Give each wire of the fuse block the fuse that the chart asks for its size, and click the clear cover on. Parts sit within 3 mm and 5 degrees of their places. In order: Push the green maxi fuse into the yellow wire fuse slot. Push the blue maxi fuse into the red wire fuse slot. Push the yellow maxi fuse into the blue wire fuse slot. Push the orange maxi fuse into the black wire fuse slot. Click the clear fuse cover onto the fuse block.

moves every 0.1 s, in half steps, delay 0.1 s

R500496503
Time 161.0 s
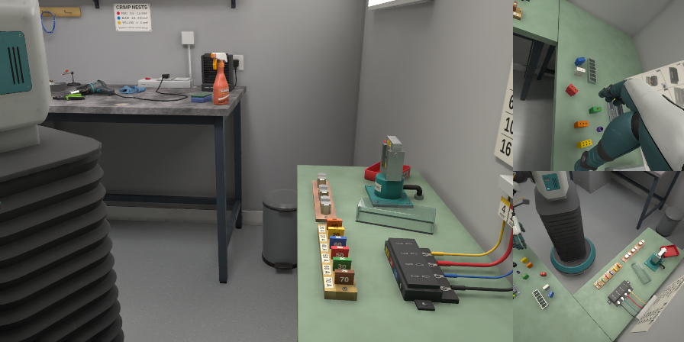C519 R416543362500600500582500443096t515488623i521606624m504606625r487607622l472604602e345550352

B500501503
B500503511
B500506522
B501509533
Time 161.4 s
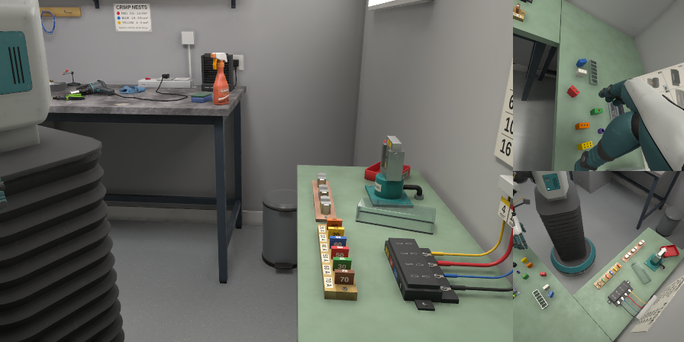C519 R418543364500600500584500445096t515488623i521606624m504606625r487607622l472604602e347549352

B501512543
R504498505 B501514553
B501516562
B501519569
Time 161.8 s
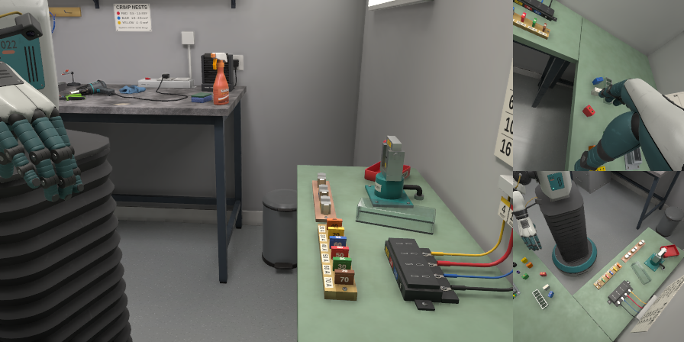C519 R437543378500600500591500459096t515488623i521606624m504606625r487607622l472604602e369550356

B500520574
B500521579
B500522581
B501523582
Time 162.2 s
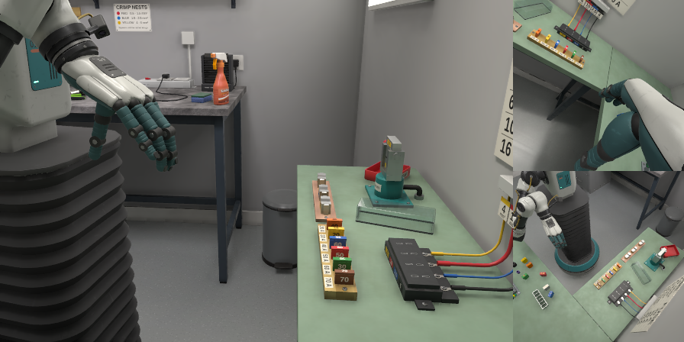C519 R458543403500600500598500480096t515488623i521606624m504606625r487607622l472604602e398550366

B501522582
B501521579
B500520576
B500519571
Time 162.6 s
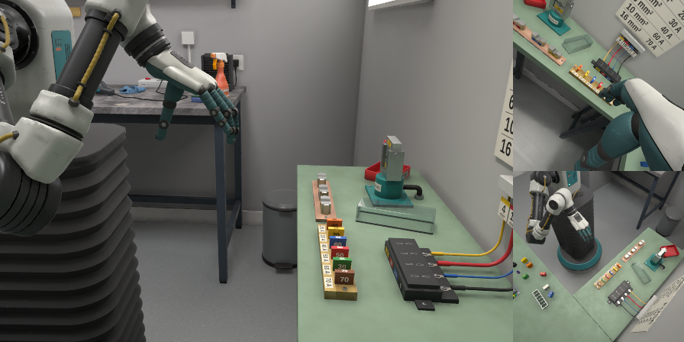C519 R475543433500600500600500504096t515488623i521606624m504606625r487607622l472604602e424549383

B501517563
B501515555
B501512546
B500510537
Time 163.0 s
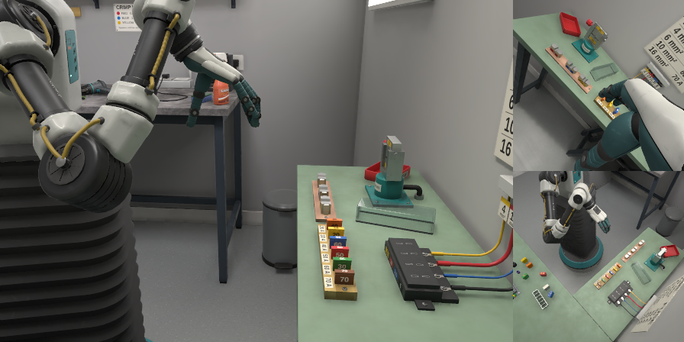C519 R481543455500600500598500519096t515488623i521606624m504606625r487607622l472604602e437549395

B500507526
B500504515
hold
hold
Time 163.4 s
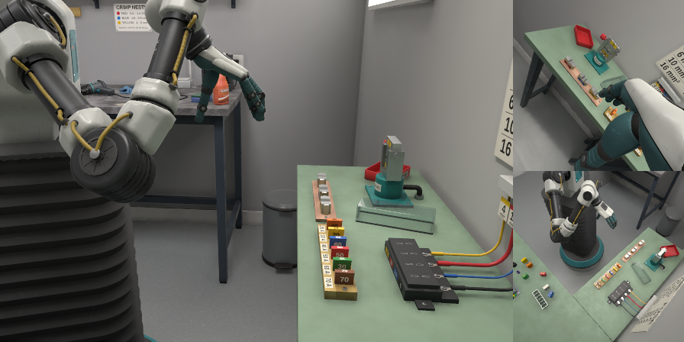C519 R483543464500600500597500525096t515488623i521606624m504606625r487607622l472604602e444549404

hold
hold
hold
hold
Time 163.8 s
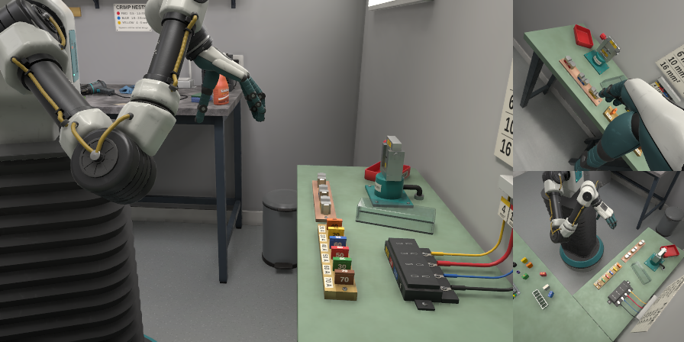C519 R483543464500600500597500525096t515488623i521606624m504606625r487607622l472604602e444550404

Ri499500500m500495500r500499500
Ri497500500m500471496r500482501l500495503
Ri495500500m501447477r501452490l503467506
Rm502448460r502438461l507440489
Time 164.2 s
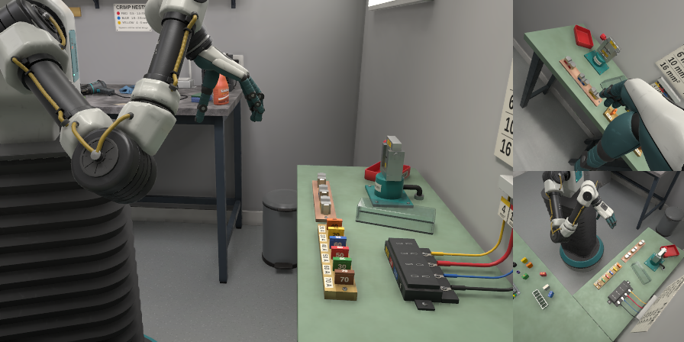C519 R483543464500600500597500525092t515488623i519606624m504586623r488594623l472600604e444549404

Ri497500500m502470456r502458450l507444460
Rr501484463l502472455
Rm500499489r501498481l501495473
Rm500500497
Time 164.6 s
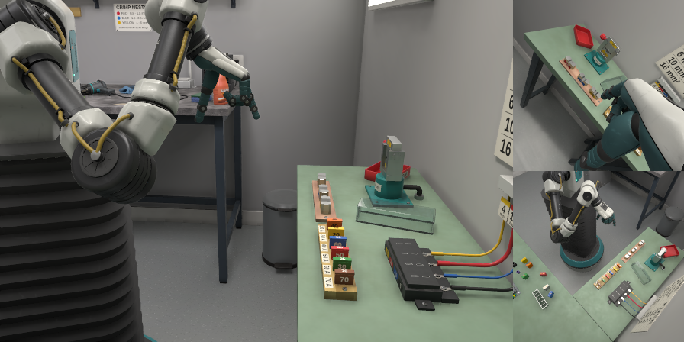C519 R483543464500600500597500525071t515488623i515605624m506544576r490540571l478538564e444550404

Rt500504501i500493501r500500495l501501495
R504494505510506502500t500512501i500484501
R512492508522512505500t500514501i500485501
R520490514536518509500t500513500i500487500
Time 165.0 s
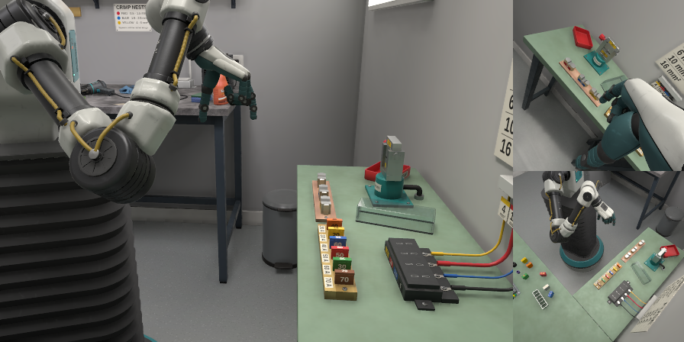C519 R484543465499600505597500522057t515496624i515593625m506544575r490540566l479539560e444549403

R526488518546524511500t500512500i500487500
R532484520557530514500t500513500i500488500
R535482523564532516500t500513500i500488500
R537482521570534517500t500511500i500488500
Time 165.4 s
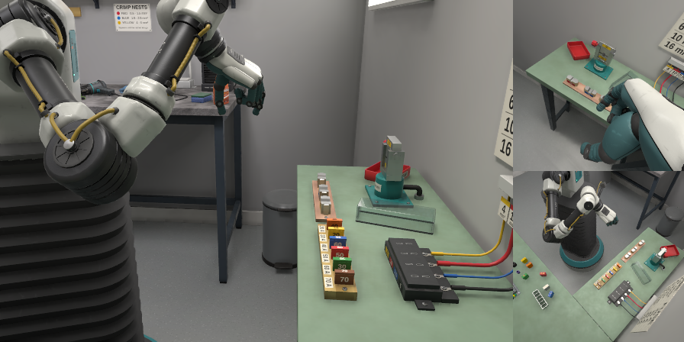C519 R490540469494592540600504505033t515512624i515577625m506544575r490540566l479539560e439545395

R534482521571534518500t500509500i500488500
R532482520572534517500t500509500i500495500
R531482518572534517500t500510500i500495500
R529484515571532518500t500501499i500497499
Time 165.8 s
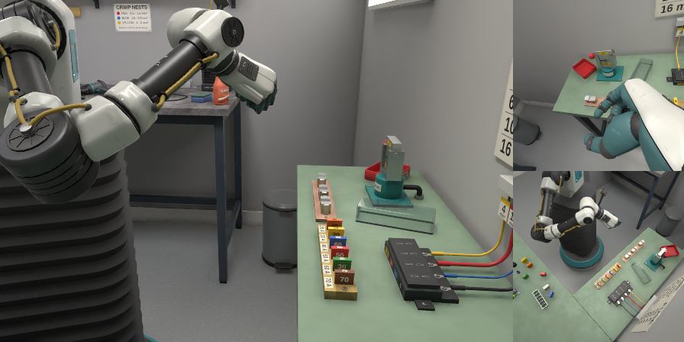C519 R497536474499560580597519487015t515524625i515566625m506544574r490540566l479539560e430540385

R527484514571532518500t500506498i501488497m500500498r500500499l500500499
R523484509572530517500t500501500i500499500m500499500r500501500l500499500
R520486504574528516500t501509498i501494498m500500499r500500499l500500499
R517488499575528514500t501516496i502489496m500500497r500500497l500500497
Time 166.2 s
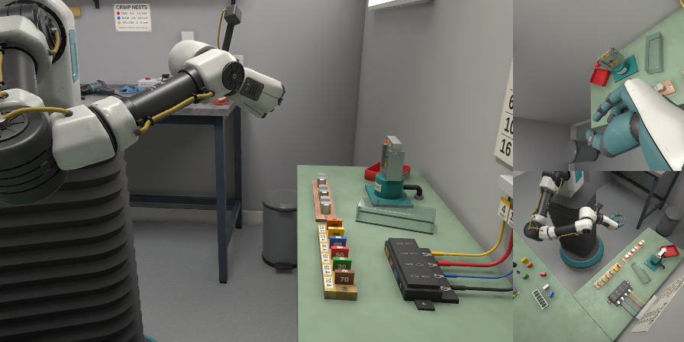C519 R503532477514513598589541482007t515529624i516559624m506543574r490540565l479539559e423538381

R513488494571524513500t499498501i499503501m500500501r500500501l500500501
R508488494559518510500t500502500i500499500m500499500r500501500l501500500
R503490492543512508500t499493503i498509503m500500502r500500502l501500502
R500492494534508505500
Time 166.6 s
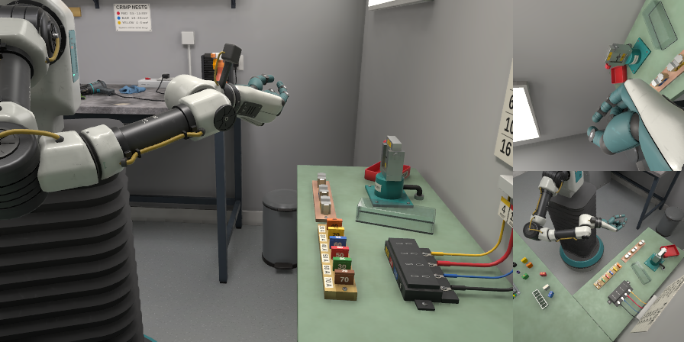C519 R507528475530471591583555491000t515535623i516556623m506543573r490540565l479539559e417543381

R500494494529508504500l500500501e488510502
R500494497529508504500t500499500e494500500
R497492497527506504500i500501500e489524509
R498492494525504502500e478546524
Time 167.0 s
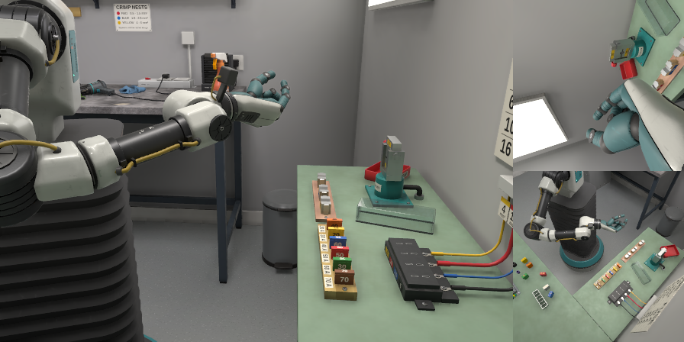C519 R507527472535453581581559499006t515531624i515562625m506544574r490540566l479539560e415546382

R499496490524506503500e477548525
R499494493524506503500e482532518
R498492494524506503500
R497492497524506503500e492518509
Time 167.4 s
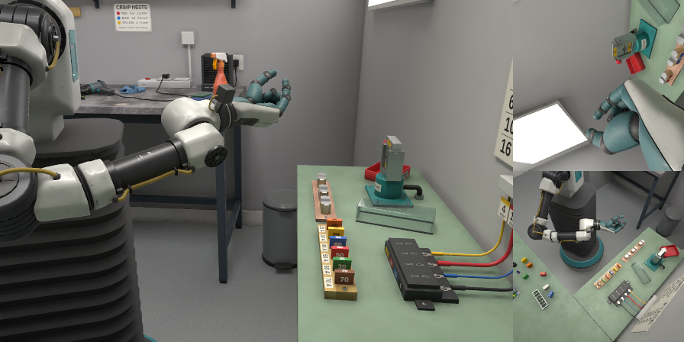C519 R508526469540439568579560508006t515531624i516562625m506544574r490540566l479539560e410556388

R498494491531506502500e492512506
R499492483549506502500
R498494473565508502500
R500494466572506501500
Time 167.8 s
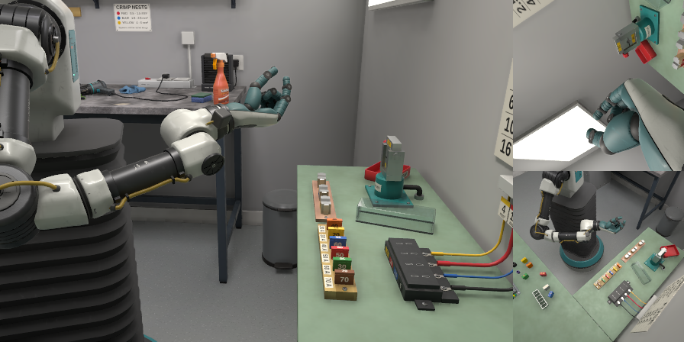C519 R508524464544421543579557524006t515531624i516562625m506544574r490540566l479539560e407563393

R500496463578504499500
R502498462580502495500
R505502459580502492500
R505502459579500491500
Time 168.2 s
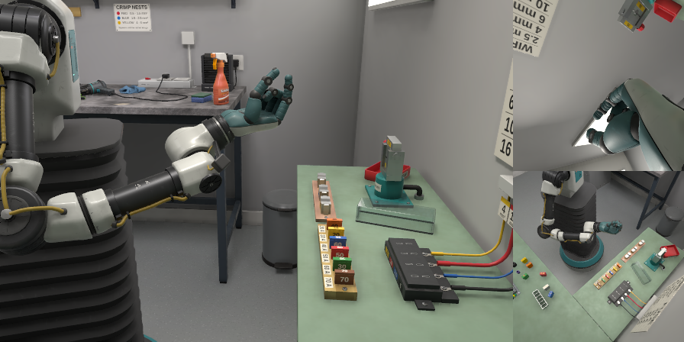C519 R509524454542409493581534548006t515531624i516562625m506544574r490540566l479539560e404574407

R506502458579500488500
R507506459579498485500
R507508459577498482500
R507508459577498479500
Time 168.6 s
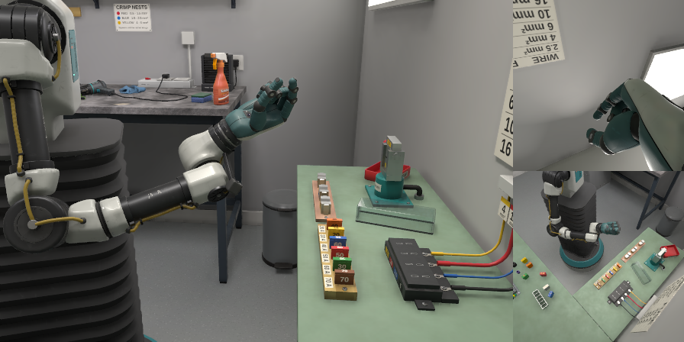C519 R510526444535421450582500557006t515531624i516562625m506544574r490540566l479539560e404580419

R509510458577498476500
R510512460576498475500
R512514458574498473500
R512514458573500472500
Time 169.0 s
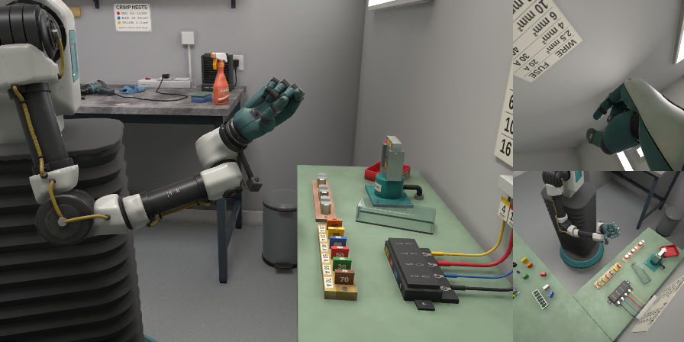C519 R512531432524459412576451543006t515531624i516562625m506544574r490540566l479539560e411584437

R512516458573502472500
R512518458573502469500
R512518458572502467500
R515520459572502467500
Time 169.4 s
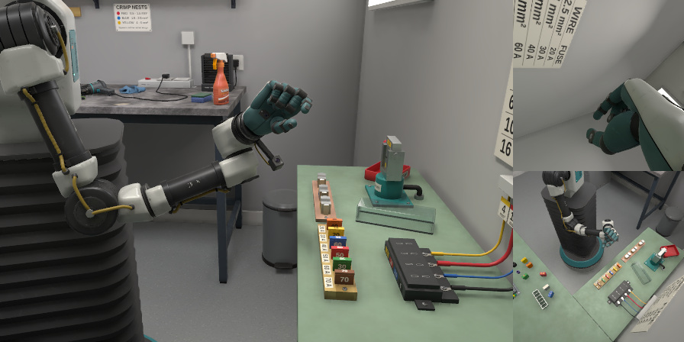C519 R515537423519504402561421508006t515531624i516562625m506544574r490540566l479539560e420583445

R515522459571504466500
R515526459572506465500
R515528459572506465500
R515528459571508466500
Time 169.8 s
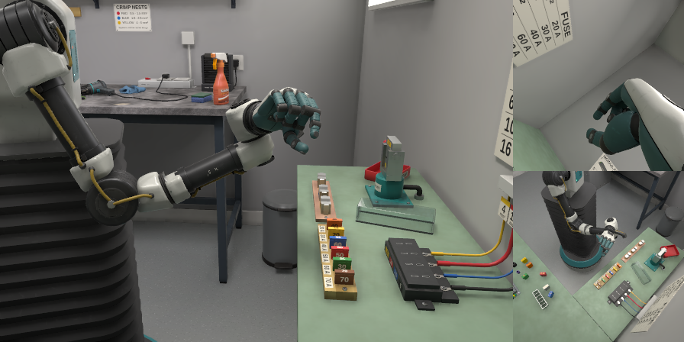C519 R518545414523548415540416463006t515531624i516562625m506544574r490540566l479539560e429579447

R513530460571510466500
R514532461571512466500
R514536464569512464500
R515540466569512464500
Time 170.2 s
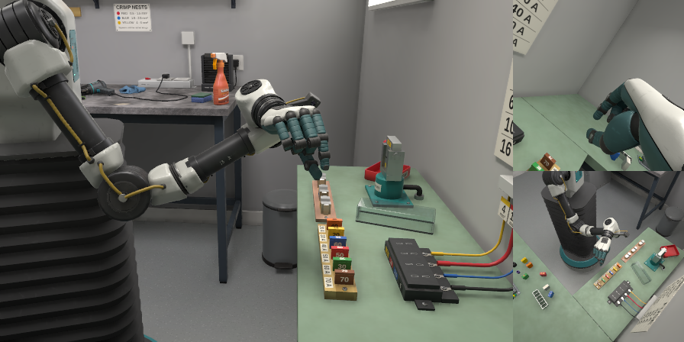C519 R522554407533577446516438423006t515531624i516562625m506544574r490540566l479539560e435575442

R517542467571512466500
R517548470569514467500
R513554476565516471500
R510560484553514476500
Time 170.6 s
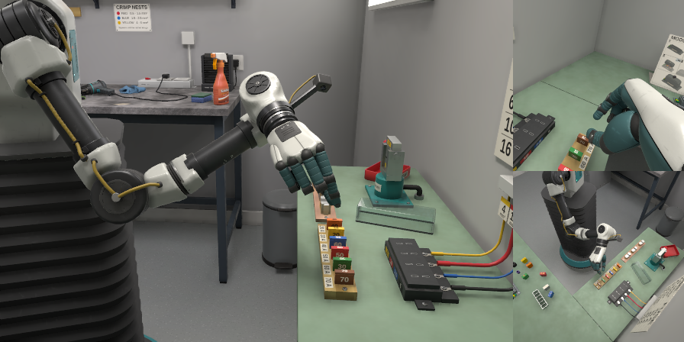C519 R526564402548585478500475403006t515531624i516562625m506544574r490540566l479539560e436573432

R505560490538510483500
R502548496522506492500
R499530498
R498512501
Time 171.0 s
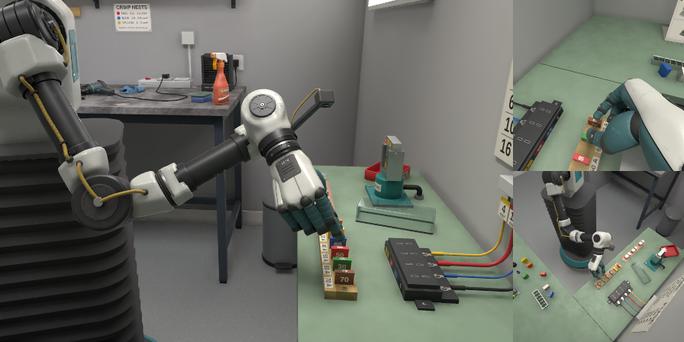C519 R528576401555583495492500400006t515531624i516562625m506544574r490540566l479539560e432572423

R497502503500500500500
hold
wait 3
R497494503
R497492503
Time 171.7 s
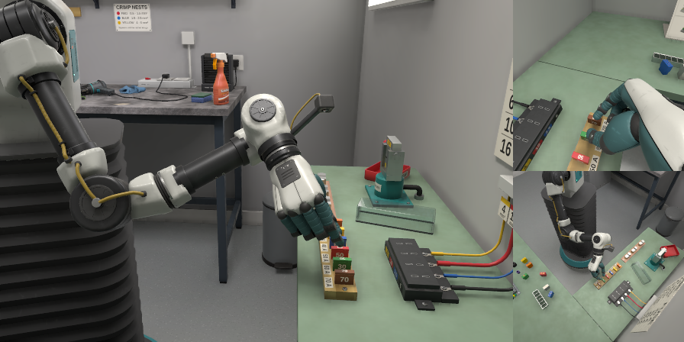C519 R528577401555583495491500400006t515531624i516562625m506544574r490540566l479539560e431573423

R497492503
hold
hold
R505512503
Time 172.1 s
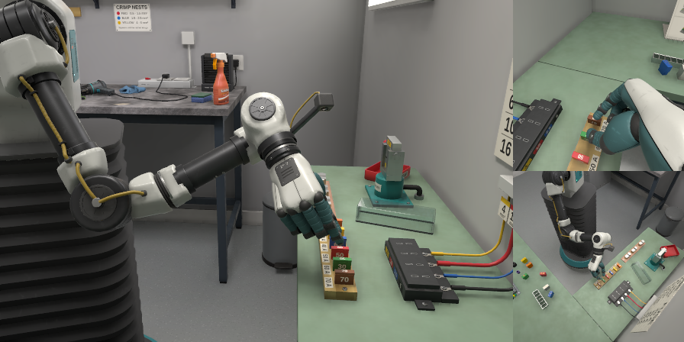C519 R528576401555583495492500400006t515531624i516562625m506544574r490540566l479539560e431573423

R512530508500498500500
R512546508
R507550505
R500542503
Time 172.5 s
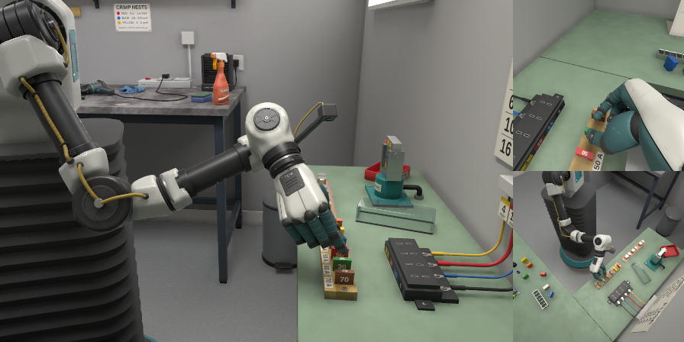C519 R530582402555583496492500400006t515531624i516562625m506544574r490540566l479539560e431574426

R497524503
R497508503
R498500501
hold
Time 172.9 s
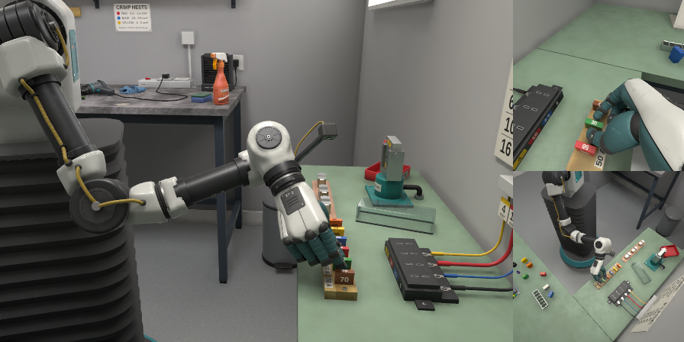C519 R530589402555583496492500400006t515531624i516562625m506544574r490540566l479539560e429575427

hold
Rt500505500i500496500
hold
Rt500505500i500496500
Rt500504500i501496500
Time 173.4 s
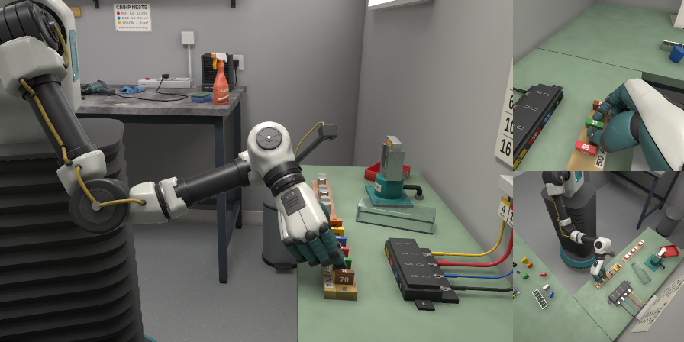C519 R530589402555583496492500400001t515535624i516559625m506544574r490540566l479539560e429575427

Rt500504500i501496500
Rt500503499i500497499
Rt501511496i502489496m500500498r500500498l500500498
Rt502519492i503481492m500500497r500500497l501500497
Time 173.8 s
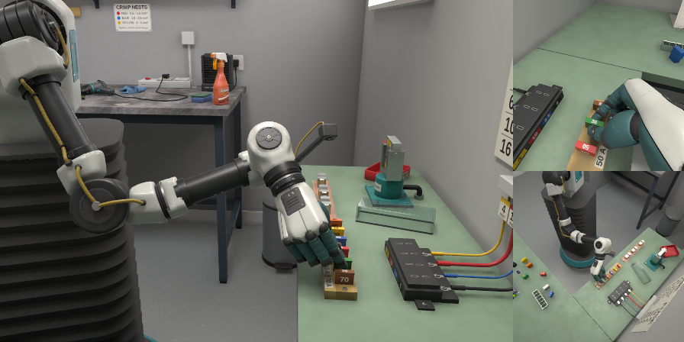C519 R530589402555583496492500400000t515537625i516557626m506544574r490540566l479539560e429575427

Rt503522491i504479491m500500497r500500497
R498488501i504479490m500500497r500500497l501501497
R498478501t502521491m500500497r500500497
R503460503m500500497r500500497l500500498
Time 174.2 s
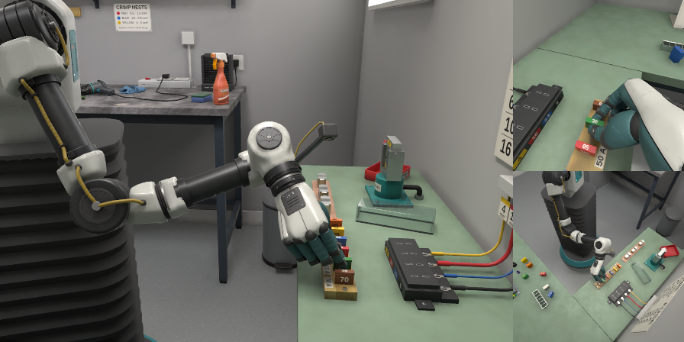C519 R530588402555583496492500400000t515538624i516555625m506544570r490540562l479540556e430575427

R509450508m500500497r500500497l500500498
R532446520499504498500
R555454534500508500500t503521491m500500497r500501497l500501498
R576468546500510500500
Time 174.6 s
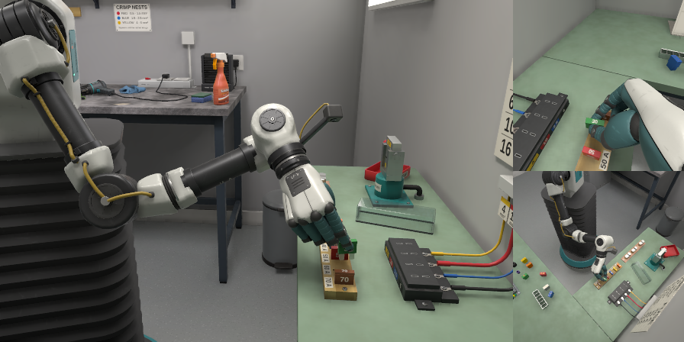C519 R533580403555583495491500400000t514539624i517555625m506544567r490540559l479540554e435572429

R583482548500510500500t504521491m500500497l500501498
R581494546500510500500
R576498543502508499500m500501498r500501499l500501499
R561508535
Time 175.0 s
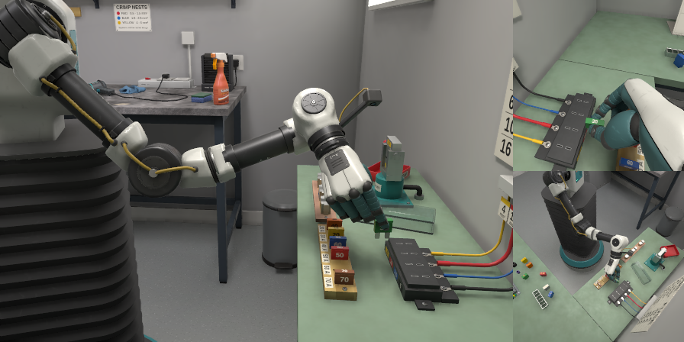C519 R550576413554584491484500401000t515539624i517556625m506544564r490541557l478541551e452562445

R543516526
R521520516t504521491r499502500
R507514505
R498506501
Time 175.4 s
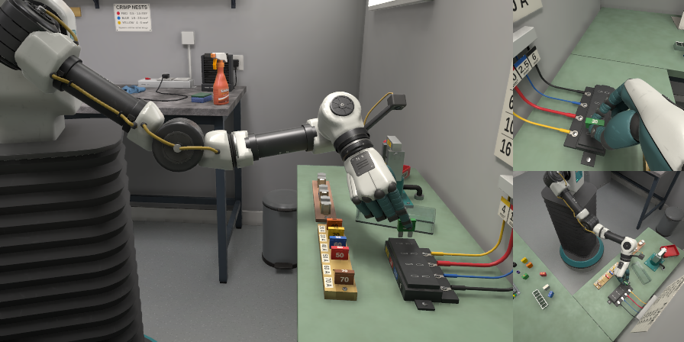C519 R561580418554583491482501402000t515539624i517556625m506545563r490542556l478542551e459554452

hold
hold
hold
R498498504500508503500
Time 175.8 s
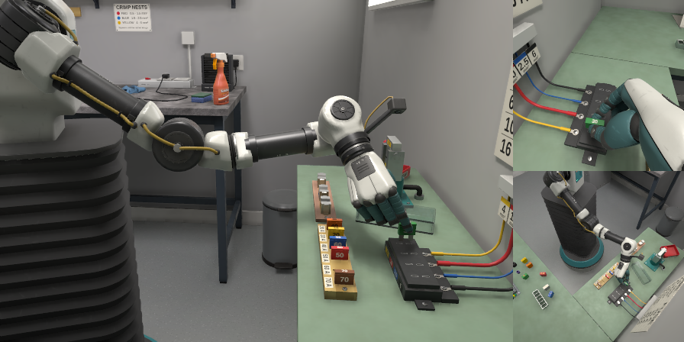C519 R561581418555583491483501402000t515539624i517556625m506545563r490543556l478542551e459554452

R498498507500516506500t505521491r500500499
R498498507500512506500
R498500504
R497502500
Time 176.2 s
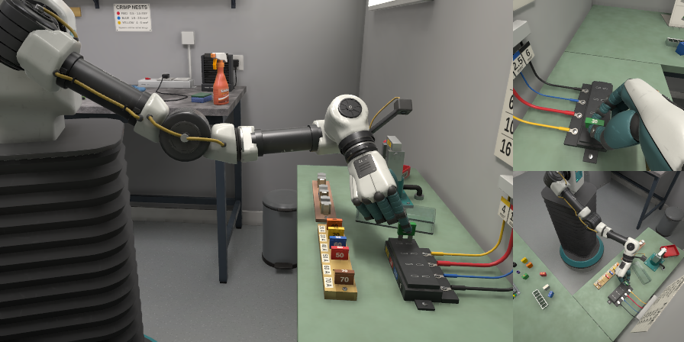C519 R561581419551585487475500403000t515539624i517556625m506545563r490543556l478542551e462549454

R497502500
R496506501
R496506501
R497504503
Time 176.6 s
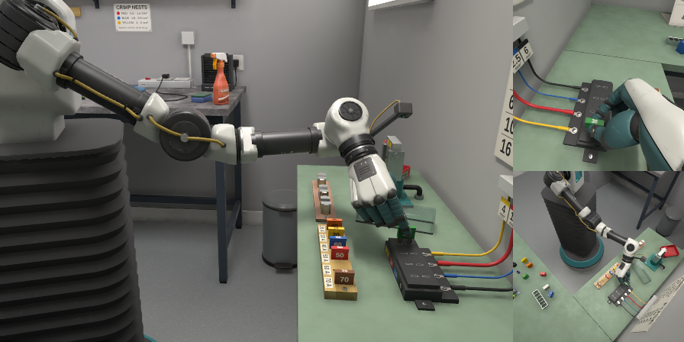C519 R561583419551585487475500403000t515539624i517556625m506545563r490543556l478542551e462549454

hold
hold
hold
R497504500t506531484i505470483
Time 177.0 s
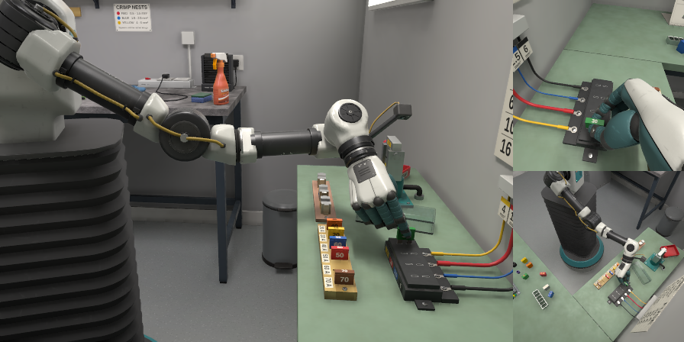C519 R561584419551585487476500403000t515539624i517556625m506545563r490543556l478542551e462549454

R496512501t508537479i507464478
R496518501i507464477
R497522503
R496526501
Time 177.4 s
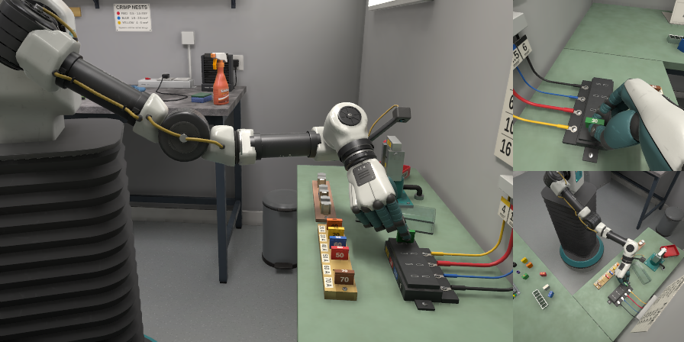C519 R561585419552584487476500403000t516540623i517555625m506545563r490543556l478542551e462550454

R496530501
R496528501
R496528501t505537479
R498528501
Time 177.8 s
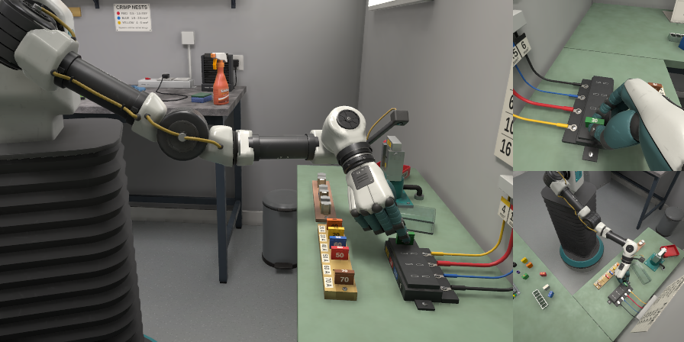C519 R561586419553584486476500403000t516540623i517555625m506545563r490543556l478542551e462550454

R498522501
R498508501
R497494500
R497490500
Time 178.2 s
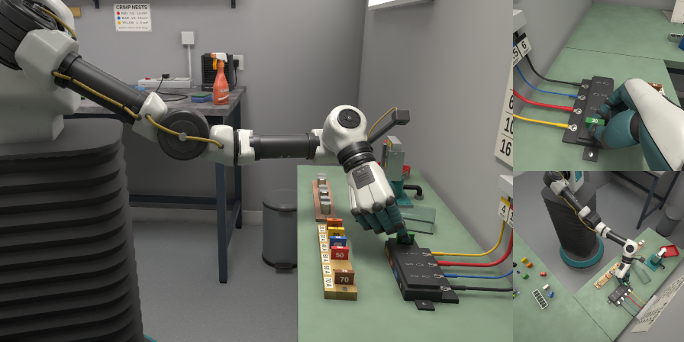C519 R561586419552584487476500403000t515540623i517555625m506545563r490543556l478542551e462549454

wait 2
Rt505529486i506471485
Rt502510496i502490496
Rt500499500i500501500
Rt500497500i500503500
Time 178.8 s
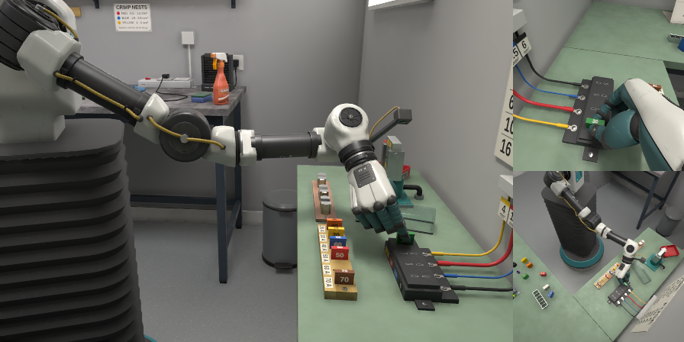C519 R561586419551585487476500403000t514539624i516556625m506545563r490543556l478542551e462550454

Rt500496500i499505500
Rt501494500i499505500m500499505r500498504l501498502
Ri499503500m500499504r500499504l500499503
Rm500499507r500498507l501498506
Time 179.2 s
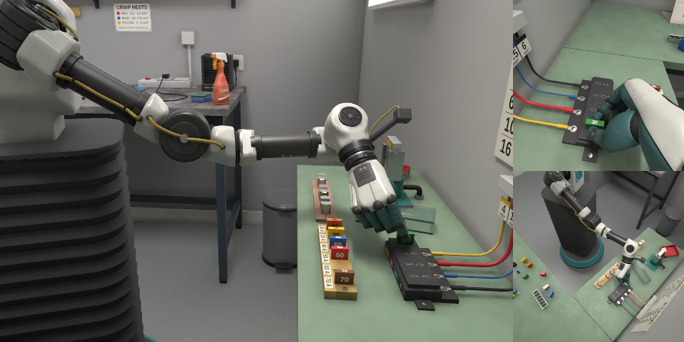C519 R561585419551585487476500403003t514534624i516561625m507545564r490542557l478541551e462550454

R497494503
R497482503m500501504r500500503l500500502
R491468502m500500502r500500502l500500502
R473460502499498498500m500500502r500500502
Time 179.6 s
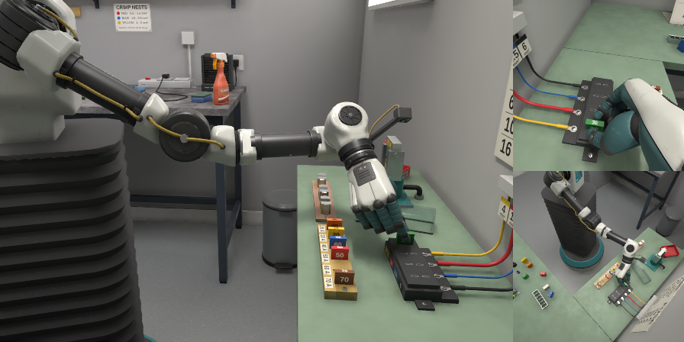C519 R561583419551585487476500403007t515531624i515562625m507544571r490541563l478540557e462550454

R450464503499494498500m500500502l501499502
R429476503500490497500m500500502r500500502
R417486505500486497500
R410500506499484498500
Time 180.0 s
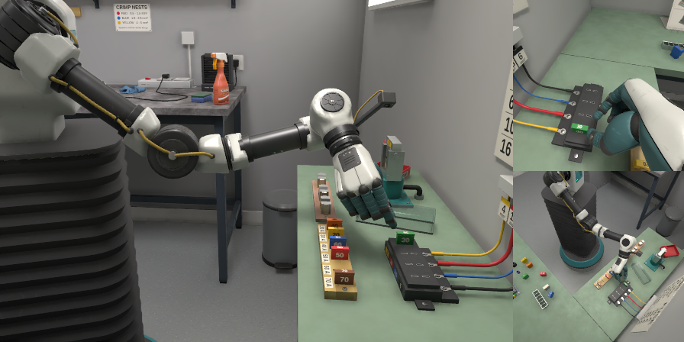C519 R550578419553584489480500402007t515531624i515562625m507544573r490540566l479539559e450564450

R407514505499484498500
R423532505499486498500
R450546503500490500500
R479544503
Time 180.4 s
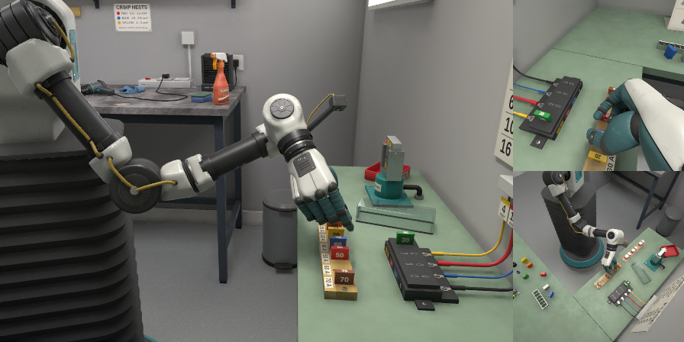C519 R535581420555583494490500400007t515531624i515562625m507544574r490541566l479539559e437574445

R494532502
R497518503
hold
hold
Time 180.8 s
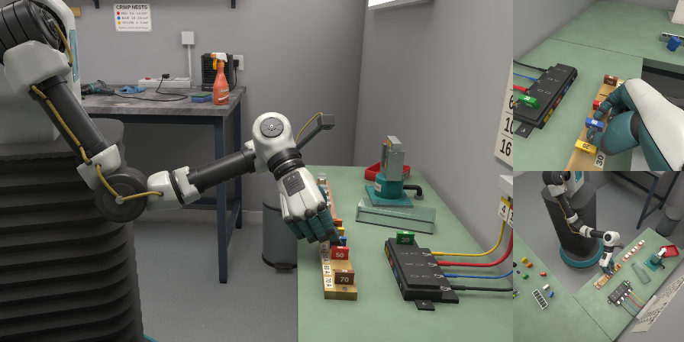C519 R532589420555584495492500400007t515531624i515562625m507544574r490541566l479539559e432577444

hold
R498496501t500503500i500496500
hold
Ri500496500
Rt500503500i500495500
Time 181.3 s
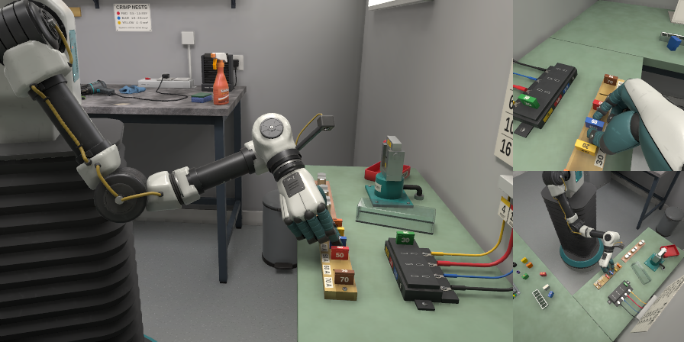C519 R532589420555584496492500400003t515533624i516559625m507544574r490541566l479539559e432577444

hold
Rt500503501i501495500
Rt500499500i500498499
Rt501508497i502491496m500500499r500500498l500501499
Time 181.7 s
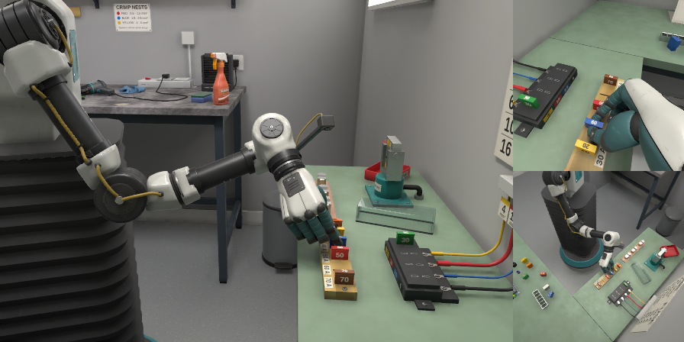C519 R532589420555584496492500400000t515535624i516556626m507544574r490541566l479539559e432577444

Rt502517493i503483492m500500497r500500497l500500498
Rt503522491i504480491r500500497l501500497
R498490501m500500497r500500497l501501497
R498482501i504480491m500500497r500500497
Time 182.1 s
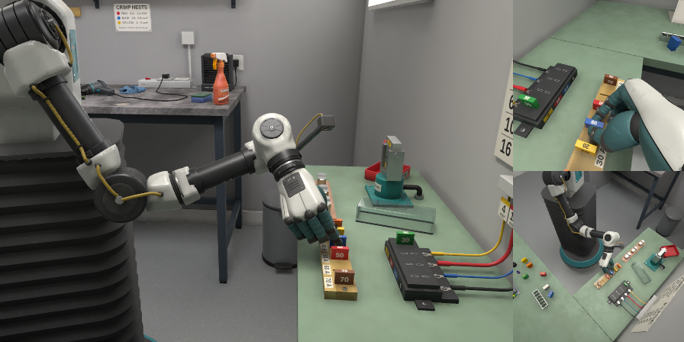C519 R532589420554584495492500400000t515537623i516554625m507544571r490540563l479539557e432577444

R501466502m500500497r500500497l500501498
R507448499m500500497r500500497l500500498
R529442491500504500500
R563450478500510500500m500500497r500501497l500501498
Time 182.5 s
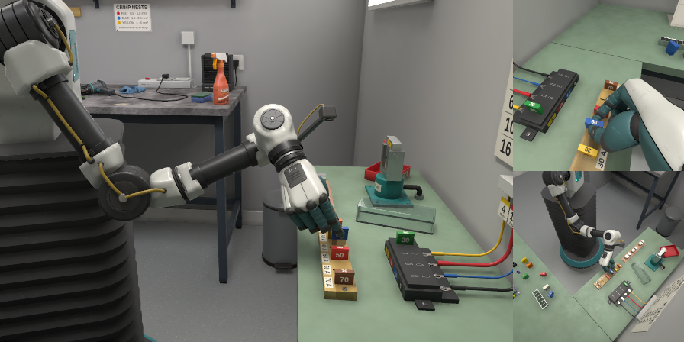C519 R533583420555584496492500400000t515537623i516554625m507544568r490540560l479540554e435576444

R586466469500512500500
R595482466500512500500m500500497r500501498l500501498
R586496469500512500500
R569510476
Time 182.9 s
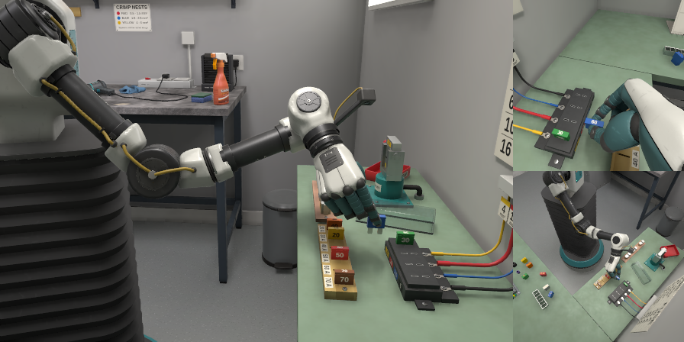C519 R551576413553584491484500401000t515537623i516554625m507544564r490541557l478541552e455559446

R545518482m500501499r500501499
R520520493
R504514499
hold
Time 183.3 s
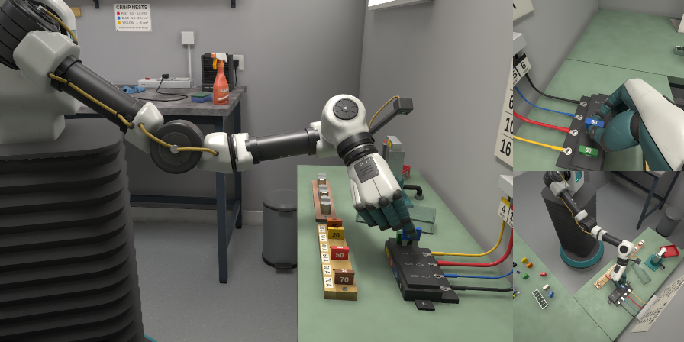C519 R560580410553584490482500402000t515537623i516554625m507545563r490542556l478541551e459553447

hold
hold
R497500503500498500500
R496504501497496500500
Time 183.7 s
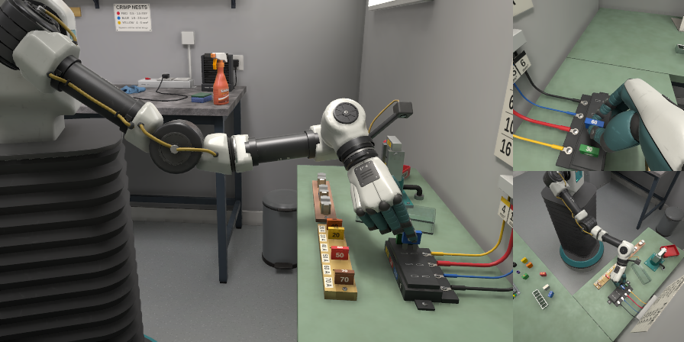C519 R560581410554584490482500402000t515537623i516554625m507545563r490542556l478541551e459553447

R497504500497496500500
R497504500
R496506501
R497508503
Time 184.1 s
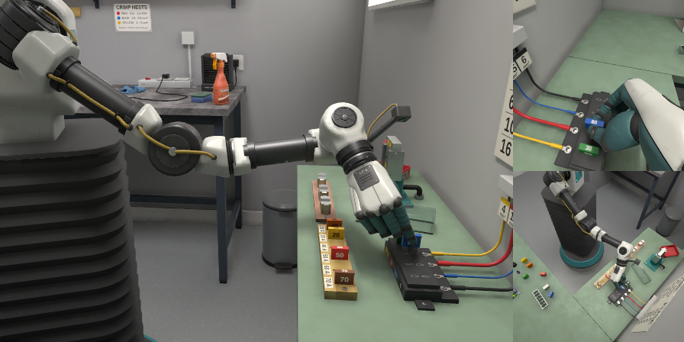C519 R560583410554584490484499401000t515537623i516554625m507545563r490542556l478541551e459554447

hold
hold
hold
R496508501t504529486i506470483
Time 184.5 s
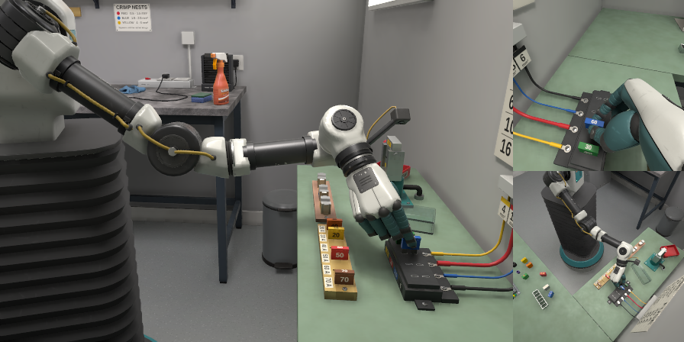C519 R560583410554584490484499401000t515537623i516554625m507545563r490542556l478541551e459555447

R496514501t506535481i508465478
R496520501t505536481i508464477r499501500
R496522501i508464477
R496528501
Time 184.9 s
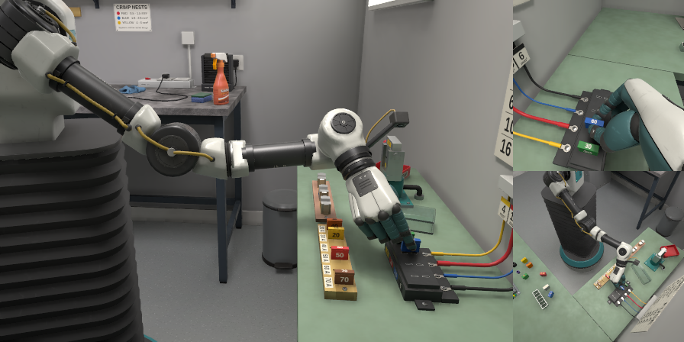C519 R560585410554583490484499401000t516538623i517554625m507545563r490543556l478541551e458555447

R496532501
R497532503
R497528503
R498526501
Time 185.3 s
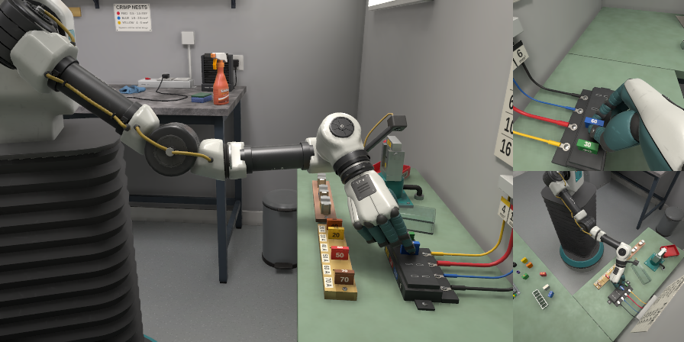C519 R560586410555583490484499401000t516538623i517554625m507545563r490543556l478541551e458555447

R498522501
R498508501
R498492501
R498490501
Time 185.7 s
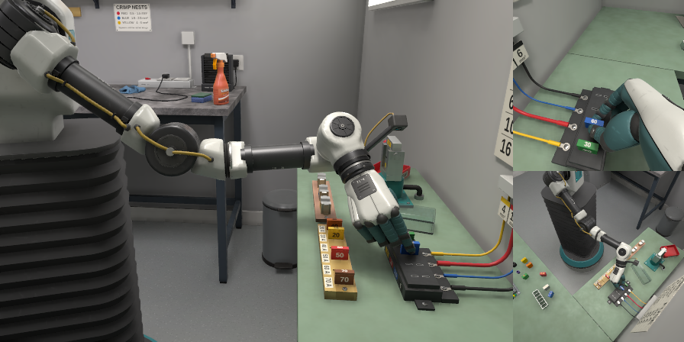C519 R560586410554583490484499401000t515538623i517554625m507545563r490543556l478541551e458555447

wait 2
Rt504528487i506471484
Rt501510497i502489496
Rt500499500i500501500
Rt500497500i500503500
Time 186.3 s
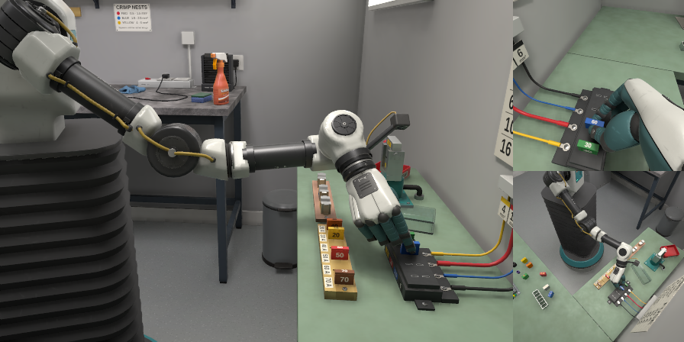C519 R560586410554584490484499401000t514537624i516555625m507545563r490543556l478541551e458555447

Rt500496500i499504500
hold
Ri499503500m500500501
Ri500503500m500500504r500500503l501498503
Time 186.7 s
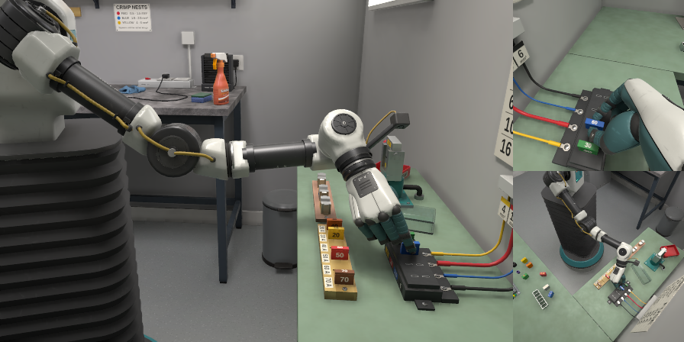C519 R560585410554584490484499401004t514533624i516559625m507545563r490543556l478541551e458555447

R497494500t501499501m500500505r500498506l501498505
R496480501i500502500m499499507r500499503
R490464506r500498505
R471458522500498500500t500499500m499501503l500500502
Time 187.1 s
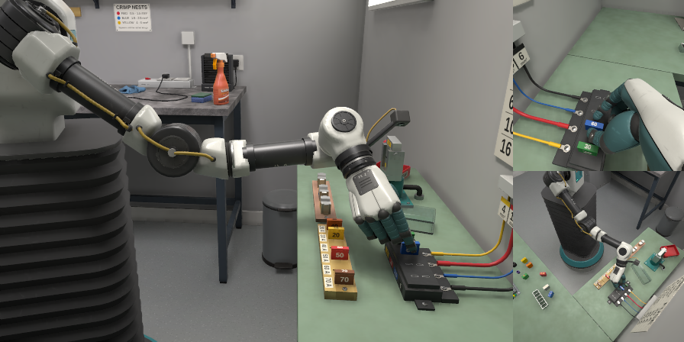C519 R559582410554584490484499401006t515532624i516562625m506544571r490541562l479539556e458555447

R447464537500496500500m500500502
R426476552502494499500m500500502r500500502l500500502
R414490560502492499500r500500502
R410506564500492500500m500500502l501500502
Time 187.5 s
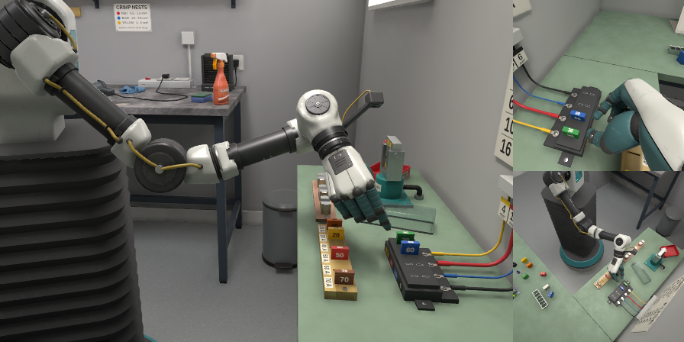C519 R546577420555583493488500401007t515531624i516562625m506544573r490540565l478539558e448566448

R414520560500492500500
R440538543
R465548524500496500500
R485542510
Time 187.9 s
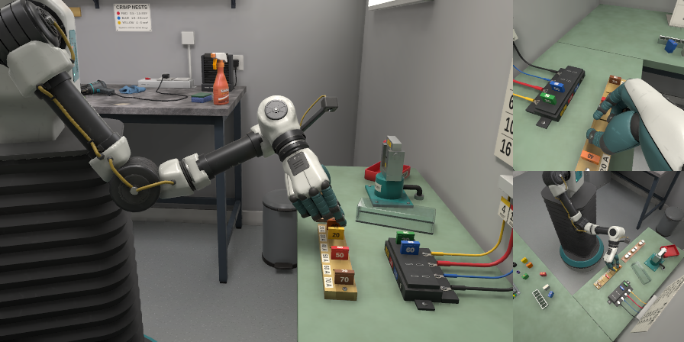C519 R534583428555583495492500400007t515531624i516562625m506544574r490540566l479539559e437575452

R493528504
R497512503
hold
hold
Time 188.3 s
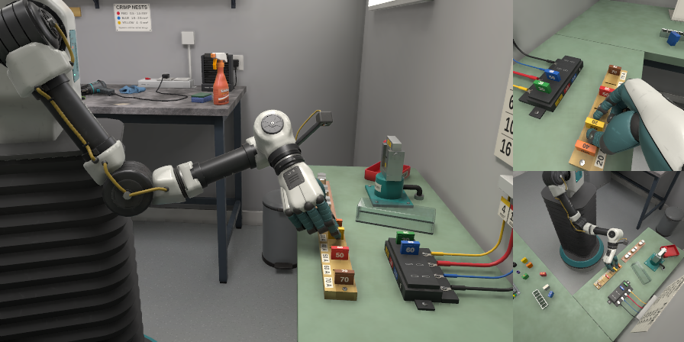C519 R533589429555583496493500400007t515531624i516562625m506544574r490540566l479539559e433577452

hold
Rt500505500i500496500
hold
Rt500505500i500496500
Rt500505500i500495500
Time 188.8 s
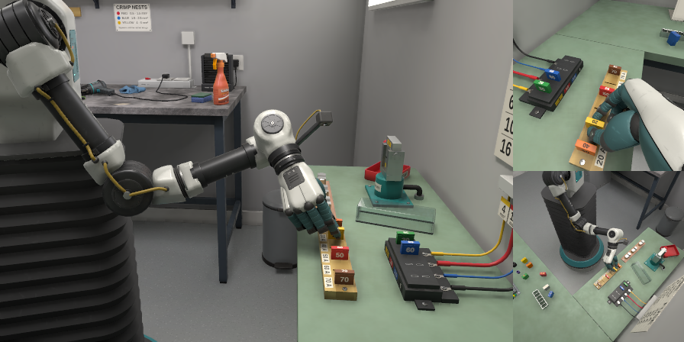C519 R533589429555583496493500400000t515536624i516558625m506544574r490540566l479539559e433577452

Rt500504500
Rt500501499i500499499
Rt501509496i502491496m500500499r500500498l500500499
Rt502517493i503483493m500500497r500500497l500500497
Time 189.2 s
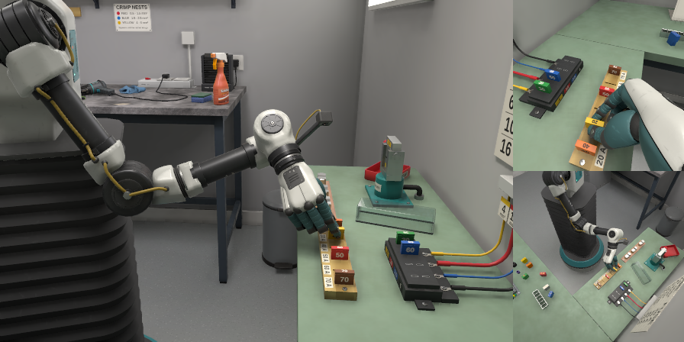C519 R533589429555583496493500400000t515537624i516557625m506544574r490540566l479539559e433577452

Rt503522491i504479491
Rm500500497r500500497l501501497
R498492501m500500497r500500497
R498482501m500500497l501501498
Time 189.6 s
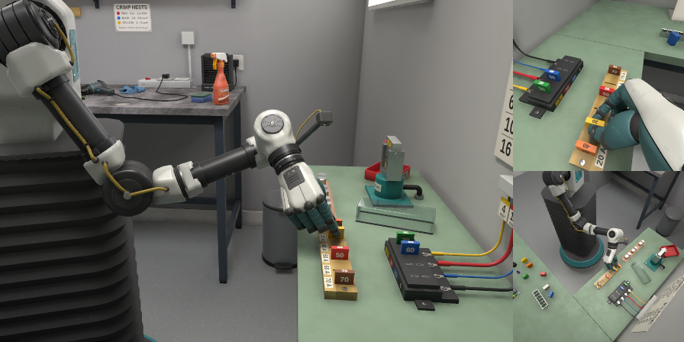C519 R533589429555583496492500400000t515538624i516555625m506544570r490540562l479540555e433577452

R502466499m500500497r500500497l500500498
R505450493
R519446479500502500500m500500497r500501497l500500498
R539452456501506502500
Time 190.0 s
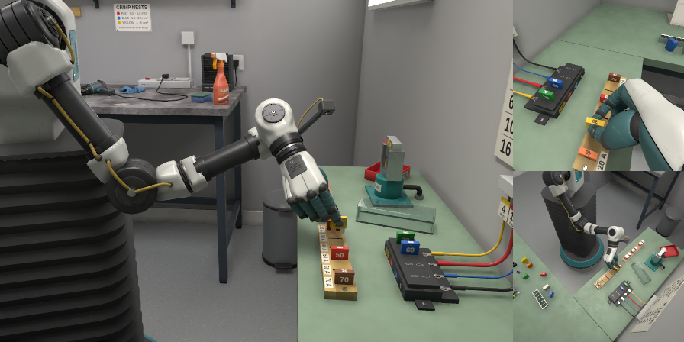C519 R535581427555583496492500400000t515538624i516555625m506544567r490540559l479540553e437574451

R560464438501510502500m500500497r500501498l500501498
R570478427500512503500
R570490427498510501500m500500497r500501498l500501499
R567496430500510500500
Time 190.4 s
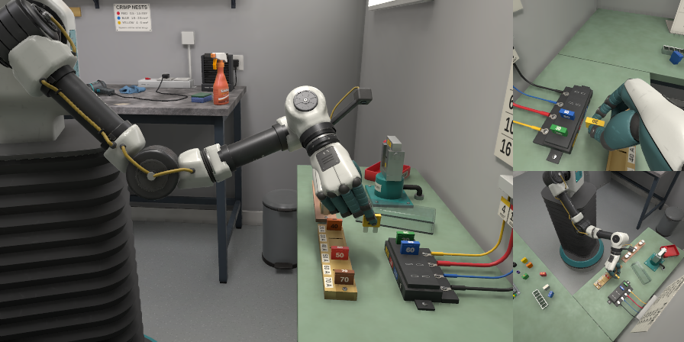C519 R547576415553584492486500401000t515538624i516555625m506545564r490541557l478541551e448566446

R557502438
R545510451
R527518469
R510518487
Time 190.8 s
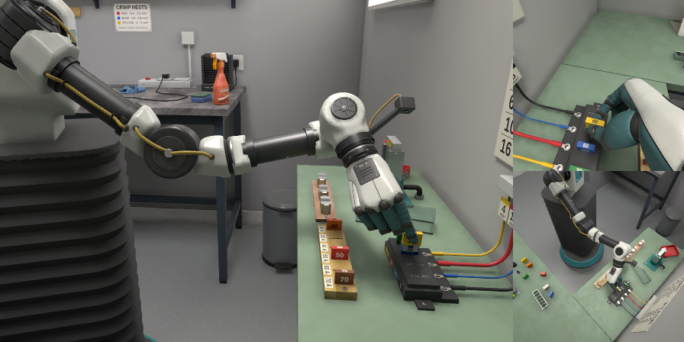C519 R559579402553585491482500402000t515538624i516555625m506545563r490542556l478541551e459553442

R502512499
R497504503
hold
R497496503500502500500
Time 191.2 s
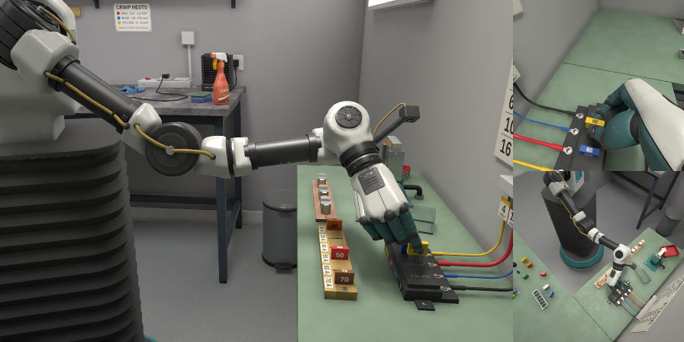C519 R559581401553584491482500402000t515538624i516555625m506545563r490542556l478541551e459553442

hold
hold
hold
R497500503497496500500
R495502504494492500500
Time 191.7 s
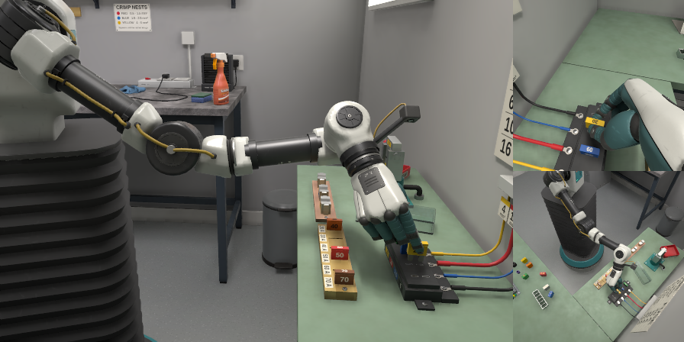C519 R559581401553584490481500402000t515538624i516555625m506545563r490542556l478541551e459553442

R495504504
R497504503
R498506501
R498506501
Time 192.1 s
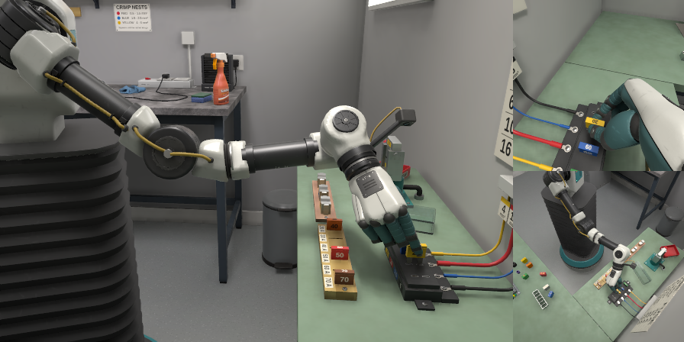C519 R559583402553584490485498401000t515538624i516555625m506545563r490542556l478541551e458555442

hold
R496500501
hold
hold
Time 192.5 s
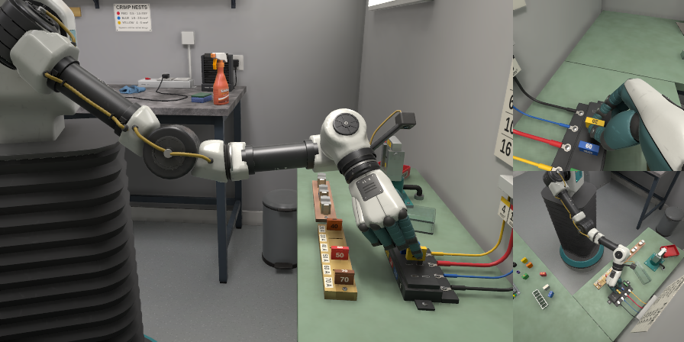C519 R559584402553584490485498401000t515539624i516555625m506545563r490542556l478541551e458555442

R498506501t504525489i505476488r500501500
R498514501t505535481i507466479m500500501
R497518503t506536480i508465478
R496522501t505537479m500501500
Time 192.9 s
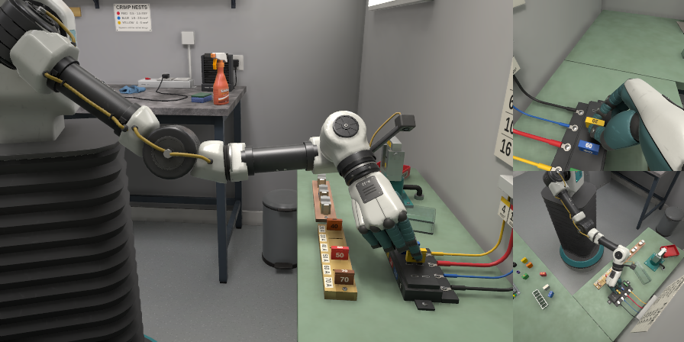C519 R559585402554584490485498401000t516539623i516555625m506545563r490543556l478541551e458555442

R496528501i508464477
R496530501
R496528501
R498530501
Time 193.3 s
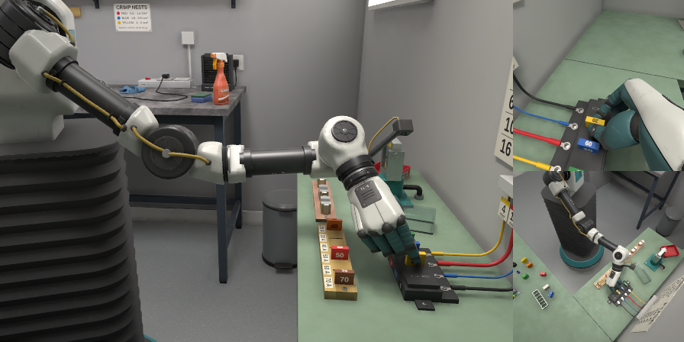C519 R559586402555583489485498401000t516540623i516555625m506545563r490543556l478541551e458555442

R498528501
R498524501501500504500
R500508500
R498494501
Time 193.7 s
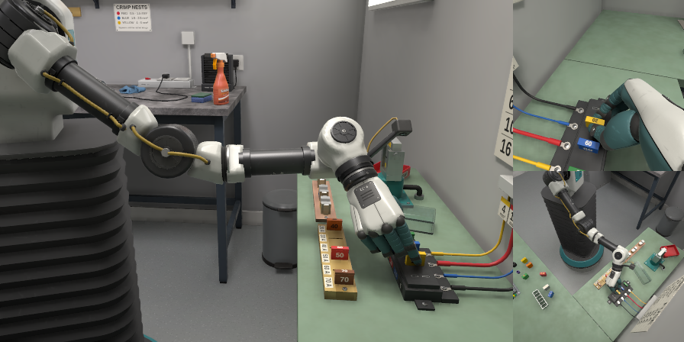C519 R559586402555583489485497401000t516540623i516555625m506545563r490543556l478541551e458555442

R498490501
hold
hold
Rt504529486i506472485
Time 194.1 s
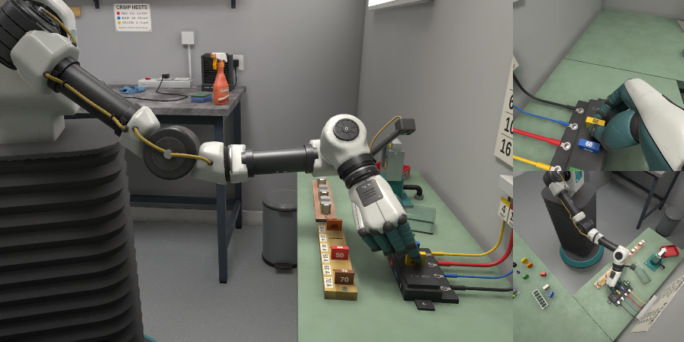C519 R559586402553584490485498401000t515539623i516555625m506545563r490543556l478541551e458555442

Rt501510496i502490496
Rt500499500i500501500
Rt500497500i500503500
R497494500t500496500i499504500
hold
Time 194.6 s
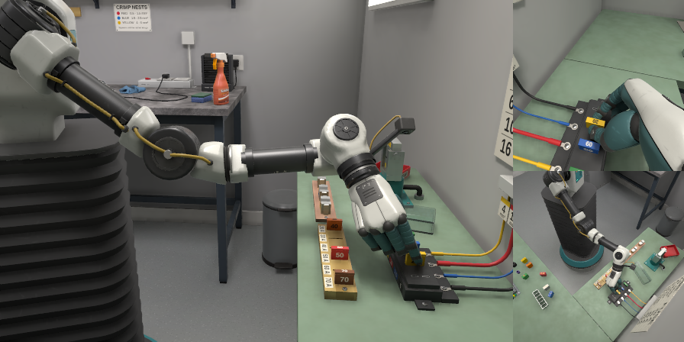C519 R559586402553584490485498401001t515536624i516558625m506545563r490543556l478541551e458555442

Ri499501500
Rt500497500i500501500m500500503r500499504l501498502
R497494503i500501500m500498507l501498505
R495480504m500497506r500497504l501498505
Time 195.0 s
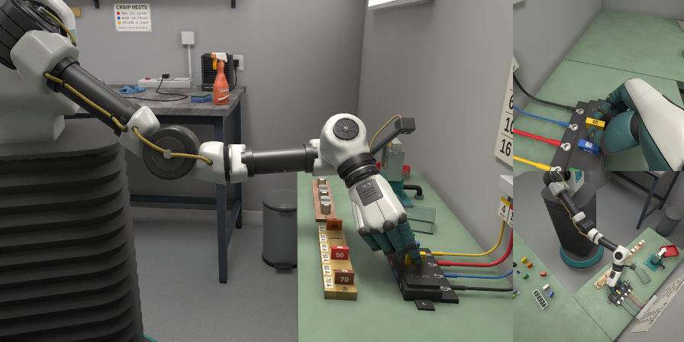C519 R559585402553584490485498401005t515533623i516561625m507545566r490542559l479540553e458555442

R492466509t501499501i500501500m500499506r500499505
R477460528m500501504r500499505l500500502
R460464552500498500500m500501504r500501503l500500502
R447476574500496500500r500500502
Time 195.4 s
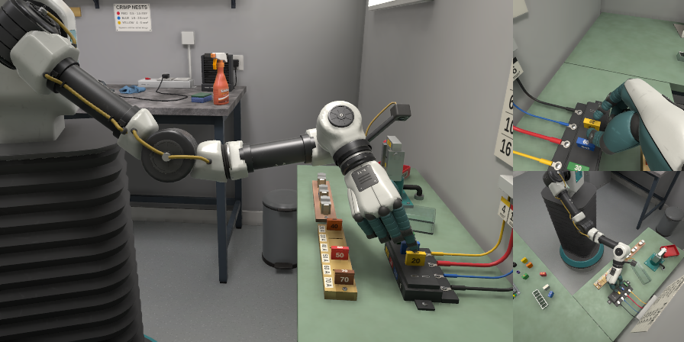C519 R555579407553584490485498401006t515532624i516562625m507544572r490540565l479539557e455558443

R440486583502494499500l500500502
R435496590503494500500
R435500590503494500500
R436510589503494500500
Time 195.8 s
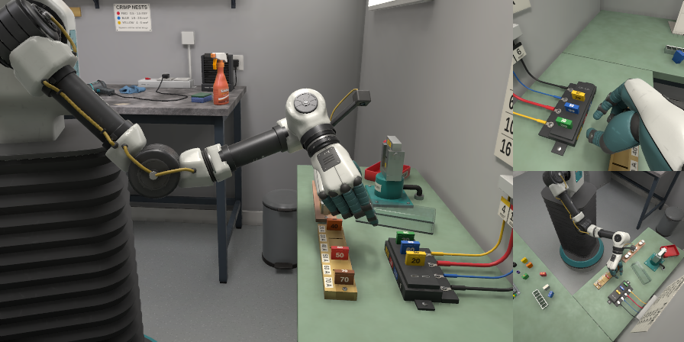C519 R545577422554584493489499401006t515532624i516562625m507544574r490540566l479539559e448566449

R441522582502494499500
R457536560
R473546536500498500500
R487540516
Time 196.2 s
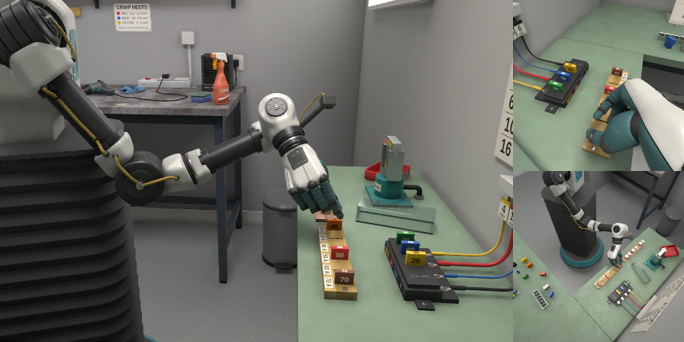C519 R534583437555584495492500400006t515532624i516562625m507544574r490540566l479539559e437574459

R495526507
R498512501
hold
hold
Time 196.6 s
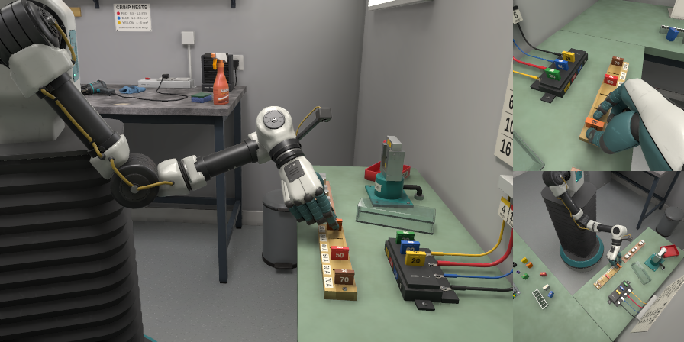C519 R534589438554584496492500400006t515532624i516562625m507544574r490540566l479539559e434576460

hold
Rt500505500i500496500
hold
Rt499505500i500496500
Rt500505500i501496500
Rt500505500i501496500
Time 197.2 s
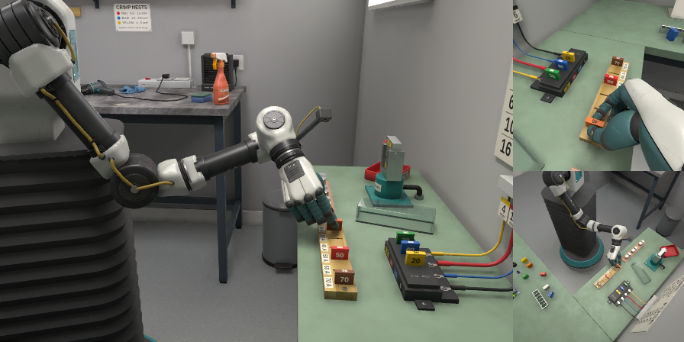C519 R534589438554584496492500400000t515536625i516558625m507544574r490540566l479539559e434576460

Rt500504499i500497499
Rt501512495i502489495m500500498r500500498l500500499
Rt502519491i503481491m500500497r500500497l501500497
R498490501t502522490i504479490m500500497
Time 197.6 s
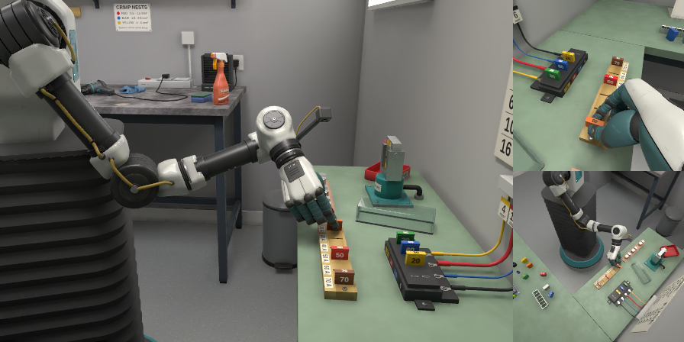C519 R534589438554584496492500400000t515538625i516557625m507544573r490540565l478539559e434576460

R498482501i504480491m500500497r500500497l501501497
R500468497m500500497r500500497
R504452489m500500497l500500498
R514446470m500500497r499500497l500500498
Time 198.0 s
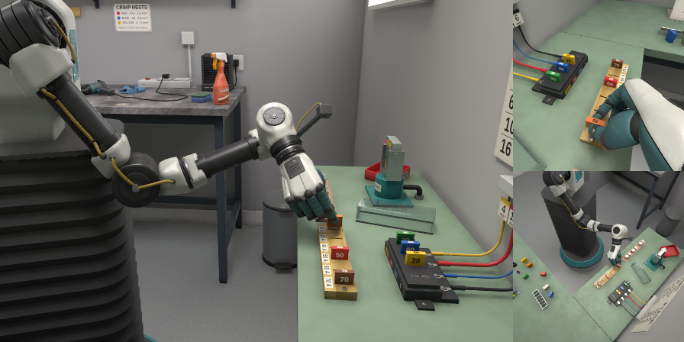C519 R534586438554584496492500400000t515539624i516556625m507544569r491540561l479540555e435575460

R530452443500504500500
R543466421501506502500m500500497r500501497l500501498
R550478410501508502500
R550486407500508500500m500500497l500501498
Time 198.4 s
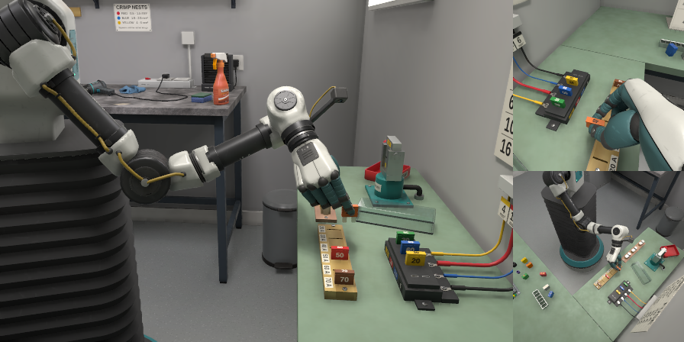C519 R541577425554584495490500401000t515539624i516556625m507544565r490541558l479540553e446568449

R548492409500510500500m500501498r499501499
R547494410500508500500
R548498412500506500500
R540504421499504498500t504520491r500502499l500501500
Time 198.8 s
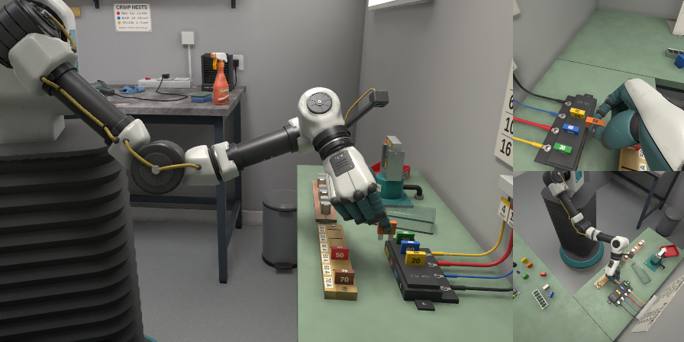C519 R552576405553585492484501401000t515539624i516556625m507545563r490542556l478541551e455558440

R532512439
R520516462
R509516482
R500510497500500500500
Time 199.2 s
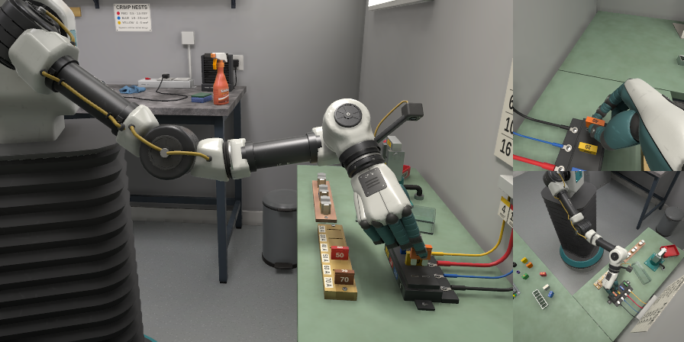C519 R559580393553584491482500402000t515539623i516556625m507545563r490543556l478542551e459553437

R497504503
hold
hold
hold
R497500503497498503500
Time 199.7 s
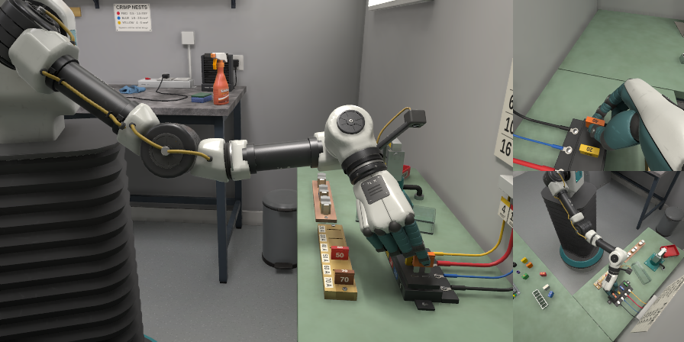C519 R559581393553584491482501402000t515539623i516556625m507545563r490543556l478542551e459552437

R497502505493494504500
R497504505493496504500
R497504503
R498504501500500500500
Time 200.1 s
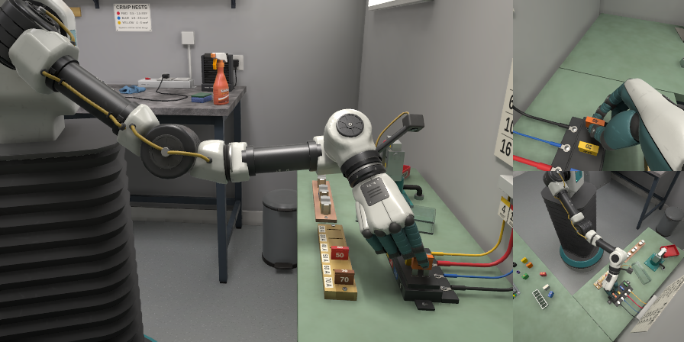C519 R559583393551585489484496401000t515539623i516556625m507545563r490543556l478542551e459553438

R497504500
R496502501
hold
hold
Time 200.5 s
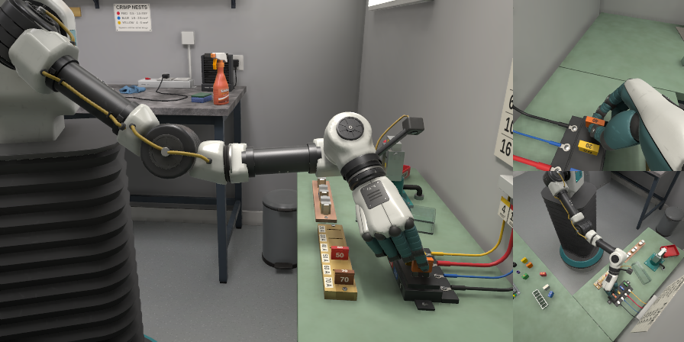C519 R559584393551585489485497401000t515539623i516556625m507545563r490543556l478542551e459553438

hold
R498506501t505530485i506471484
R498514501t505536480i507465479
R496520501i508465478
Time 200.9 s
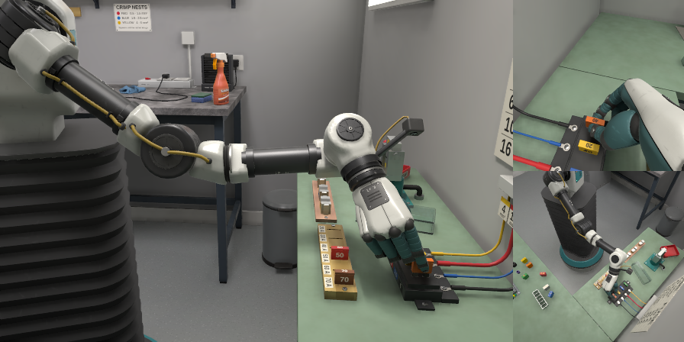C519 R559585393551585489484497401000t516539623i516556624m507545563r490543556l478542551e459553438

R496522501t506536479
R496528501
R497532503
R497528503
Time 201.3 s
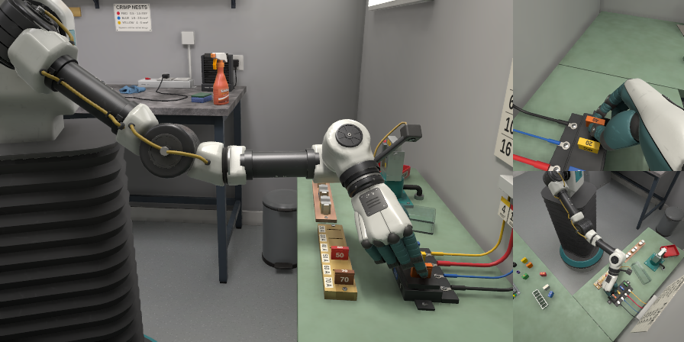C519 R559586393552585489484496401000t516540623i516556624m507545563r490543556l478542551e458553438

R496530501
R498528501
R498524501
R498508501
R498494501
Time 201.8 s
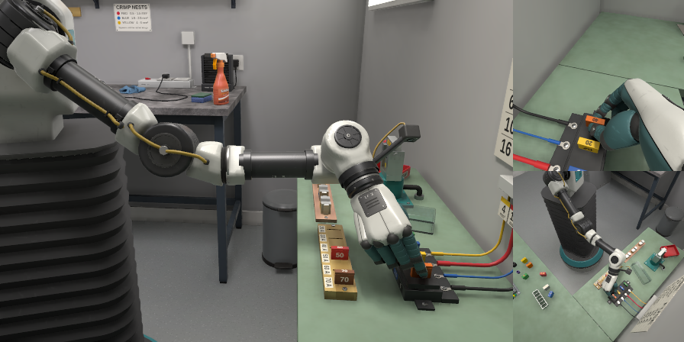C519 R559587393552584489485496401000t516540623i516556624m507545563r490543556l478542551e458553438

R498492501
R498492501
hold
hold
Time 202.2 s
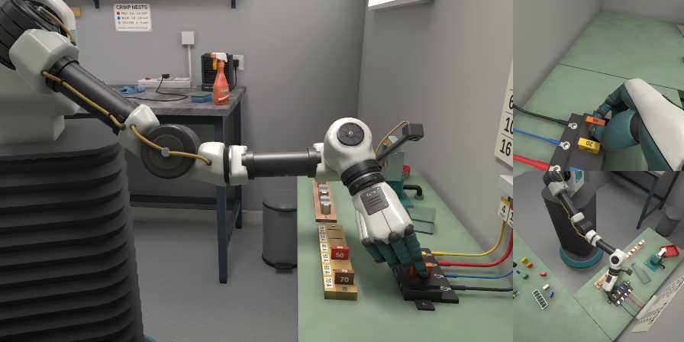C519 R559586393551585489484497401000t515540623i516556624m507545563r490543556l478542551e459553438

R497494500t503520492i504481492
Rt500501500i500499500
R497484497t500498500i500502500
R497470497t501497500i500504500
R497450497500498500500t500489500i499511500m500500502r500499502l500499501
R498442504497494503500t501475499i499523500m500499506r500496503l501498505
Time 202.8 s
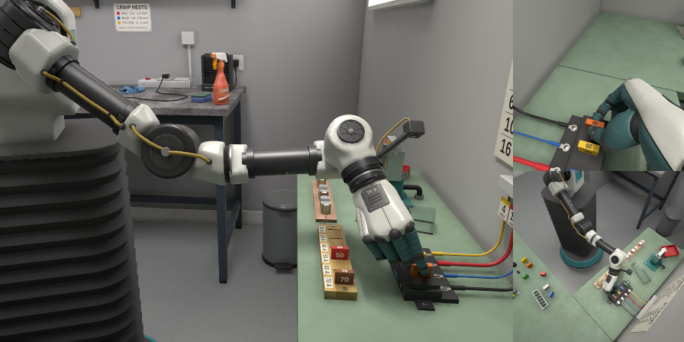C519 R559584393551585489485497401001t515535624i516558625m507545563r490543556l478542551e459553437

R498440520490480506500t500472500i499525500m500499504r500499505l500499503
R501442538482462510500t500481500i500517500m499499507r500499503l501498503
R502452551475444516500i500508500r500500502l501498503
R501462560469434519500m500500505r500501504
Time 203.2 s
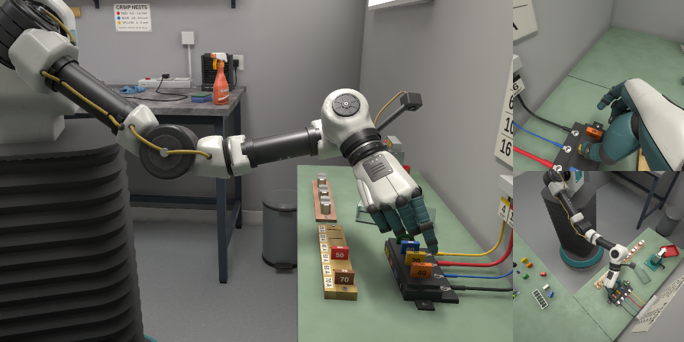C519 R559572396549587491499490401040t515509624i515584625m507544569r490541560l478540555e458554437

R499476564467430520500r500501504
R496484566466428519500l500500502
R495488568465428517500r500500502
R495490568465428517500r500499501
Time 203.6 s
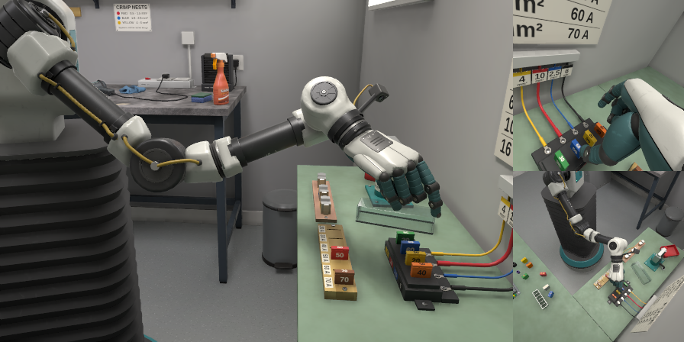C519 R559567411539592491553470421043t515507624i515587625m507544574r490541565l479538558e451562437

R493492569463428516500r500499501l500501501
R492494570462428514500
R492498570464430513500
R492498570462430511500
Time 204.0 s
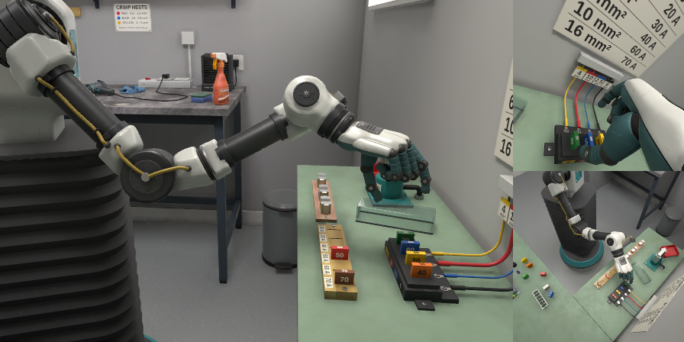C519 R558567423535593487584463461043t515507624i515587625m507544574r490541566l478539559e448565438

R489500570462430511500
R489500570461430510500
R490502569461428507500
R490504569461428507500
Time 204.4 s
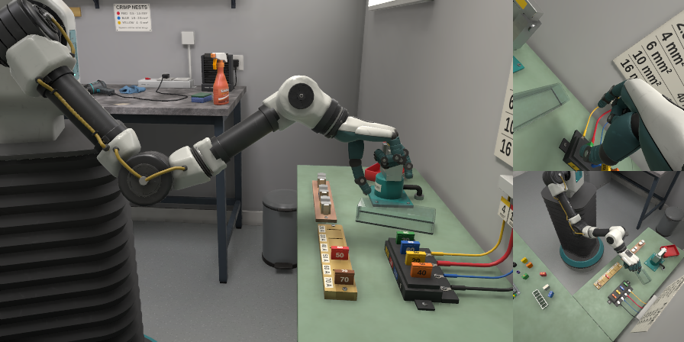C519 R556567439537590478592468524043t515507624i515587625m507544574r490540566l478539560e446567441

R492508565463428506500
R494512561464430504500
R499520554466432503500
R505524546467438502500
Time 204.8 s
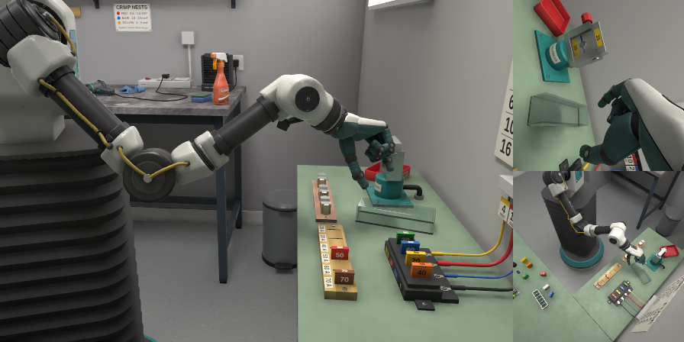C519 R556569450545586475572482567043t515507624i515587625m507544574r490540566l478539560e448566443

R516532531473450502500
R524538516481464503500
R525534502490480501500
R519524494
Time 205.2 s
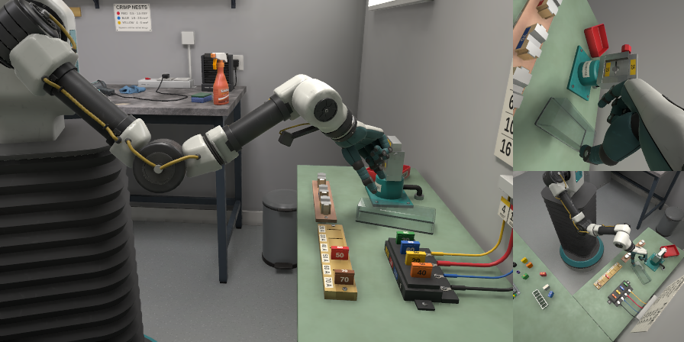C519 R559576457552582477543499590043t515507624i515587625m507544574r490540566l478539560e452562446

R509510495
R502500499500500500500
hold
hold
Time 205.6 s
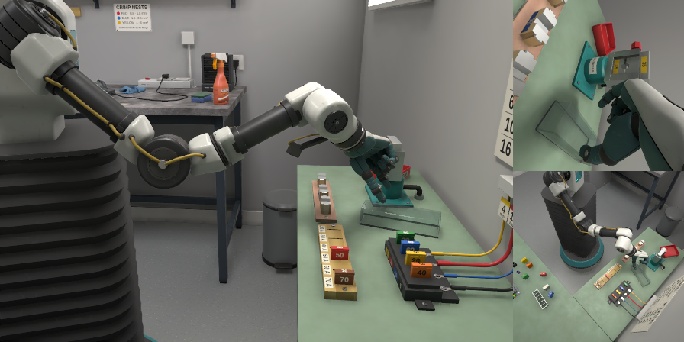C519 R562580456553582477540500592043t515507624i515587625m507544574r490540566l478539560e454560446

hold
R504494486
R511492470
R518490453500502500500
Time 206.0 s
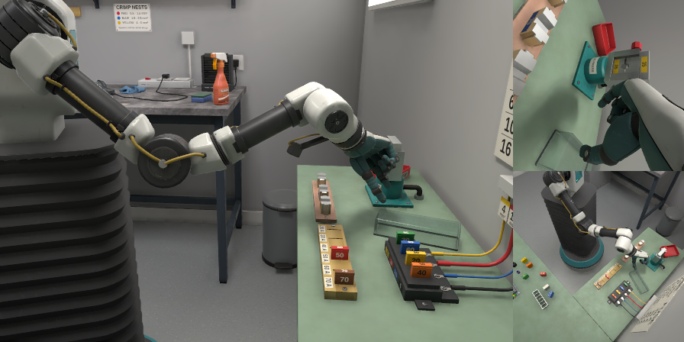C519 R563580456552582477540500592043t515507624i515587625m507544574r490540566l478539560e454560445

R521494445500504500500
R527510448
R529528457
R525540474
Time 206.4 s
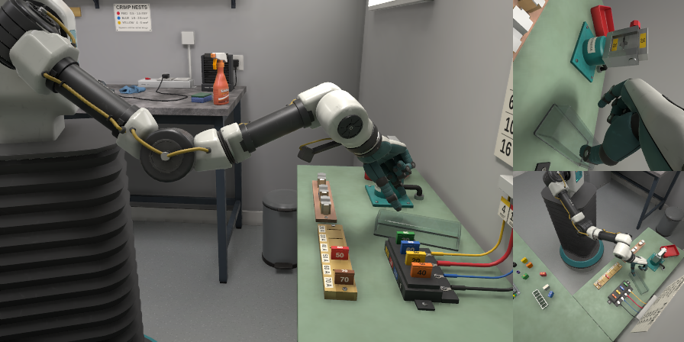C519 R568580445552582476541500591043t515507624i515587625m507544574r490540566l478539560e458555440

R518540487
R510532497
R504520499
R500508500
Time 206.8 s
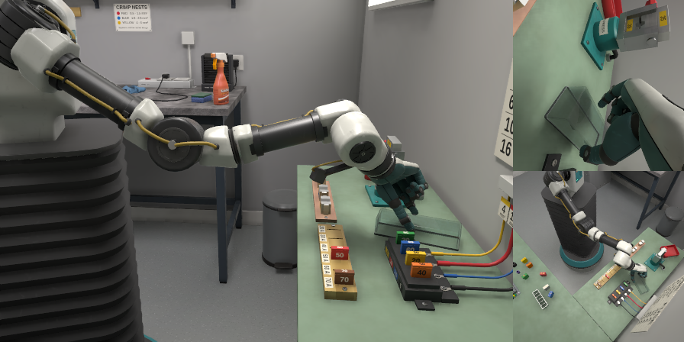C519 R573590441552582476541500591044t515506624i515587625m507544574r490540566l478539560e461550440

hold
hold
R500494494500502500500
R507494489500504500500
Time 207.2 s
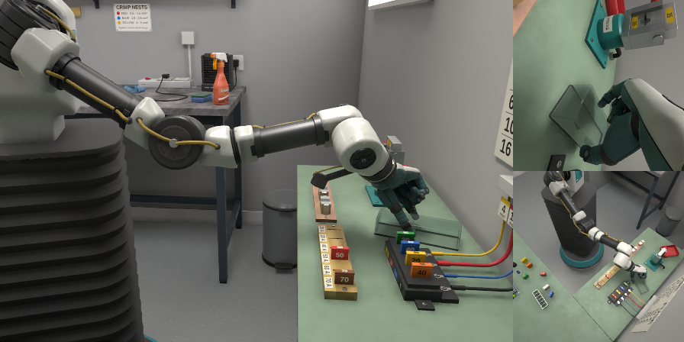C519 R573591441552582476541500591043t515507624i515587625m507544574r490540566l478539560e462549440

R505494490
hold
hold
hold
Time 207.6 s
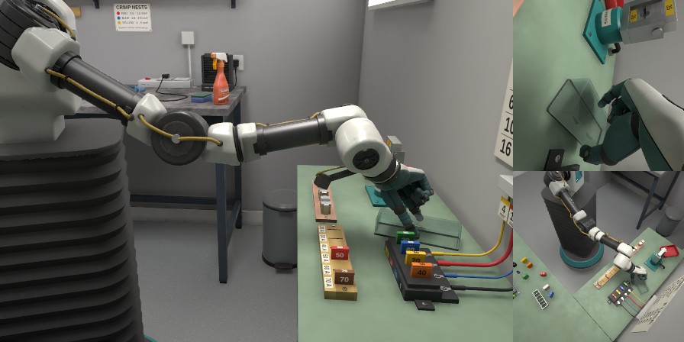C519 R574591439551582476543500590043t515507624i515587625m507544574r490540566l478539560e463548440

Rt500506500i500494500
hold
Ri500494500
Rt500504500i500495500
Ri500495500
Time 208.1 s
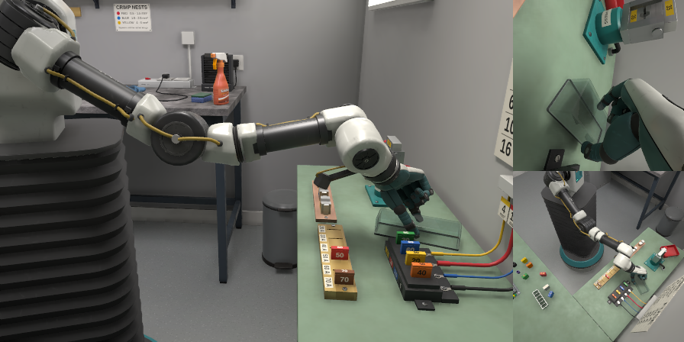C519 R574591439551582476543500590035t515512624i515581625m507544574r490540566l478539560e463548440

Rt500504500i500495500
Rt500506500i500494500
Rt501518498i502483497m500500498r500500498l501500498
Rt502529494i503472493m500500497r500500497
Rt503531493i504470492m500500497r500500497l501500497
R497490500t503533492i504468491m500500497r500500497
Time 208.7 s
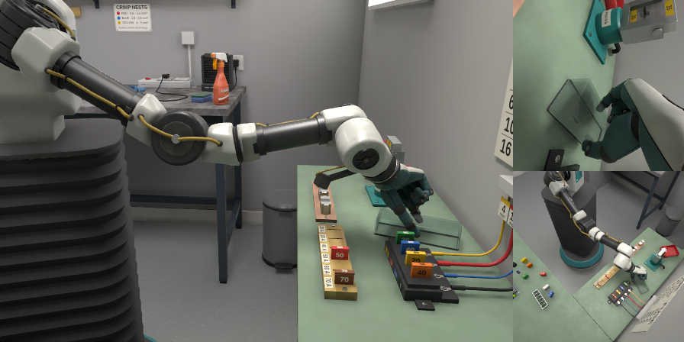C519 R574591439551582476543500590030t515515624i514577625m507544571r490540564l479539558e463548440

R497480500m500500497r500500497l501500498
R494462500m500500497r500500497l501501498
R492446499500504500500m500500497r500500497l500500498
R491436489500514500500m500500497l500500498
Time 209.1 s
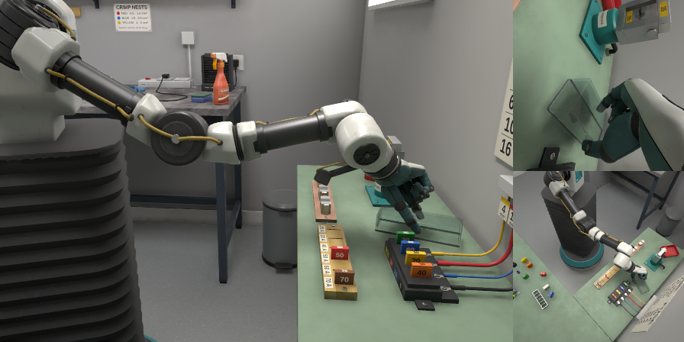C519 R574587439551582476543500590030t515515624i514576625m507544568r490540561l479540555e462548440

R491434474502530499500m500500497r500501497l500500498
R488444458499546498500
R484460451500558500500t502533492m500501498l500501498
R481474447500564500500
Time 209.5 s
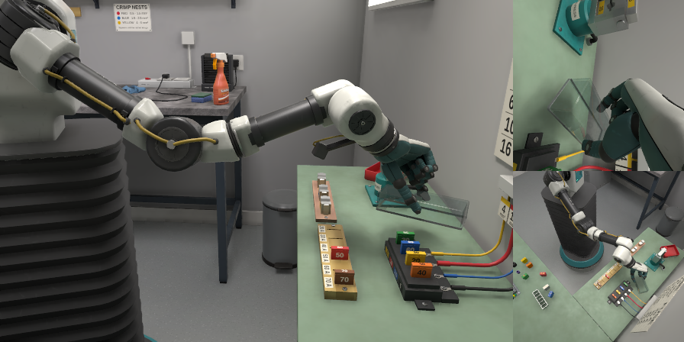C519 R572575433546582466560500580030t515515624i514576625m507544565r490541558l479540553e461550439

R480484446500566500500r499501499l500501499
R480488446497566500500
R479492444497566500500
R479494447499562498500
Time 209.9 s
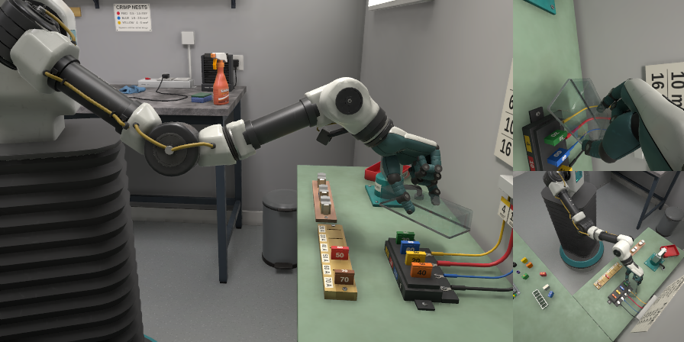C519 R568572421526582449589500545031t515515625i514576625m507545563r490542557l478541551e459553441

R477496451500558500500
R479500460498550501500
R483504467498540501500t501533491m500500499r500501499l500501500
R486510478499528498500
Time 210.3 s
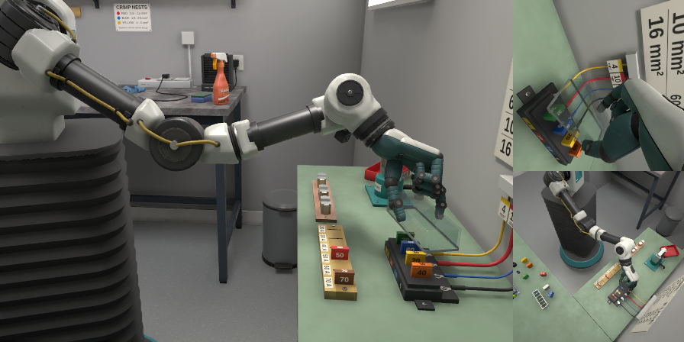C519 R563572410503582443600500506031t515515625i514576625m507545563r490542556l478541551e461550443

R490516485499518498500
R493514495
hold
R496498501500500500500
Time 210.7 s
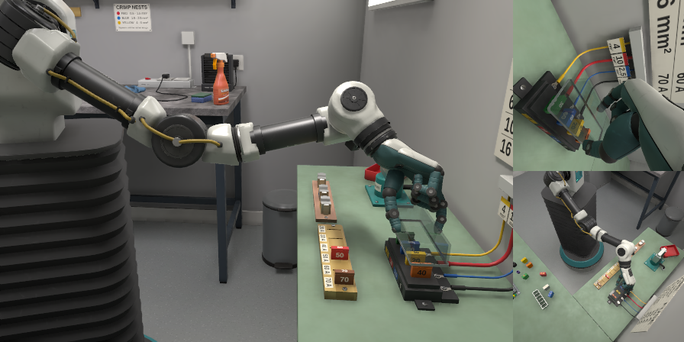C519 R561576406495582443600500491030t515515624i514577625m507545562r490543556l478542551e462550443

hold
hold
hold
R494506505499500496500
R489518509498498491500
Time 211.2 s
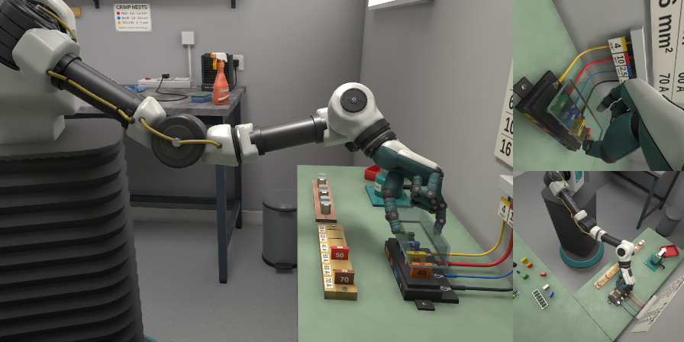C519 R561576406495582443600500491030t515515624i514577625m507545562r490543556l478542551e462550443

R487524509495498488500
R490522506494500487500
R494518505
R497514503
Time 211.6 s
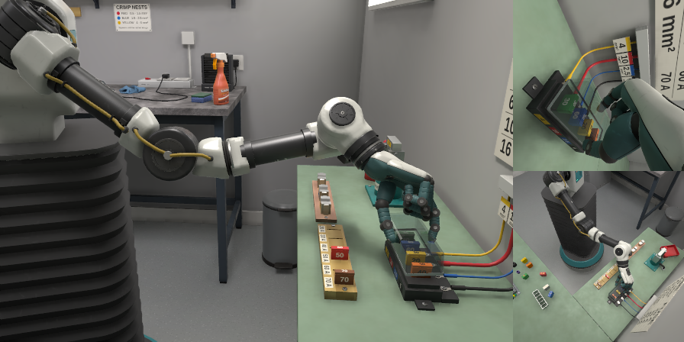C519 R560581407501581441599492491030t514515624i514577625m507545562r490543556l478542551e457556443

R502506499
R503502497500500503500
R505500496503500510500
R503504497508500519500
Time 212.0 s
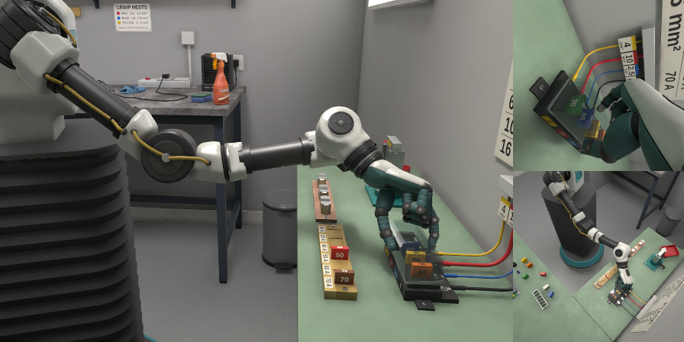C519 R560584407502580440599492491030t514515624i514577625m507545562r490543556l478542551e457556443

R502502499507500515500
hold
hold
hold
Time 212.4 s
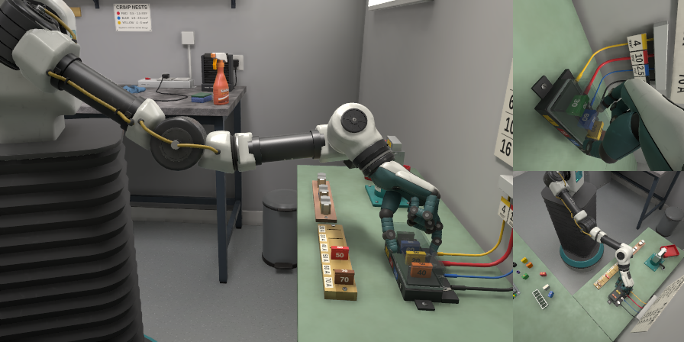C519 R561585407494583444600501491030t514515624i514577625m507545562r490543556l478542551e461551444

hold
R497504503
R497512503
R497520503
R496528501
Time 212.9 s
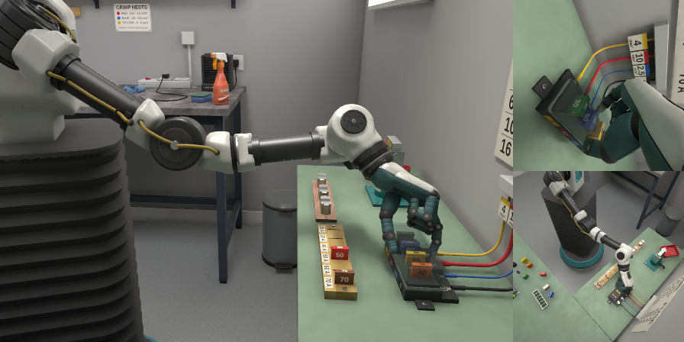C519 R561586407495582444600500491030t513515624i514577625m507545562r490543556l478542551e461551444

R497534500
R497536500
R497538500503498503500
R497534500
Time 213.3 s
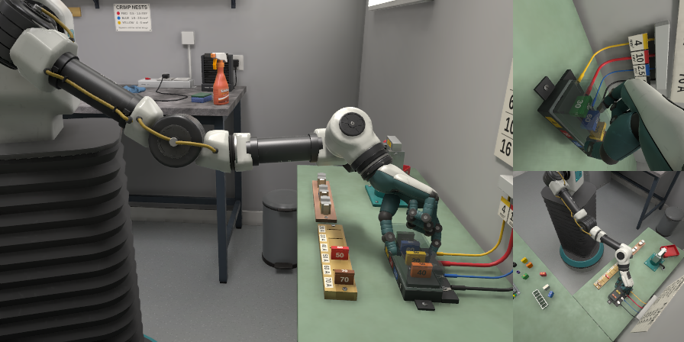C519 R561586407495582443600499490031t511515624i514576625m507545562r490543556l478542551e461550444

R496518498
R496502498
R496494498
R497488500
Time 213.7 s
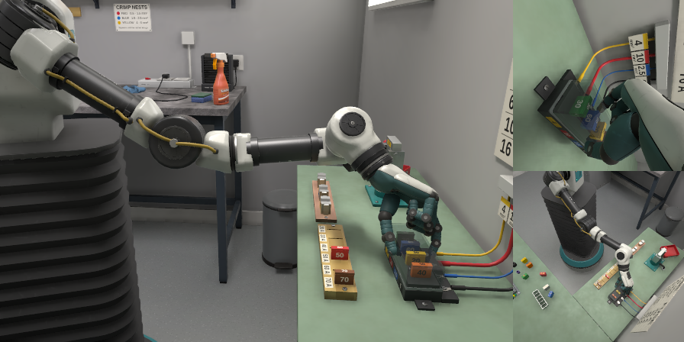C519 R561586407495583444600500491031t512515624i514576625m507545562r490543556l478542551e461551444

R496488501
hold
hold
Rt501525495i503476494
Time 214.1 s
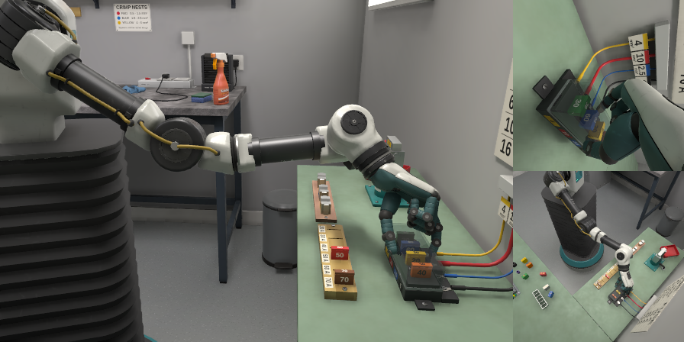C519 R561586407494583444600501491031t514514624i514576625m507545562r490543556l478542551e461551444

Rt500509499i501492499
Rt500499500i500501500
Rt500497500i500503500
Rt499495500i499504500
Rt500494500i500507500m500499505r500500503l501498502
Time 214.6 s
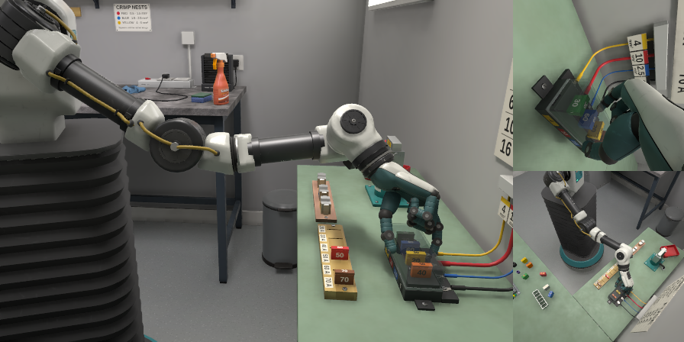C519 R561585407495583444600501492034t514512624i514579625m507545562r490543556l478542551e461552444

Rt501497500i501505500m500498507r500499504l500499502
Rt501500500m500498508r500498507l501498505
R498496501m500500506r500499504
R497484503m500501504r500501503
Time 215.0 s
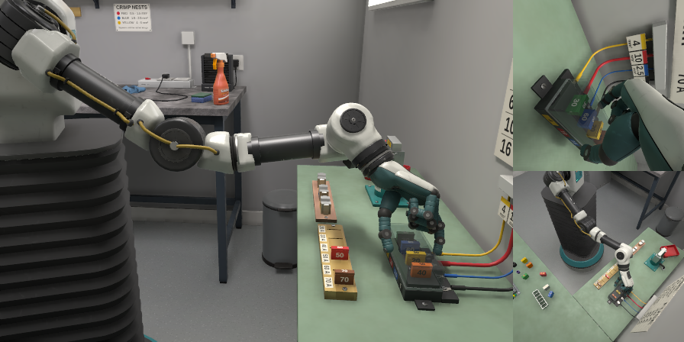C519 R561585407495583444600501492040t515508624i515584625m507543569r490541560l478540554e461551444

R494468502m500501503r500500502l500500502
R491448505r500500502
R485434510l500500502
R471426525r500499501
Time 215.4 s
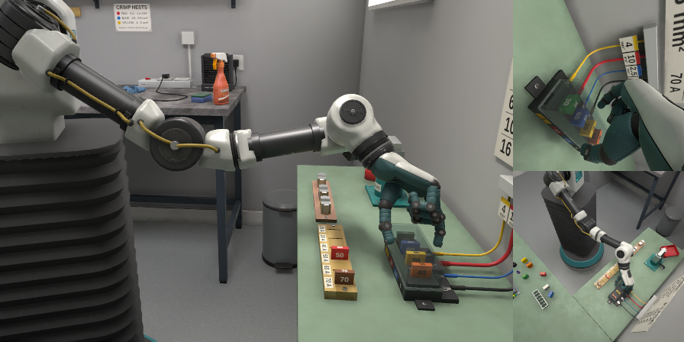C519 R560580407495583444600501492040t515509624i515585625m507544574r490541564l478539557e461551443

R457426539r500499501l500500502
R450440546r500499501
R450452546
R457468536l501500500
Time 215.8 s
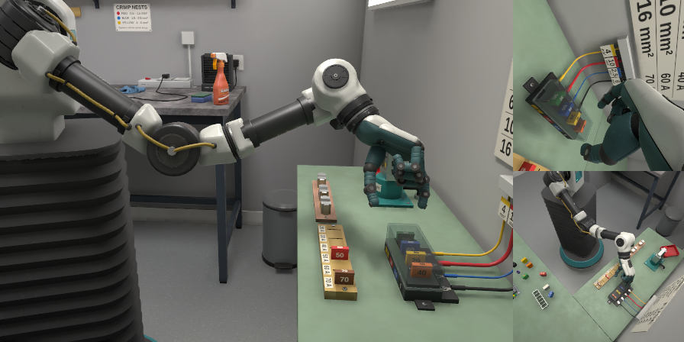C519 R553566414495583444600500492040t515509624i515585625m507544574r490540565l478539560e458555445

R468476527
R482488516
hold
hold
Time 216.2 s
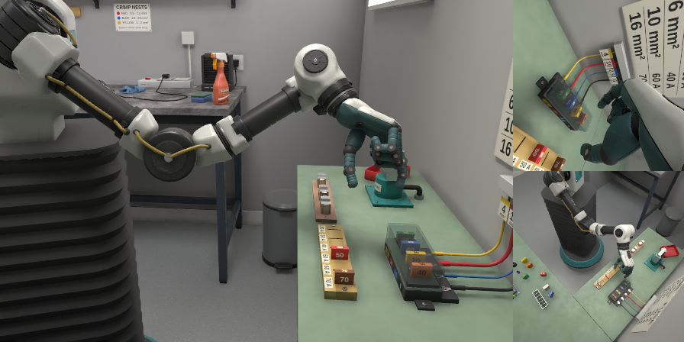C519 R547561419495583444600501492040t515509624i515585625m507544574r490540566l479539560e456558448

hold
hold
hold
hold
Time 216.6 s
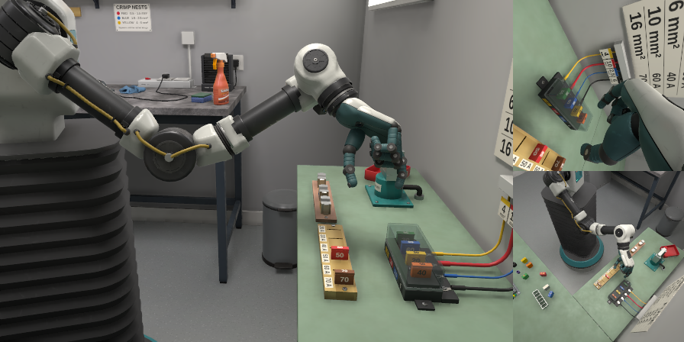C519 R547561419495583444600501492040t515509624i515585625m507544574r490540566l479539560e456558448

hold
hold
hold
hold
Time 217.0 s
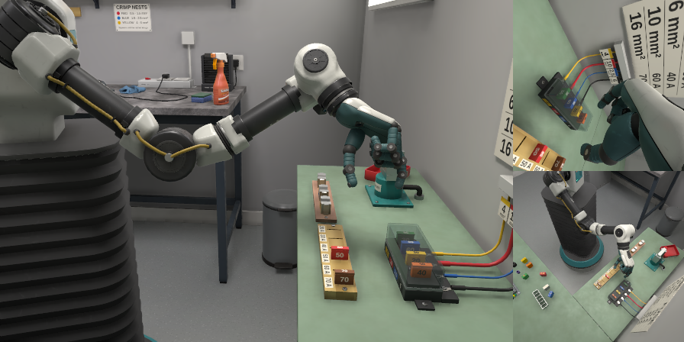C519 R547561419495583444600501492040t515509624i515585625m507544574r490540566l479539560e456558448

done
